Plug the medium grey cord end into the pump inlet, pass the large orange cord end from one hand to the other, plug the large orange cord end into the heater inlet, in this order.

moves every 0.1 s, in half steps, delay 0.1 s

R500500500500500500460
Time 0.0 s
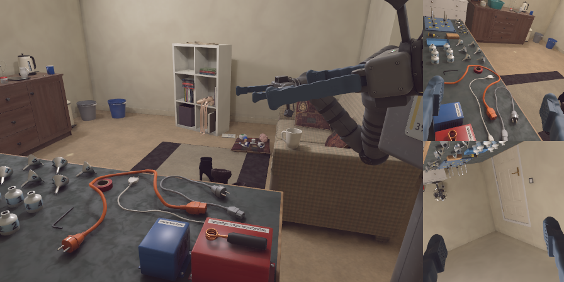C521 R529550490405507471529496404124e648601483 L532522368431529566567492574124e597532250

R496506492498498496460
R490516480492494490460
R483532464486490482460
R477548447481484474460
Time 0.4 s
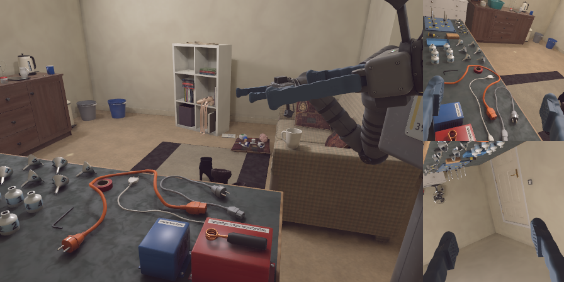C521 R528552488405509469530493405085e648601483 L532522368431529566567492574124e597532250

R471558435479482468460
R470564427475478463468
R468566425475478461500
R468568425473478461500
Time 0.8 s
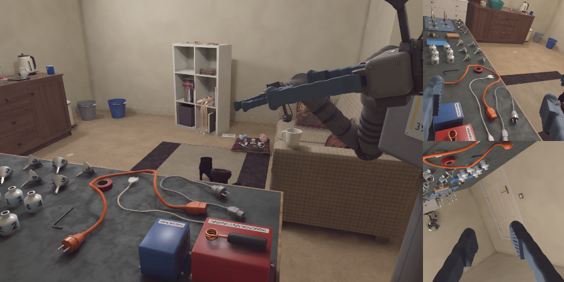C521 R523561477412521457537474411043e645598490 L532522368431529566567492574124e597532250

R468568425475482459500
R470570423477484457500
R474570423481490454500
R476572423487494452500
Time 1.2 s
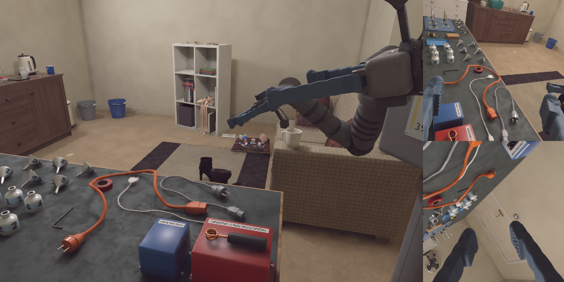C521 R518572466423533446537454419043e638596496 L532522368431529566567492574124e597532250

R480570428491502450500e443482541
R481568434497506450500e437480541
R485564438501512450500
R489562444505514450500
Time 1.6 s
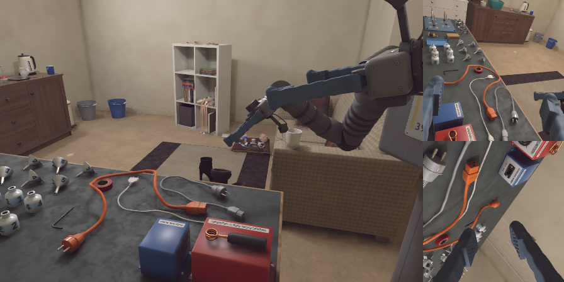C521 R515583455433550445522443421043e629593502 L532522368431529566567492574124e597532250

R493558448509518452500
R495554452511520454500
R497550456515522454500
R499548460517522456500
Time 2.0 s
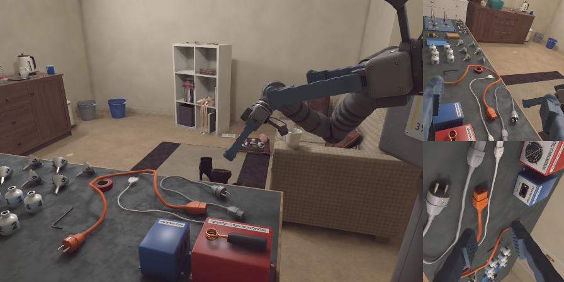C521 R514592446443568454500445417043e616588509 L532522368431529566567492574124e597532250

R501544464519522456500
R503544466519524458500
R505542468521524458500e367418529
R505542470521524458500e366412519
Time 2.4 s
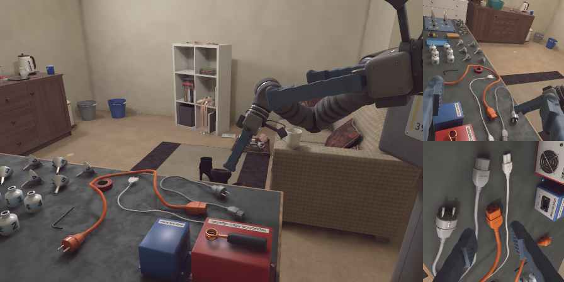C521 R514598441454582466481454413043e602581514 L532522368431529566567492574124e597532250

R505540472521524458500e364416505
R505540474521524458500e370434483
R505540474521524458500e379456463
R507540472521524458500e387470449
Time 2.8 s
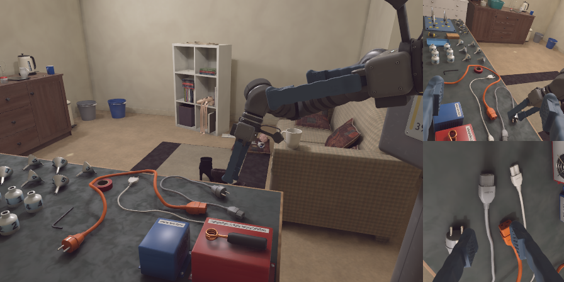C521 R514605436472595483459472413043e576567514 L532522368431529566567492574124e597532250

R507538468521524460500e393478442
R507536468521522460500e401480438
R505532472519520466500e417482444
R504524478515516472500e437484453
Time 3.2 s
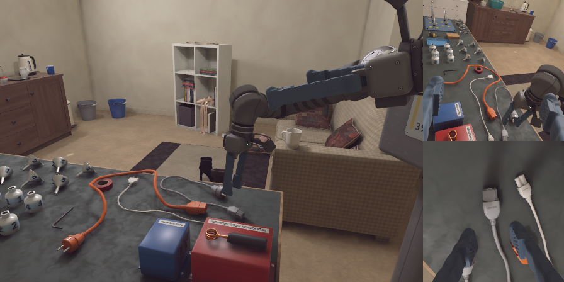C521 R515610432489599495446490417043e564565507 L532522368431529566567492574124e597532250

R502516484510510482500e459490469
R502508490504506490500
R500504496
hold
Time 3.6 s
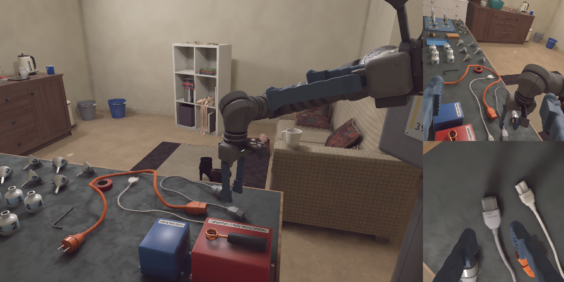C521 R516613429499600501440500420043e556563501 L532522368431529566567492574124e597532250

hold
R500504500
R500520502500498500500e502498502
R498538504e504498504
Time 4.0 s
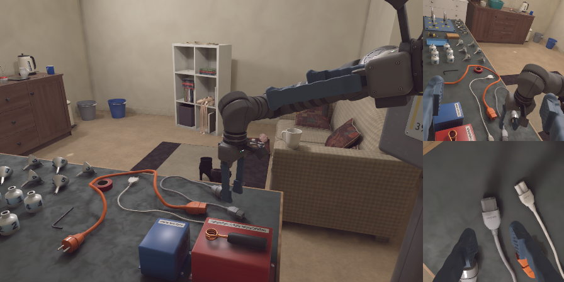C521 R516613429499600500440500420043e556563501 L532522368431529566567492574124e597532250

R498556504e506498506
R498562502500498500500e506500506
R500560502e504498504
R500552502e502496504
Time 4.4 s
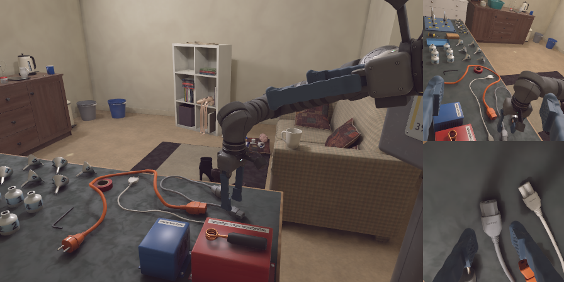C521 R515622430500600501441500419043e557563502 L532522368431529566567492574124e597532250

R500536500e500496504
hold
hold
hold
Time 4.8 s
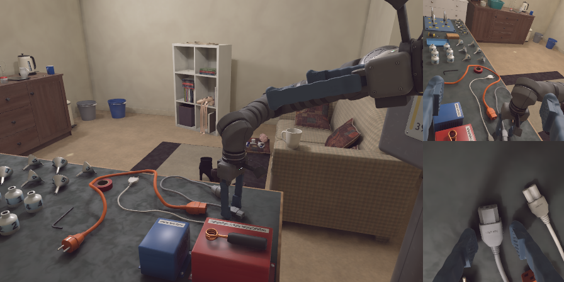C521 R515627430500600501441500419043e557562502 L532522368431529566567492574124e597532250

hold
R500500502500500500460
R500500502500500500460
R500500500500500500460
hold
R500500500500500500462
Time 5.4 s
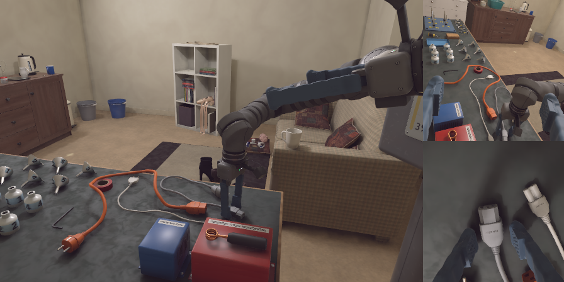C521 R515627430499600501441500419028e557562502 L532522368431529566567492574124e597532250

hold
R500496500
R498478500500504500500
R492456498500508500500
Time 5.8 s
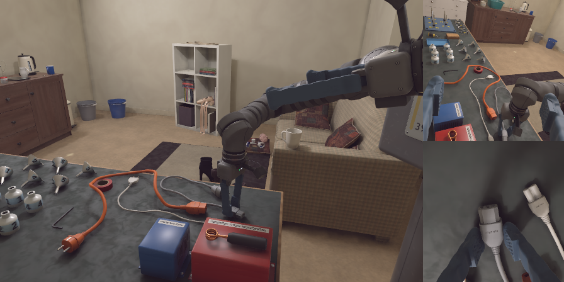C521 R515627430500600501441500419025e557562502 L532522368431529566567492574124e597532250

R482438496500518500500
R470432493500530500500
R464444489500540500500e468472483
R458460487500546500500e468478479
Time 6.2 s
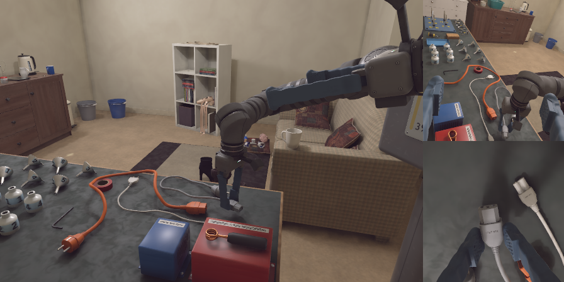C521 R513618429499600500433500425025e554558501 L532522368431529566567492574124e597532250

R456478487500548500500e470482477
R454490487500548500500e473488475
R454498487500548500500e475494473
R454500487500550500500e477494473
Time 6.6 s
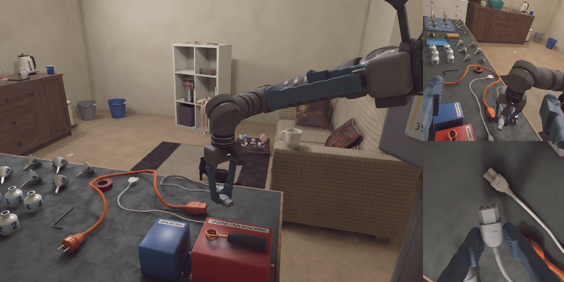C521 R507614427500600501419500442025e550556498 L532522368431529566567492574124e597532250

R454502487500550500500e477494473
R454504485500550502500e479496474
R454504485500550502500e479496474
R454504485500550502500e479494472
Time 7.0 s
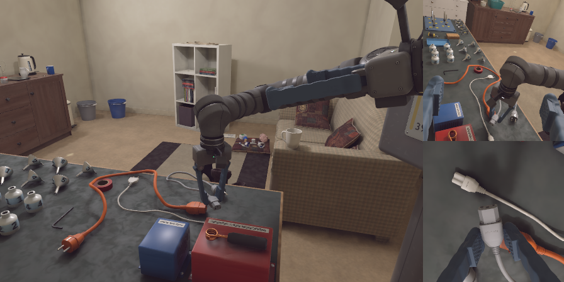C521 R499615425500600501405500468025e545555493 L532522368431529566567492574124e597532250

R454504483500550502500e479496470
R454506481500548500500e477496467
R452506479500548500500e475494463
R453508475500548500500e475498459
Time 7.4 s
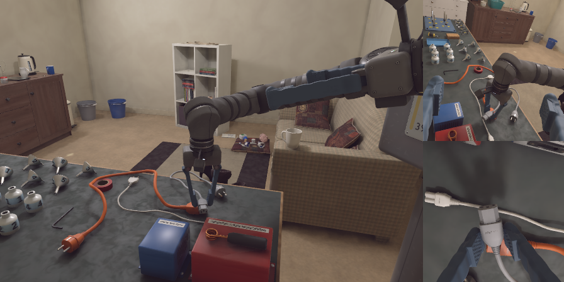C521 R492615422500600501400500494025e542555488 L532522368431529566567492574124e597532250

R451508465500548502500e471496453
R453512455500544502500e469496445
R459512449500534502500e471496443
R467512449500524502500e475496447
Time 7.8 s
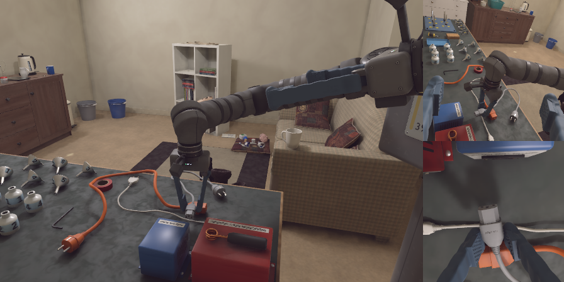C521 R484617417500600500402500519025e537554480 L532522368431529566567492574124e597532250

R479508464e483496464
hold
hold
R498500498498502500500
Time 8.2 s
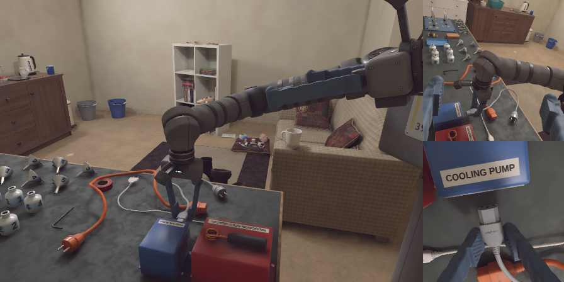C521 R481618412500600501404500527025e535553475 L532522368431529566567492574124e597532250

R500500498
hold
R500500498
R496502490
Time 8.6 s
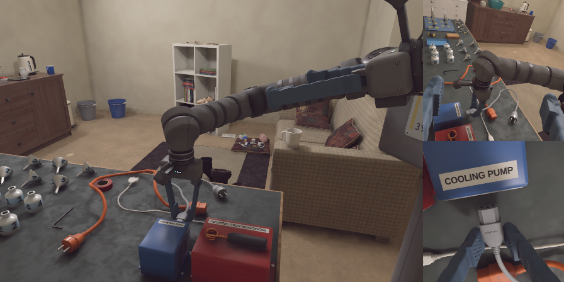C521 R481618411500600500404500527025e535554475 L532522368431529566567492574124e597532250

R494502482502502498500
R493502476
R493502476
R492500478
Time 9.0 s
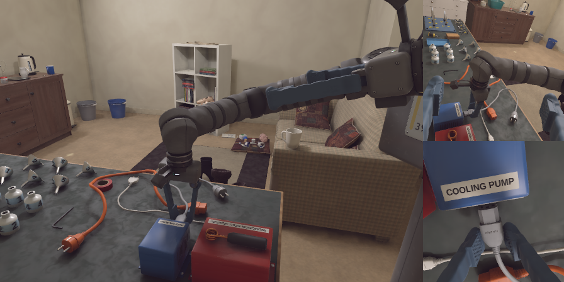C521 R480619408501600501404501528025e534554472 L532522368431529566567492574124e597532250

R494500478
R494500480
R494500480e492492484
hold
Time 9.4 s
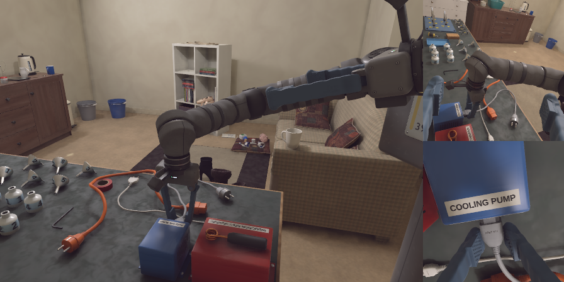C521 R479619405501600501404501528025e533553469 L532522368431529566567492574124e597532250

hold
hold
hold
hold
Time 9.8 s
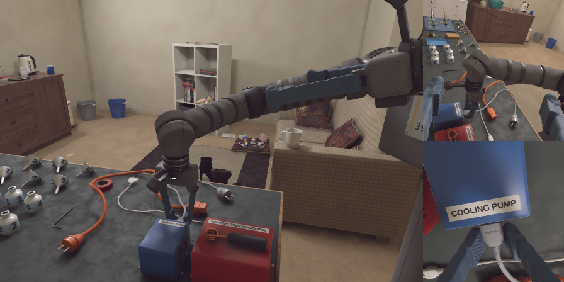C521 R479619405501600501404501528025e532552468 L532522368431529566567492574124e597532250

hold
R496500488
R494500480
R493500472
R491500468
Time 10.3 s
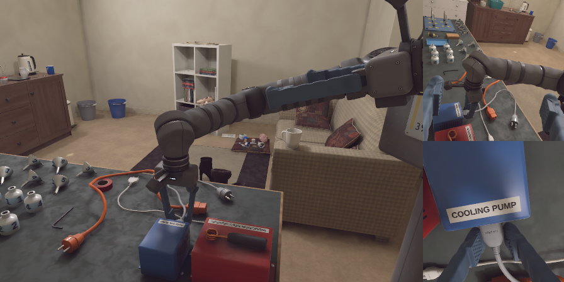C521 R479619404501600501404501528025e532552467 L532522368431529566567492574124e597532250

R491500470
R493500474
hold
hold
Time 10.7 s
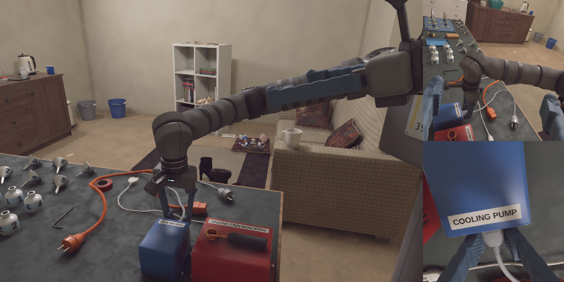C521 R478619403502600502404501529025e531552465 L532522368431529566567492574124e597532250

hold
R496500486
R498500492
R500500498
R502500504
hold
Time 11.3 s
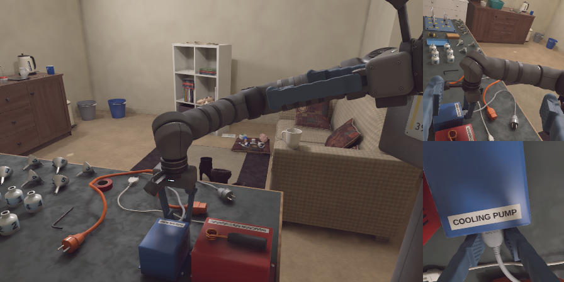C521 R478619403501600502404501529026e531552466 L532522368430529566567492574124e597532249

L500500500
R502498502
hold
hold
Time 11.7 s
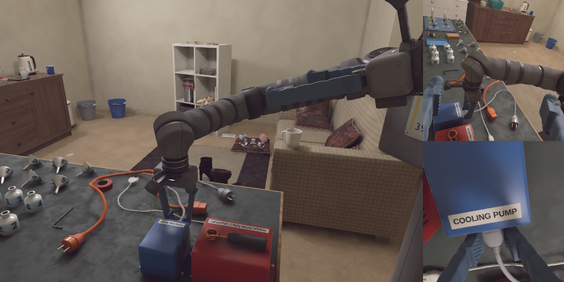C521 R478619403501600501404500529025e532552467 L531522368431529566567492574124e597532249

R500500500500500500500
hold
R500500502
L500500500
R500500500
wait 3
R500500500500500500528 L500500500500500500460
L500500500500500500460
L500500500500500500460
L500500500500500500460
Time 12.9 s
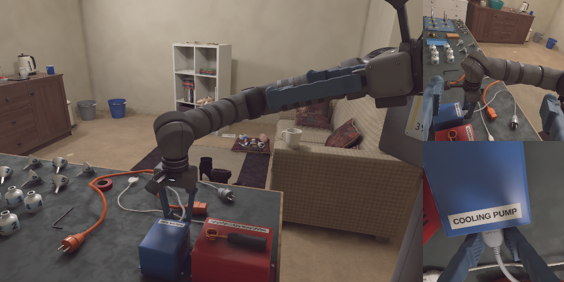C521 R478619403501600501404500529026e532552466 L532522368431529566567492574123e597532249

L500500500500500500460
L500500500500500500461
hold
hold
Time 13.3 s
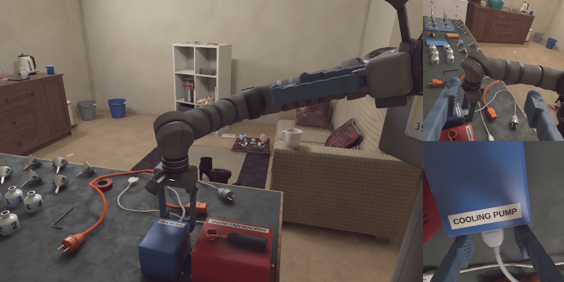C521 R478619403501600501404500529054e532552466 L532522368431529566567492574071e597532249

hold
hold
R500494502 L498504504
R502474508 L492522516498496496500
R504452516498496500500 L483544532496492494500
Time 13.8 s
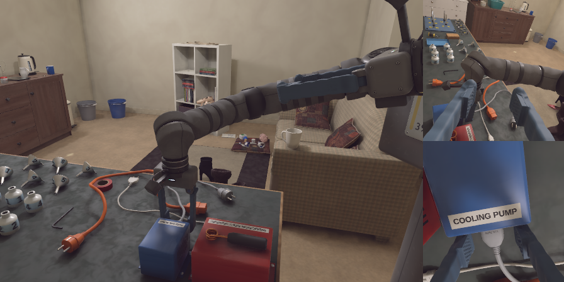C521 R479619403501600501404500529054e532552467 L531522368431529566567492574045e597532250

R507432528498486500500 L475572549494488490500
R509424540496474498500 L467594563494484486500
R511432546496464498500 L460610573492482484500
R511450552494456496500 L458616579492480482500
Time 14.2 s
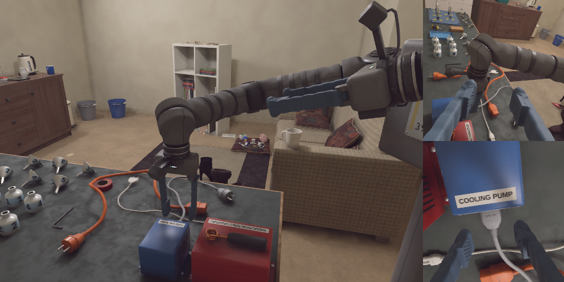C521 R479609407500600500402501521054e532546473 L527533375429535561562490578045e586537259

R511464552494452496500 L458620583490480484500e418558610
R509474552494450496500 L458620583490480484500e425560614
R509478550494450498500 L458622583490480484500e435562617
R509482550494450498500 L458620581492480482500e445558617
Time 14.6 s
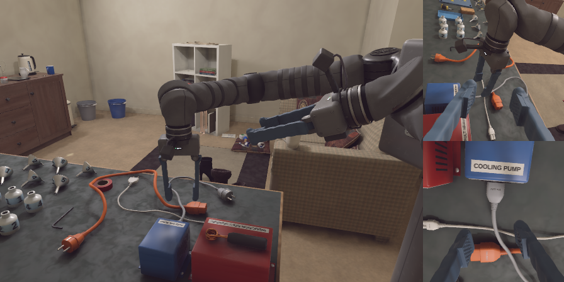C521 R481603415503600497400502496054e534542481 L521551388427544552552489584045e573546276

R511484550494450498500 L458620581492480482500
R509484550494452498500 L460620581490480482500
R509484550494452496500 L460622583490480482500
R509482550494452496500 L460622583490480484500
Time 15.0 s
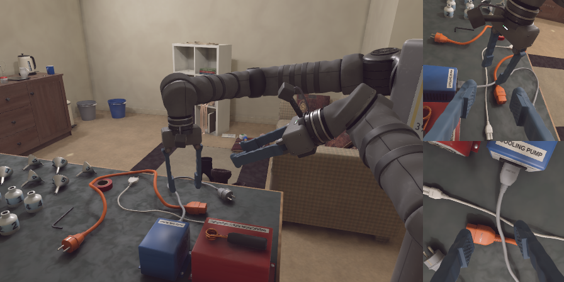C521 R482601422504600495404503473054e536539486 L515567399426552543543488589045e568552290

R511482550494450496500 L460622583490480484500
R511482550494450498500 L458620581490480484500
R511484552494450498500 L460620581492480482500
R509484550492450498500 L460620581492480482500
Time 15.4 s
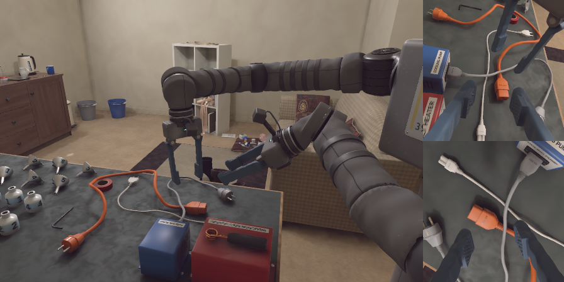C521 R484598431508599493416503446054e540535493 L507588413428562531531489594045e564560313

R509484552494450498500 L460618579492482482500
R509484550494450498500 L462610575492482484500
R509484550494452498500 L469592561494486488500
R509484544494456498500 L477568546496490490500
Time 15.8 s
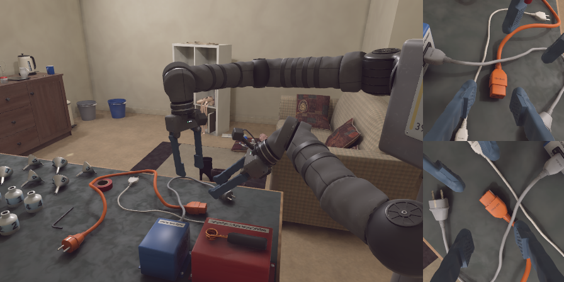C521 R485595438511599492431502427054e542533496 L502604424431569522522491597045e564563328

R507488538496464498500 L485542528498494494500
R507490528496472498500
R504494518498482498500
hold
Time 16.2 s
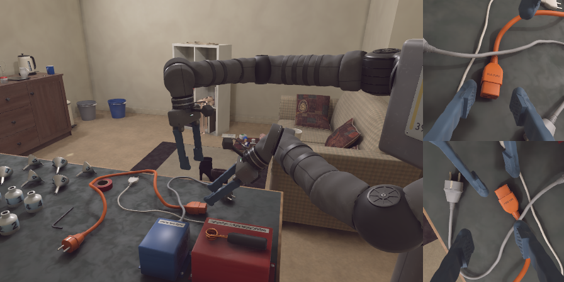C521 R486593444513599492449500414054e544530500 L499613430433572517516492598045e566564339

hold
hold
hold
L500502500
L494516500498500496500
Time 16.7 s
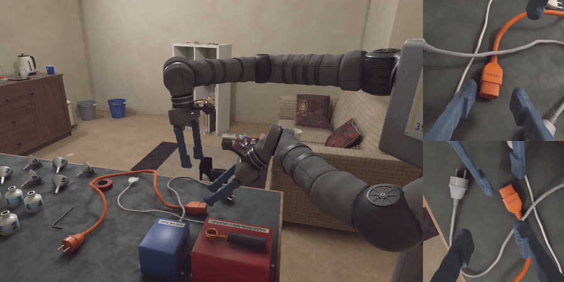C521 R487593445514599492452500412054e544530500 L499613430433572517517492598045e566564338

L488532500496502492500
L482548502
L480554504498502494500
L482552506
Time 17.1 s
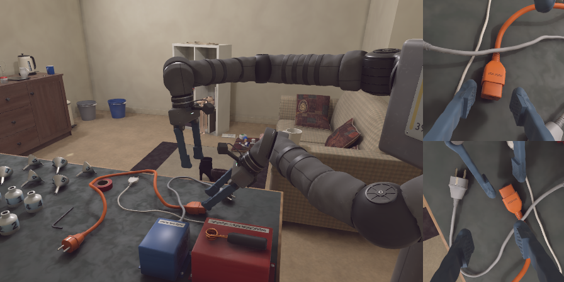C521 R486593445514599492452500412054e544530500 L497618430435575517517493598045e566564340

L484544506
L490530504
hold
hold
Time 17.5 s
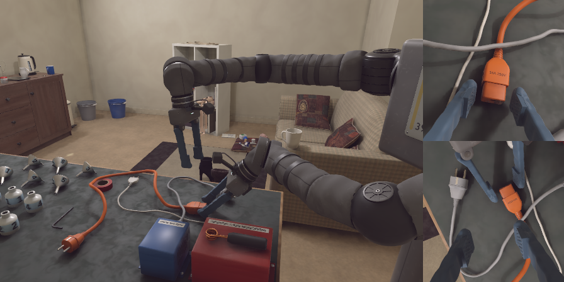C521 R486593445514599492452500412054e544530500 L495625431436575517517492598045e567566343

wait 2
L498500500500500500460
L500500500500500500460
L500500500500500500460
hold
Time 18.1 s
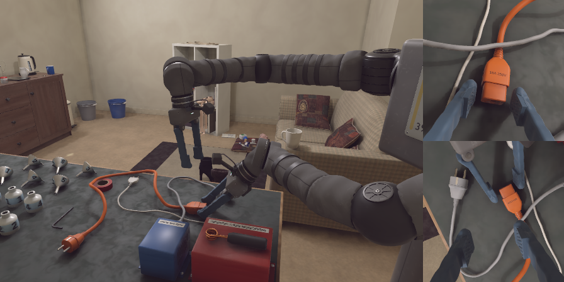C521 R486593445514599492452500412054e544530500 L494625431436575517517492598036e567566343

L500500500500500500464
hold
R506506492 L506490496500502502500
R514518480 L520474492502504508500
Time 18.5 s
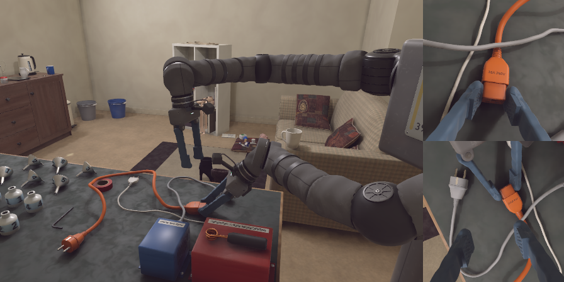C521 R487593445514599492452500412054e544530500 L495625431436575517517492598028e567566343

R529534461 L536460483504512512500
R543550441 L551456469506524512500
R552562427 L557458461504536508500
R556568421500502500500 L557464455504544504500
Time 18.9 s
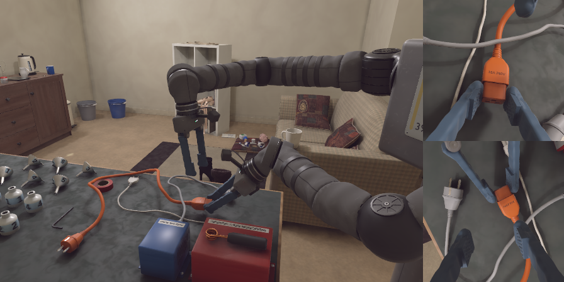C521 R492599438514599493452500412054e544534499 L501619427434571525527492596028e566567331

R552562427 L553472461502542502500
R543550441 L543480467500536500500
R531534459 L530486479500526500500
R519520476 L516492486
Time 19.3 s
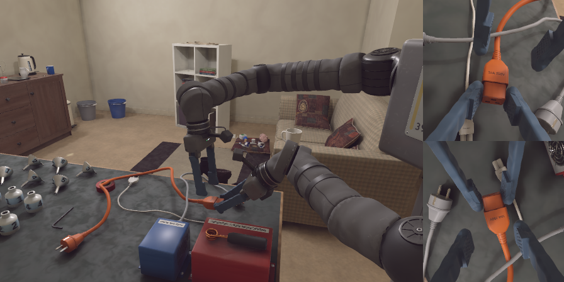C521 R499608428514599493451500413054e543539497 L508615422440570538546492589028e565564316

L508496494
hold
hold
hold
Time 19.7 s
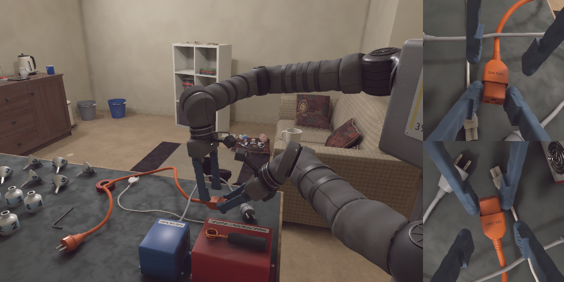C521 R500609426514599492451500413054e543540496 L509615421441571539548492587028e565563314

L500498500502502500500
hold
R500510500502498500500
R502526498506496498500
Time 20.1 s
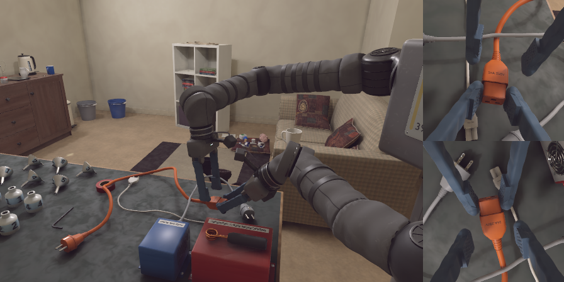C521 R500609426514599492451500413054e543540496 L509615421441571540549491587028e565563314

R504542496508496496500
R504552496508496496500
R506552498
R506548498502498498500
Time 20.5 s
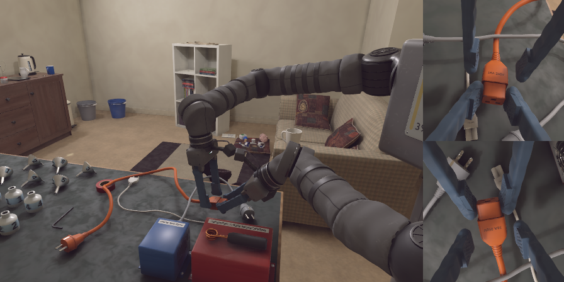C521 R501616426516599496453505412054e542543493 L509615421442570540549491587028e565563314

R506534498
hold
hold
hold
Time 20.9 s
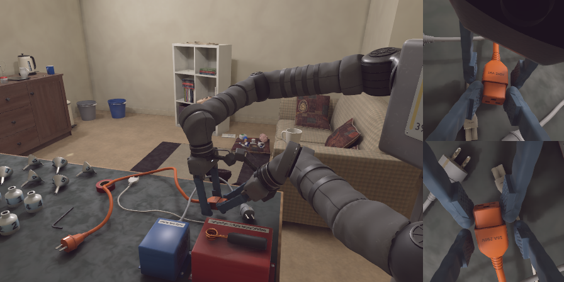C521 R501620426517599497453505412054e542545493 L509615421442570540549491587028e565563314

hold
hold
R500500500500500500460
R500500500500500500460
R500500500500500500460
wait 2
R500500500500500500460
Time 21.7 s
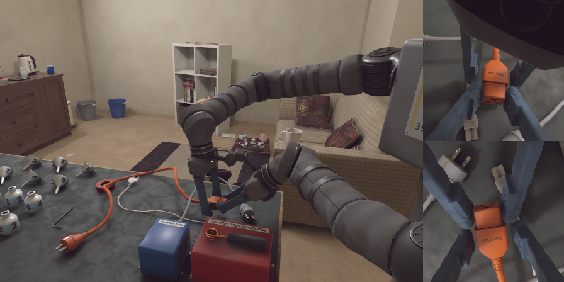C521 R501620426516599497453505412032e542545493 L509615421442570540549491587028e565563314

R500500500500500500490
R500500500500500500490
R500500500500500500490
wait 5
L500500500500500500517
hold
hold
hold
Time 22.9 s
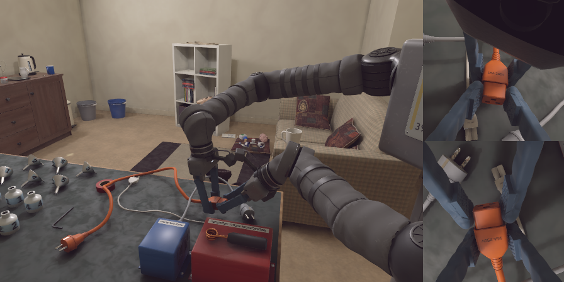C521 R501620425517599497453505412030e542545493 L509615421442571540549491587028e565563314

hold
hold
L510496494
L526486483
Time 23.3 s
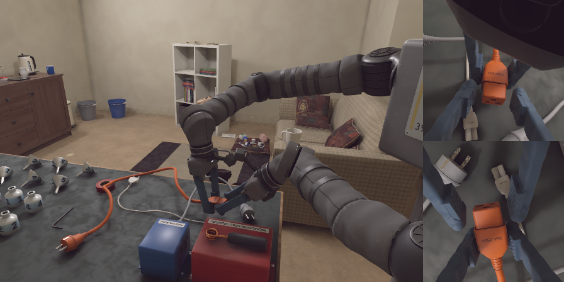C521 R501621425517599497454505412030e542545493 L509615421442570540549491587045e565563313

R502498498502504500500 L551474465
R508496496502512502500 L575458446500502502500
R514492490502522502500 L592448430498508502500e518490412
R522488486504534504500 L600442414498516502500
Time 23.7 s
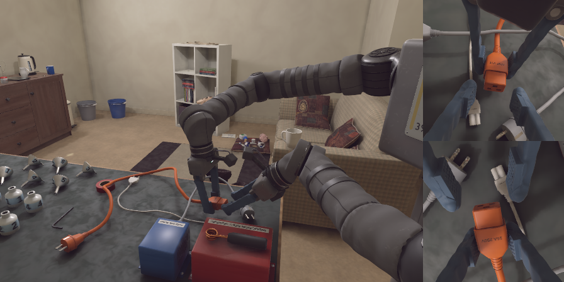C521 R502620425516599497451505413030e542545493 L517611416441570541549491587045e566562305

R528486483504542504500 L598442404496528502500
R532484481506548504500 L596444396496538504500
R536484479506550504500 L592444394494546504500
R537484477506552504500 L590444392494550504500
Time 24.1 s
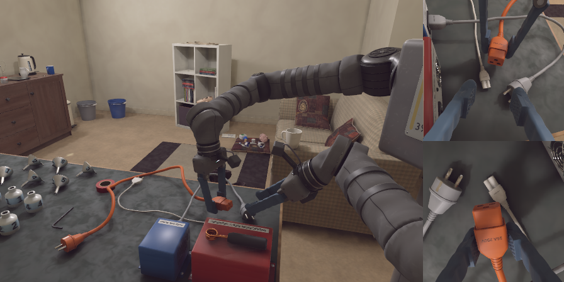C521 R505619423513599496436505423030e543546495 L530603403445570546559493581045e570558290

R537486477506552504500 L588444392494552504500
R537488477506552504500 L586446394494552504500e589410358
R537492475506552504500 L578452404496548504500e593416376
R537494475506552504500 L566460421498540504500
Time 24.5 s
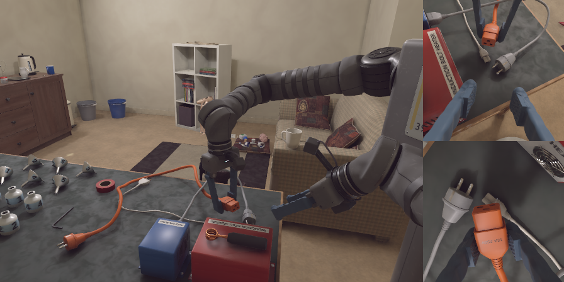C521 R512616419509599495416505446030e545548496 L545593385458570558580498560045e584542262

R539498473506552504500 L547470445498528502500
R539500473506552504500 L529480469
R539502471504552504500 L512490484
R539504469504552504500
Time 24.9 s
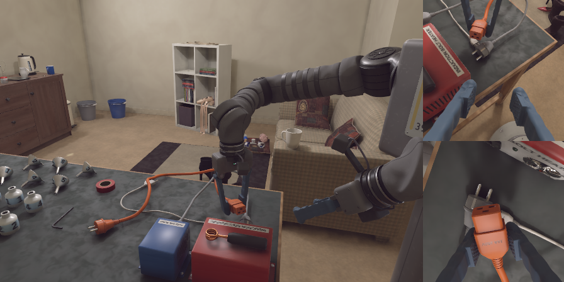C521 R517616415505600496404504471030e545551495 L552589376466570562588500548045e592535254

R541506469504554504500
R541508467506552504500
R541510467506552502500
R539510467506550502500
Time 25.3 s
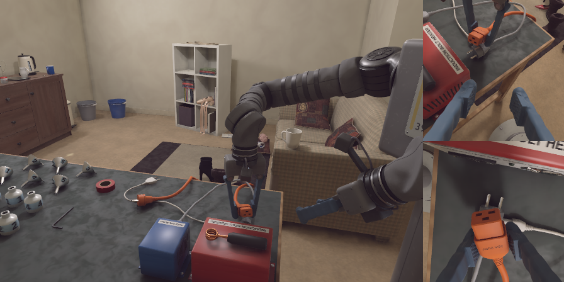C521 R523617410502600498400502498030e544555492 L552589376466570563588500547045e592535254

R537510471504546502500
R531508477504536502500
R522506484502526502500
hold
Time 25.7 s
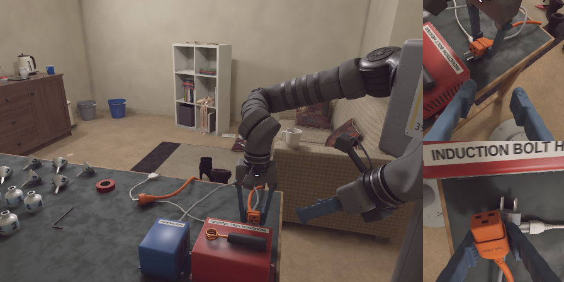C521 R528618406500600500402500519029e544558488 L552589376466570563588500547045e592535254

R506502496500510500500
hold
hold
hold
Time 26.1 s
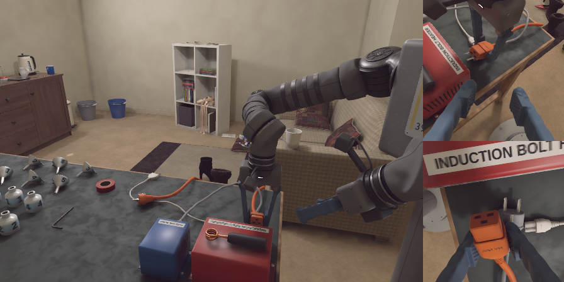C521 R530619405499600500403499526029e543559487 L552589376466570563588500547045e592535254

hold
hold
hold
hold
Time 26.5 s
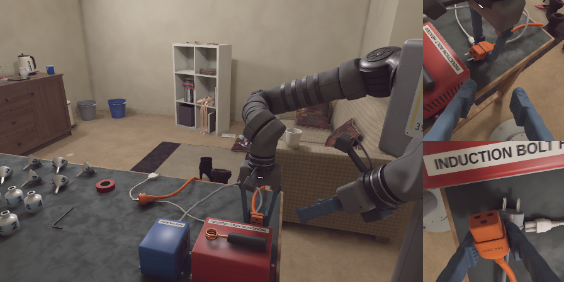C521 R530619405499600500403499526029e543559487 L552589376466570563588500547045e592535254

hold
hold
hold
hold
hold
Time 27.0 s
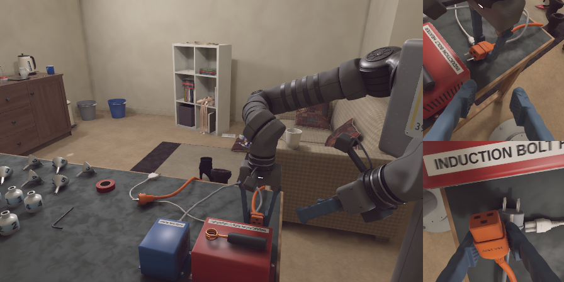C521 R530619405499600500403499526029e543559487 L552589376466570563588500547045e592535254

hold
hold
hold
hold
hold
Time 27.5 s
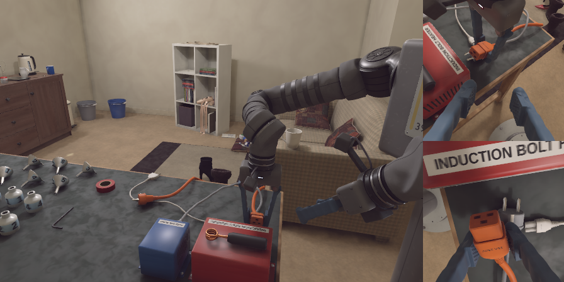C521 R530619405499600500403499526029e543559487 L552589376466570563588500547045e592535254

hold
hold
hold
hold
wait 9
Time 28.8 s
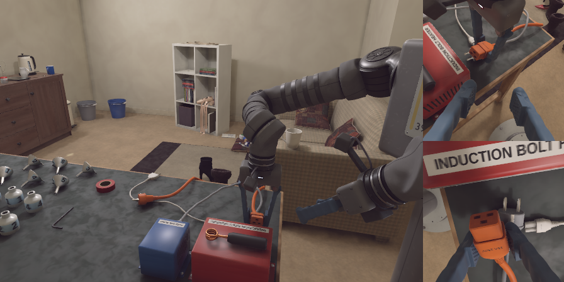C521 R530619405499600500403499526029e543559487 L552589376466570563588500547045e592535254

hold
hold
hold
hold
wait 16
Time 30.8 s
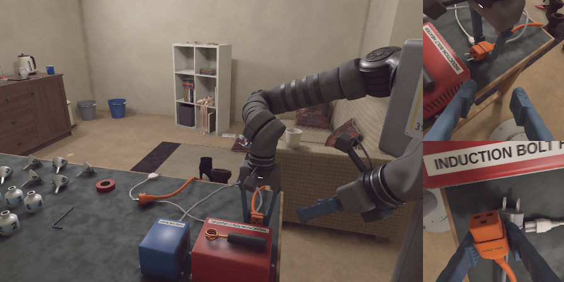C521 R530619405499600500403499526029e543559487 L552589376466570563588500547045e592535254

hold
hold
hold
hold
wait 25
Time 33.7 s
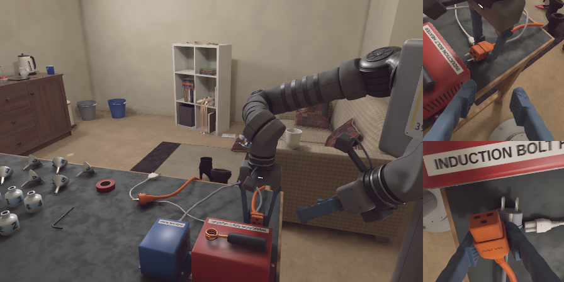C521 R530619405499600500403499526029e543559487 L552589376466570563588500547045e592535254

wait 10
R514488494498502500500
R530480487492504502500
R548480479484504504500
R559490475478502506500
R553502477476502505500
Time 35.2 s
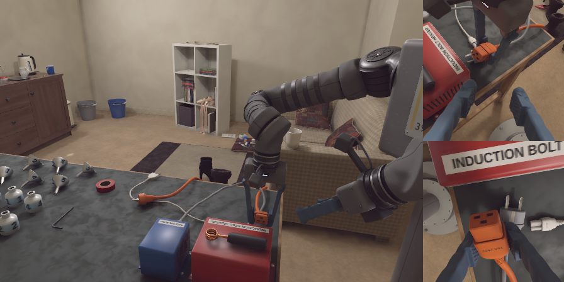C521 R534616403498600495404499527029e545560489 L552589376466570563588500547045e592535254

R540508481478502504500
R526508487484502502500
hold
hold
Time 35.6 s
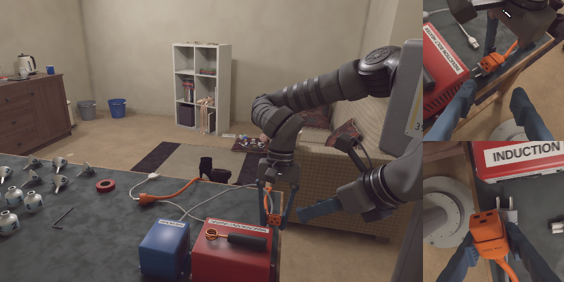C521 R540617400495599485404500527029e550564493 L552589376466570563588500547045e592535254

hold
hold
R500500500
hold
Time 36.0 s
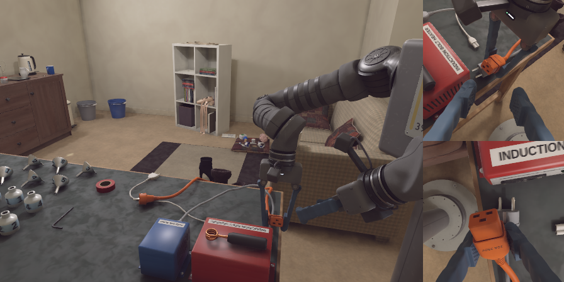C521 R541618400495599484404500527029e550564493 L552589376466570563588500547045e592535254

hold
hold
hold
hold
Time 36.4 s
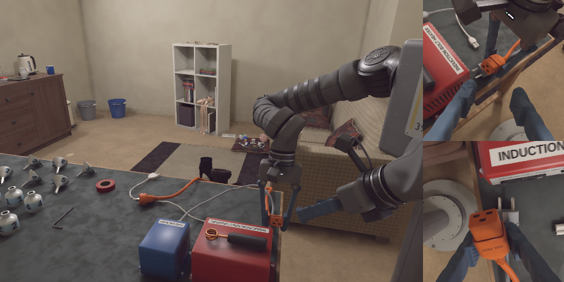C521 R541618400495599484404500527029e550564493 L552589376466570563588500547045e592535254

hold
hold
hold
hold
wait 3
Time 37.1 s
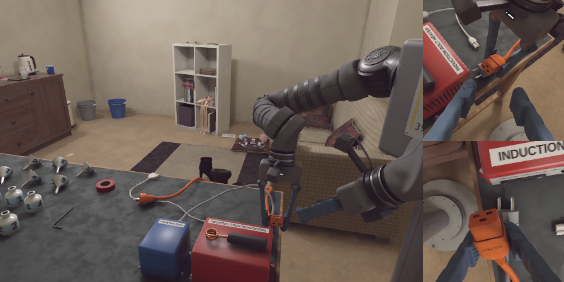C521 R541618400495599484404500527029e550564493 L552589376466570563588500547045e592535254

hold
hold
hold
hold
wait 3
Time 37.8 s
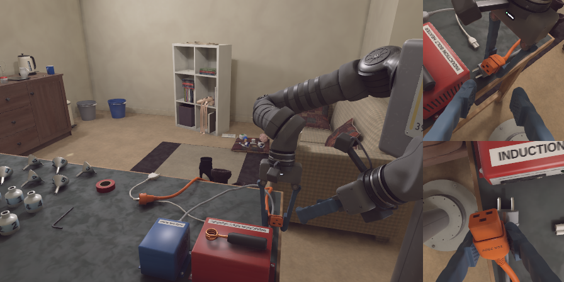C521 R541618400495599484404500527029e550564493 L552589376466570563588500547045e592535254

hold
hold
hold
hold
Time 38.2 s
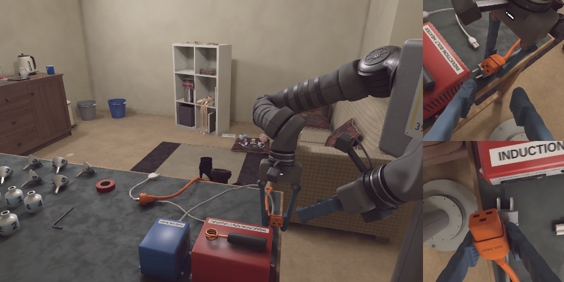C521 R541618400495599484404500527029e550564493 L552589376466570563588500547045e592535254

hold
hold
hold
hold
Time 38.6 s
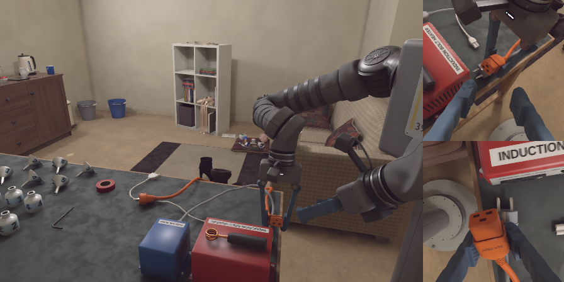C521 R541618400495599484404500527029e550564493 L552589376466570563588500547045e592535254

hold
hold
hold
hold
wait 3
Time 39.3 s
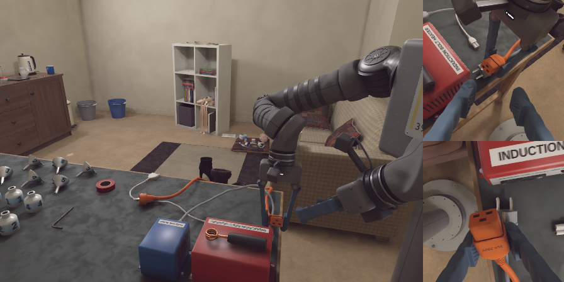C521 R541618400495599484404500527029e550564493 L552589376466570563588500547045e592535254

hold
hold
hold
hold
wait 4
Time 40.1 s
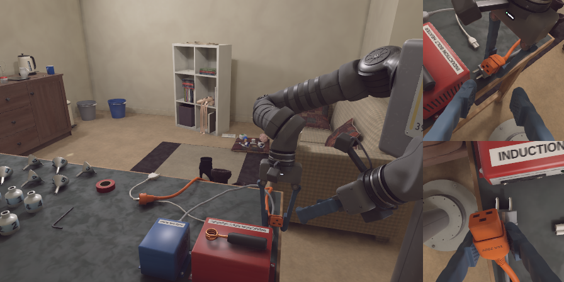C521 R541618400495599484404500527029e550564493 L552589376466570563588500547045e592535254

hold
hold
hold
hold
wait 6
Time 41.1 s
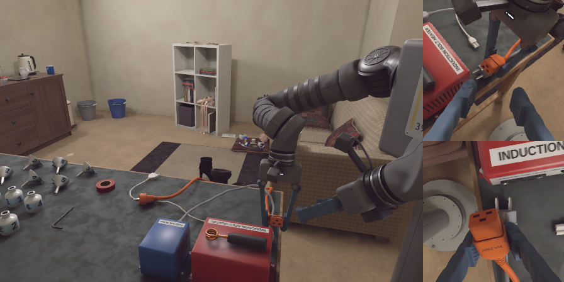C521 R541618400495599484404500527029e550564493 L552589376466570563588500547045e592535254

hold
hold
R502500500500494500500
R504500502498484500500
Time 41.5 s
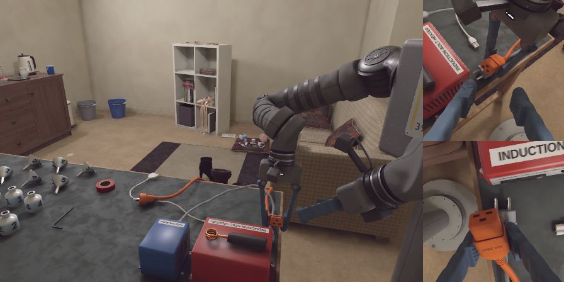C521 R541618400495599484403500526029e550564493 L552589376466570563588500547045e592535254

R508498502498472500500
R512498502498464500500
R520500500500458500500
R524500499500458500500
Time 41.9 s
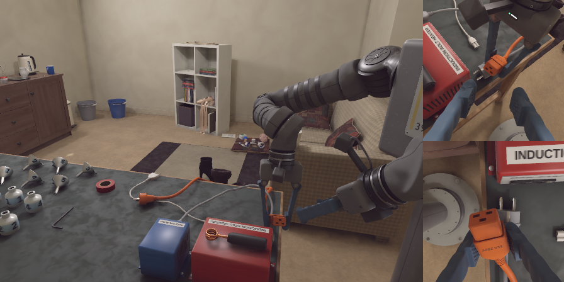C521 R542617400498598482400500509029e551563495 L552589376466570563588500547045e592535254

R526502497500462500500
R522502496500470498500
R514502496
hold
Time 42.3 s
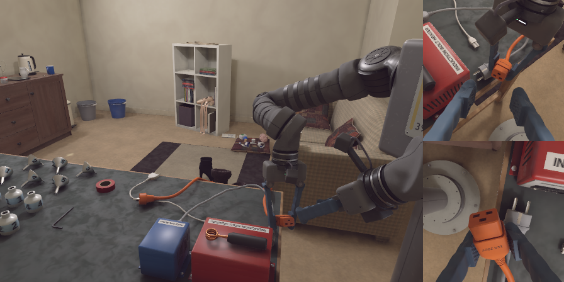C521 R546618400501598483400500491029e550562494 L552589376466570563588500547045e592535254

hold
R502500500498500500500
hold
R500500500
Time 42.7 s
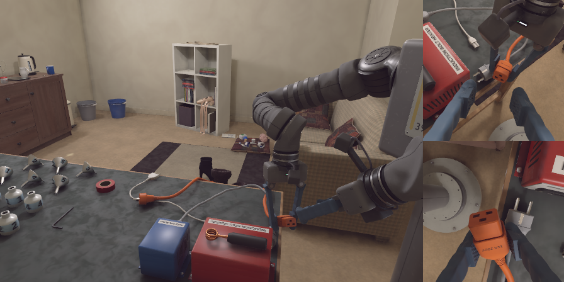C521 R546618400502598482401500489029e550562494 L552589376466570563588500547045e592535254

hold
hold
hold
hold
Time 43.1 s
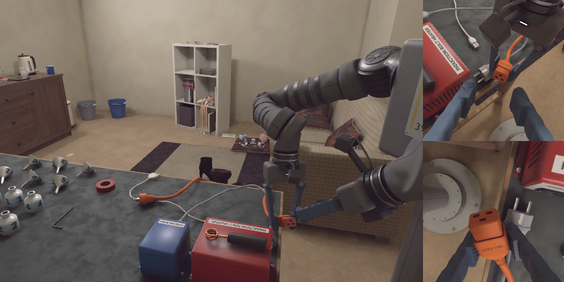C521 R546618400502598482401500489029e550562495 L552589376466570563588500547045e592535254

hold
hold
hold
hold
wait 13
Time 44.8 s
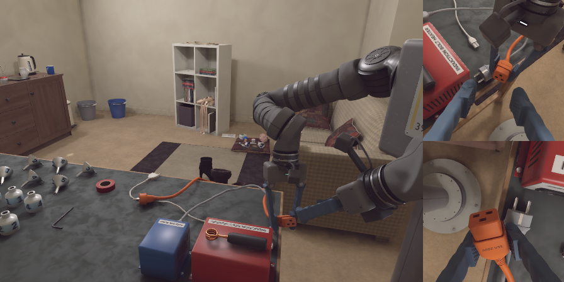C521 R546618400502598482401500489029e550562495 L552589376466570563588500547045e592535254

hold
hold
hold
hold
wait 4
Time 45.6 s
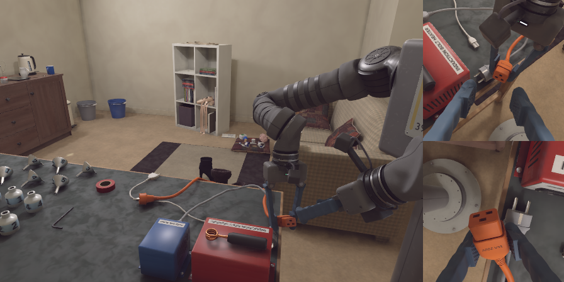C521 R546618400502598482401500489029e550562495 L552589376466570563588500547045e592535254

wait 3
R502500500500500500500
R506500500500498500500
R512502498498496500500
R514502498498494498500
R516504498498494498500
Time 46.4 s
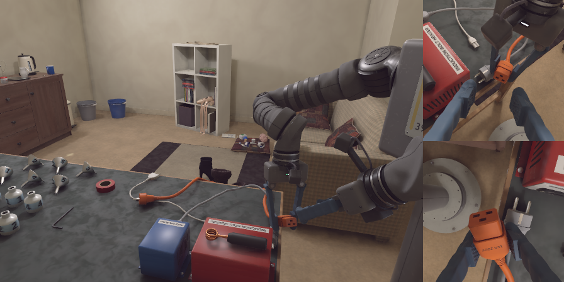C521 R547618400502598482401499488029e550562495 L552589376466570563588500547045e592535254

R516506500496494498500
R516506500496494498500
R516508500494494498500
R514508500494496498500
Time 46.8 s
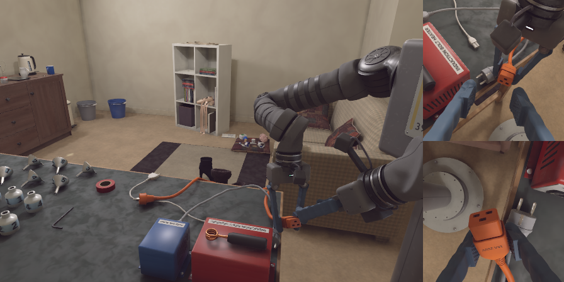C521 R549619400503598481401500484029e551563496 L552589376466570563588500547045e592535254

R512510500494496498500
R510512500492496498500
R508512500
R510516500492498498500
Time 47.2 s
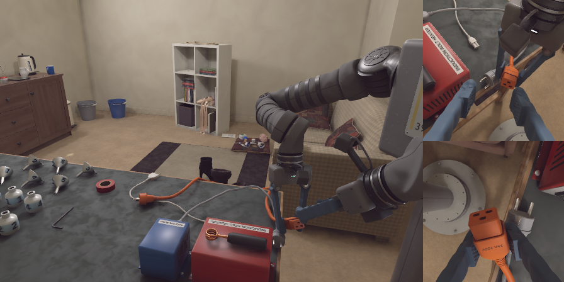C521 R551620400504597478402500481029e553563498 L552589376466570563588500547045e592535254

R500500500500502500500
R496498500
hold
hold
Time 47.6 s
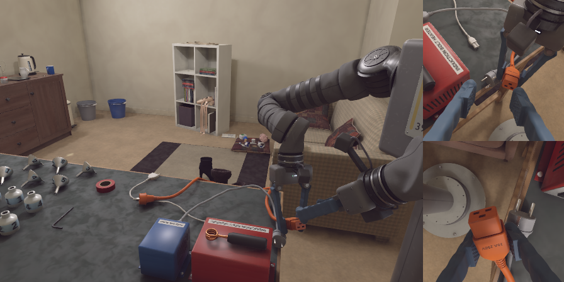C521 R551620400504597476402499481028e554564499 L552589376466570563588500547045e592535254

hold
hold
hold
hold
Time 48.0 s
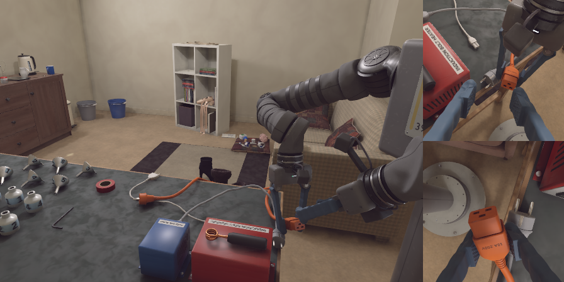C521 R551620400504597476402500481028e554564498 L552589376466570563588500547045e592535254

hold
hold
hold
hold
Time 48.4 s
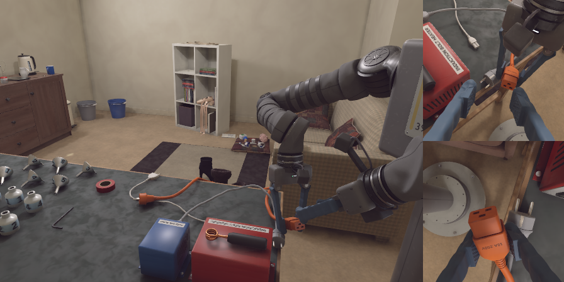C521 R551620400504597476402500481028e554563498 L552589376466570563588500547045e592535254

R494486504504502500500
R484474506506506500500
R466474509506518498500
R450482511504530498500
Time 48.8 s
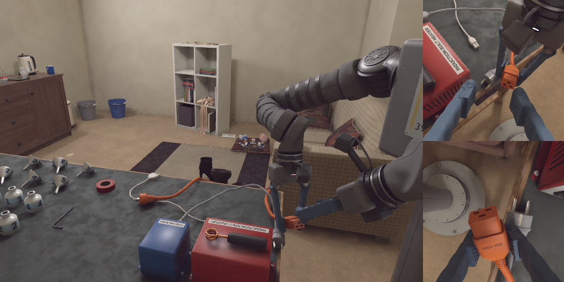C521 R550618400504597478402500482028e553562498 L552589376466570563588500547045e592535254

R434492513502542498500
R426498512502548500500
R422502512502550500500
R424502510502548500500
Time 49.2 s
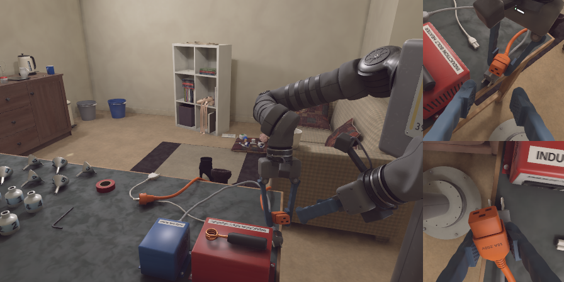C521 R540617402500598479400501503028e553562498 L552589376466570563588500547045e592535254

R434504509500542500500
R448506505500532500500
R468506503500520502500
hold
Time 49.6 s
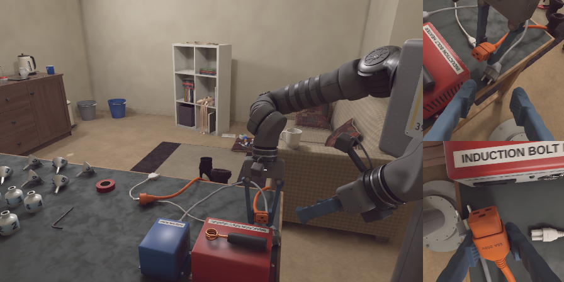C521 R530617403496598479403501523028e553563497 L552589376466570563588500547045e592535254

hold
R498500500500504500500
hold
hold
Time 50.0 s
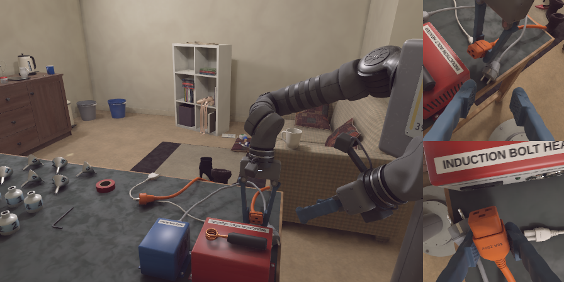C521 R529618403495598480404500526028e553563497 L552589376466570563588500547045e592535254

hold
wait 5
R494508498494500502500
R486516498488502504500
R484530496482504506500
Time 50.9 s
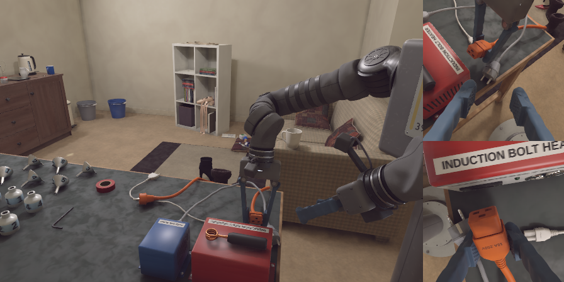C521 R529618403495598479404500527028e553563497 L552589376466570563588500547045e592535254

R486536494478506508500
R494538492484510506500
R500532492494512502500
R506520490508514498500
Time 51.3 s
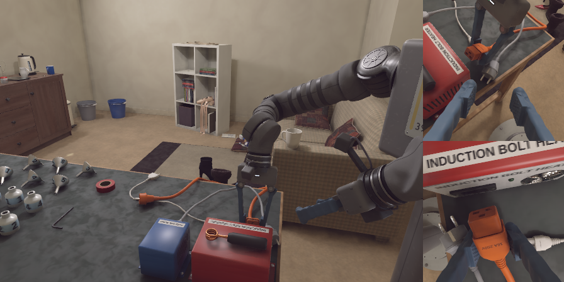C521 R527623402491595470404500529028e558566501 L552589376466570563588500547045e592535254

R512510490518516494500
R512504492520514492490
R512500494520512492500
hold
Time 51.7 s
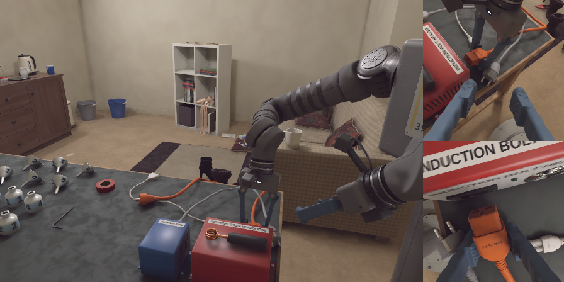C521 R528626401491597478407500536028e555568495 L552589376466570563588500547045e592535254

R504498498508506496500
hold
hold
hold
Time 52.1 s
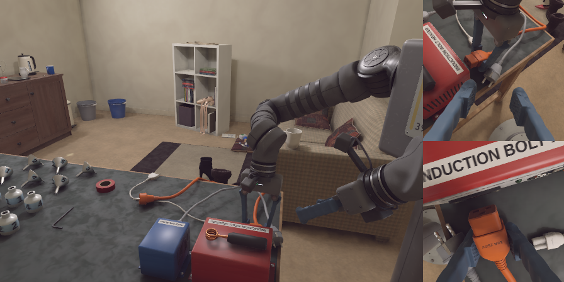C521 R529626401493598482408500538028e553568493 L552589376466570563588500547045e592535254

hold
hold
hold
hold
hold
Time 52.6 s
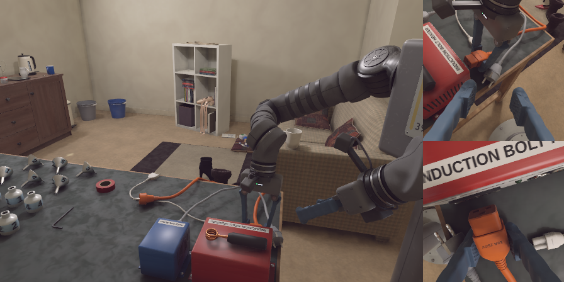C521 R529625401493598482408500538028e553568493 L552589376466570563588500547045e592535254

hold
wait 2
R502500500506502498500
R502500502512502494500
R504500502520502490500
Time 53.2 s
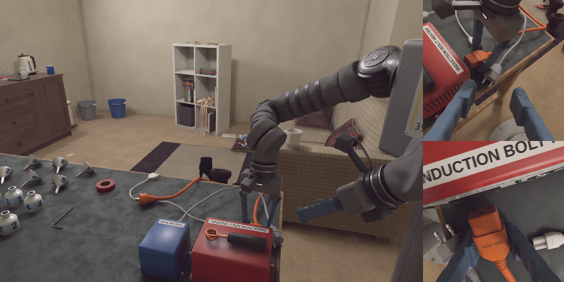C521 R529625401493598483408500538028e553568493 L552589376466570563588500547045e592535254

R506500504526500489500
R506498504530502487500
R504498504530502487500
R504498502526502489500
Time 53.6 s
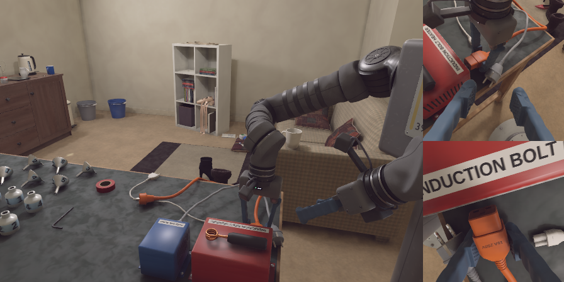C521 R530626401499600496408500538028e547566487 L552589376466570562588500547045e592535254

R502498502520502490500
R502498502514502494500
hold
hold
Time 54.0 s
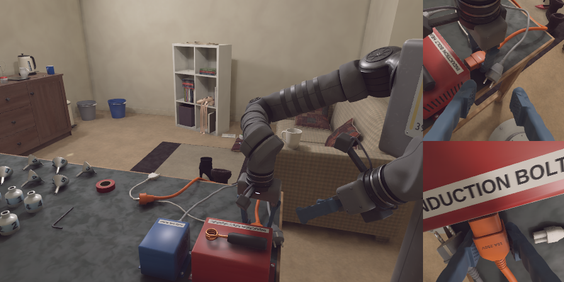C521 R530625402503600507408500538028e542564480 L552589376466570562588500547045e592535254

hold
hold
hold
hold
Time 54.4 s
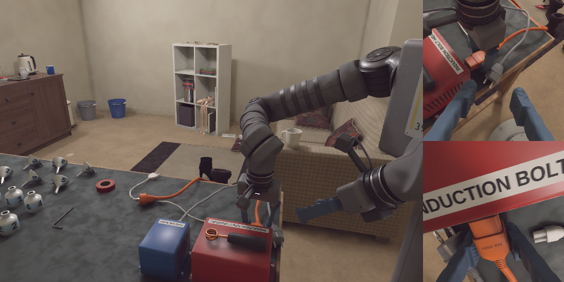C521 R530625402503600508408500538028e541563479 L552589376466570563588500547045e592535254

hold
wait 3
R498498492500500500500
R496496484500498500500
R494496480
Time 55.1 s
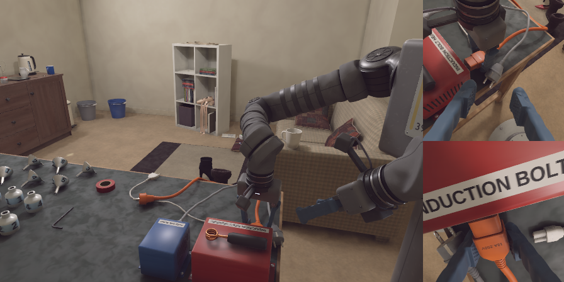C521 R530625402503600508408500538028e541563479 L552589376466570563588500547045e592535254

R494496480
R494496484
R496494486
R496490488
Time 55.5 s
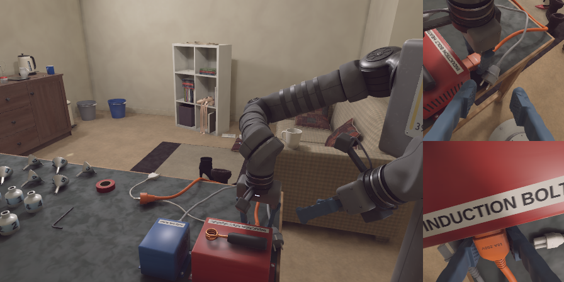C521 R529625398503600508407500537028e539563476 L552589376466570563588500547045e592535254

R498488490
R496488488
R496486484
R494486482
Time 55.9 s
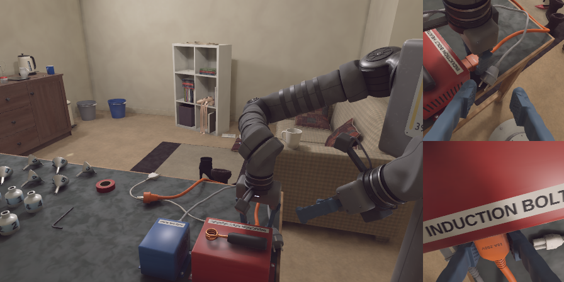C521 R529625398504600509407500537028e539563475 L552589376467570563588500547045e592535254

hold
hold
hold
hold
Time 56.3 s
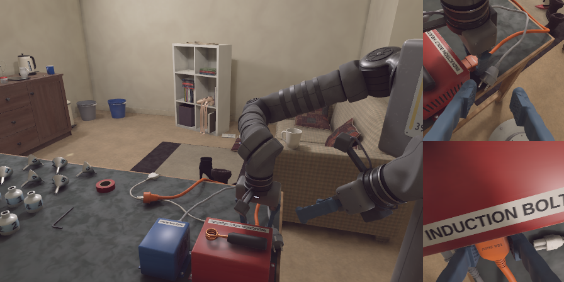C521 R529625398504599509407500537028e539563474 L552589376466571562588500547045e592535254

hold
hold
hold
R496484488
R498484490
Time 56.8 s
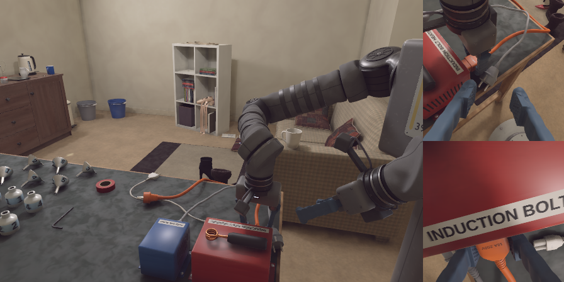C521 R529624398503599510407500538028e538563474 L552589376466570562588500547045e592535254

R498484492
R498482492
hold
R498484492496500500500
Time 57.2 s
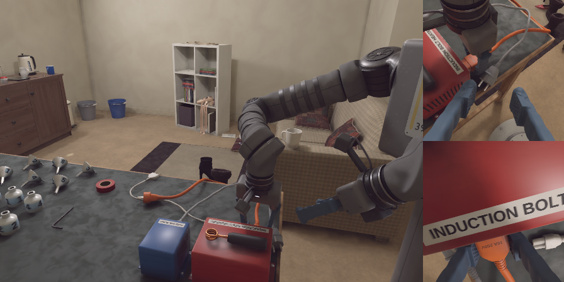C521 R529624398503599510407499537028e538562474 L552589376466570563588500547045e592535254

hold
hold
hold
R498488488
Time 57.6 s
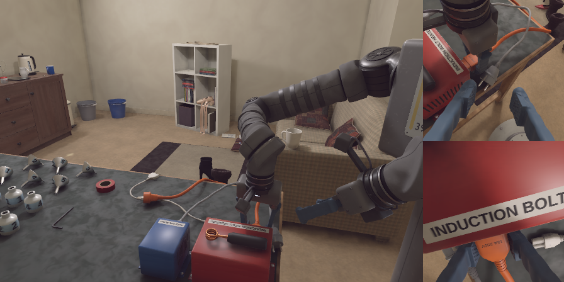C521 R529624398503599510407499537028e538562474 L552589376466570563588500547045e592535254

R496488482
R495490476
R493490472
hold
hold
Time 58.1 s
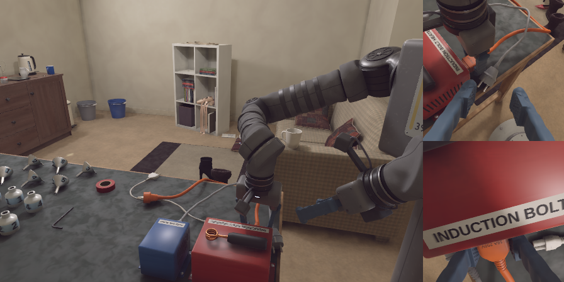C521 R528624396503599510407499537028e538562473 L552589376466571562588500547045e592535254

R496488484
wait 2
R494490484496500504500
R492490482498500508500
R493490476
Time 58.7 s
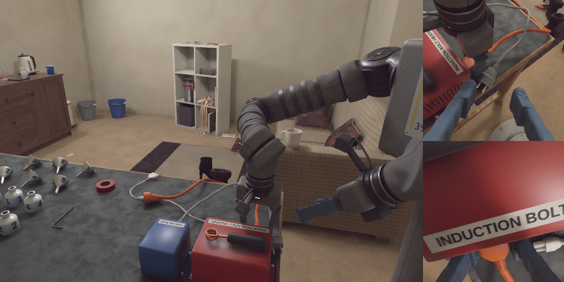C521 R528624396502599510407498537028e537562472 L552589376466570562588500547045e592535254

R491492472498500506500
R491492472
hold
hold
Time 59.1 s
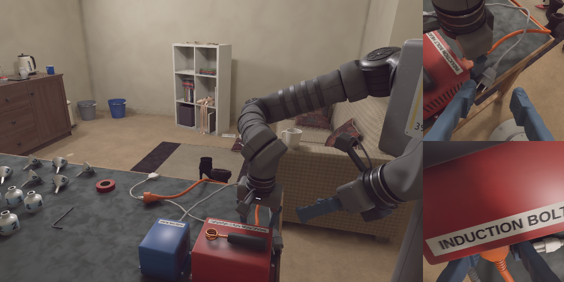C521 R528624395501599511407497538028e537562471 L552589376466571562588500547045e592535254

hold
hold
R493488476
R493486474
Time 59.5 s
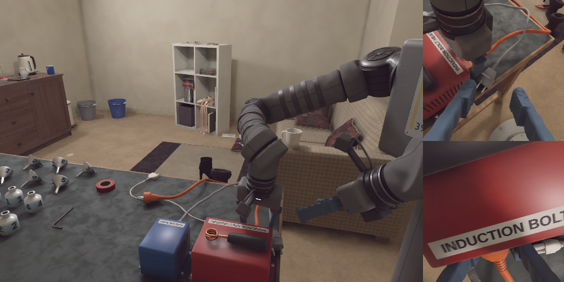C521 R528624394501599511407497538028e537562470 L552589376466571562588500547045e592535254

hold
hold
hold
R494490484
R498494492496500502500
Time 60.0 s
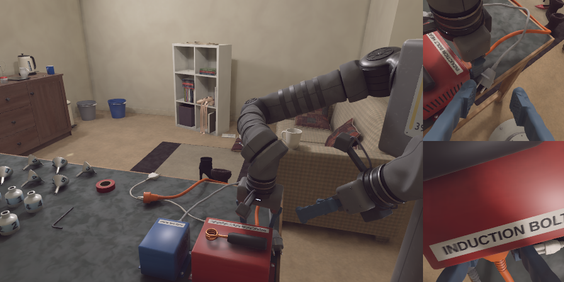C521 R528624394501599511407496538028e536562470 L552589376466571562588500547045e592535254

R500498498
R500500504496500500500
R502502504
hold
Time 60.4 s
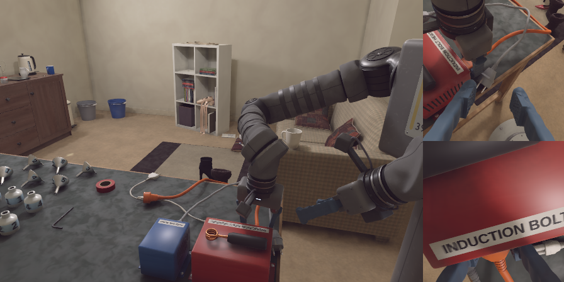C521 R528624394500600510407496537028e537562471 L552589376466570563588500547045e592535254

L500500500
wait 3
R500500502500500500513
R498500500
hold
R498498500
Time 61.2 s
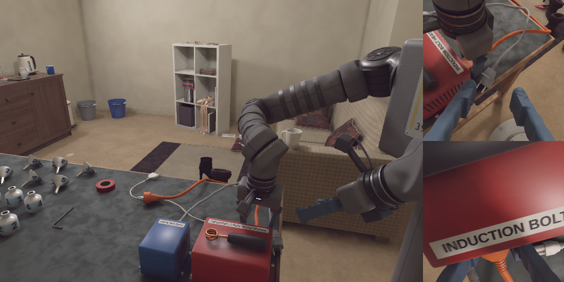C521 R528624394500600509407496537028e537562471 L552589376467570563588500547045e592535254

R498482502
R500462504 L500500500
R502438506
R502422510496500502500
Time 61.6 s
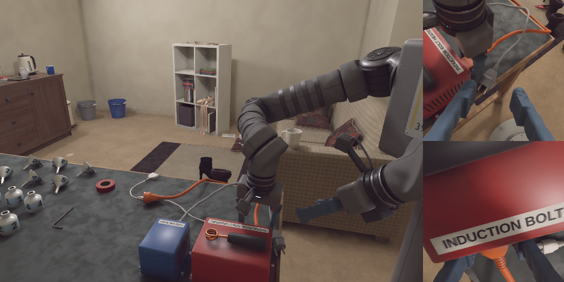C521 R527620394500600509407496537041e536560472 L552589376466570563588500547045e592535254

R502408520488498502500
R499400528480498504500
R499398536474496505500
R499402538472496505500
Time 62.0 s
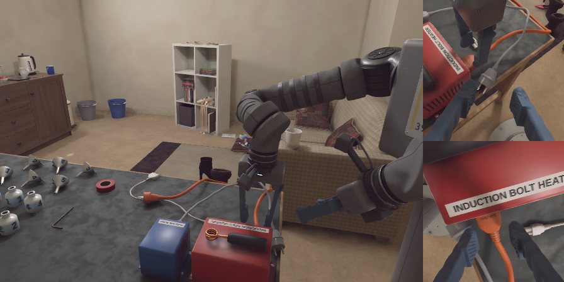C521 R527607397498600502407497537041e537554480 L552589376466570563588500547045e592535254

R499418534474496505500
R499438526480498504500
R500464516488498502500
hold
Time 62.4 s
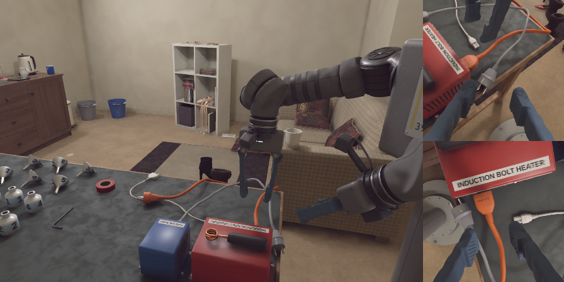C521 R527594402495599489406499535041e542552490 L552589376466570563588500547045e592535254

hold
hold
R500498500
hold
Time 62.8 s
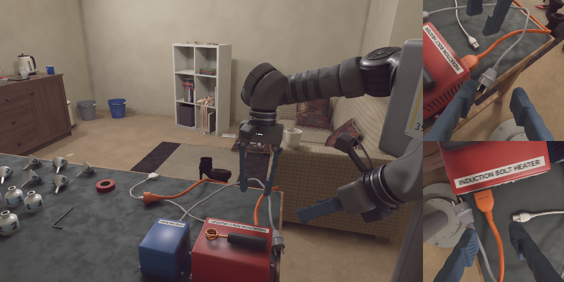C521 R527593403495599487406500535041e542551491 L552589376466570563588500547045e592535254

hold
hold
hold
hold
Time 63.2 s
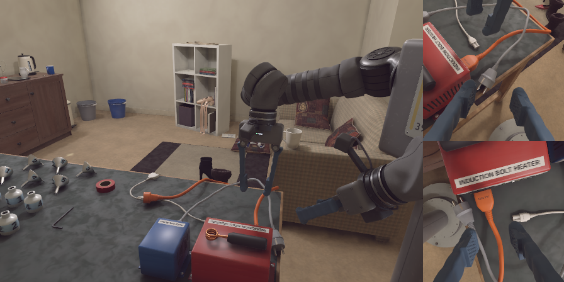C521 R527593403495599487406500535041e542551491 L552589376466570563588500547045e592535254

hold
hold
hold
hold
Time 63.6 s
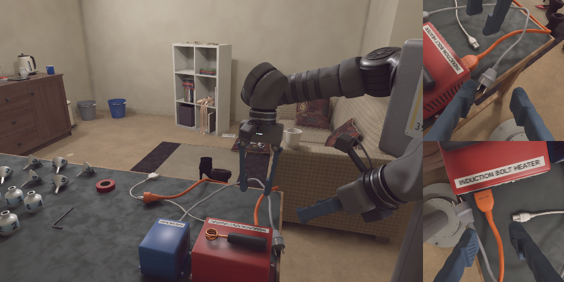C521 R527593403495599487406500535041e542551491 L552589376466570563588500547045e592535254

done
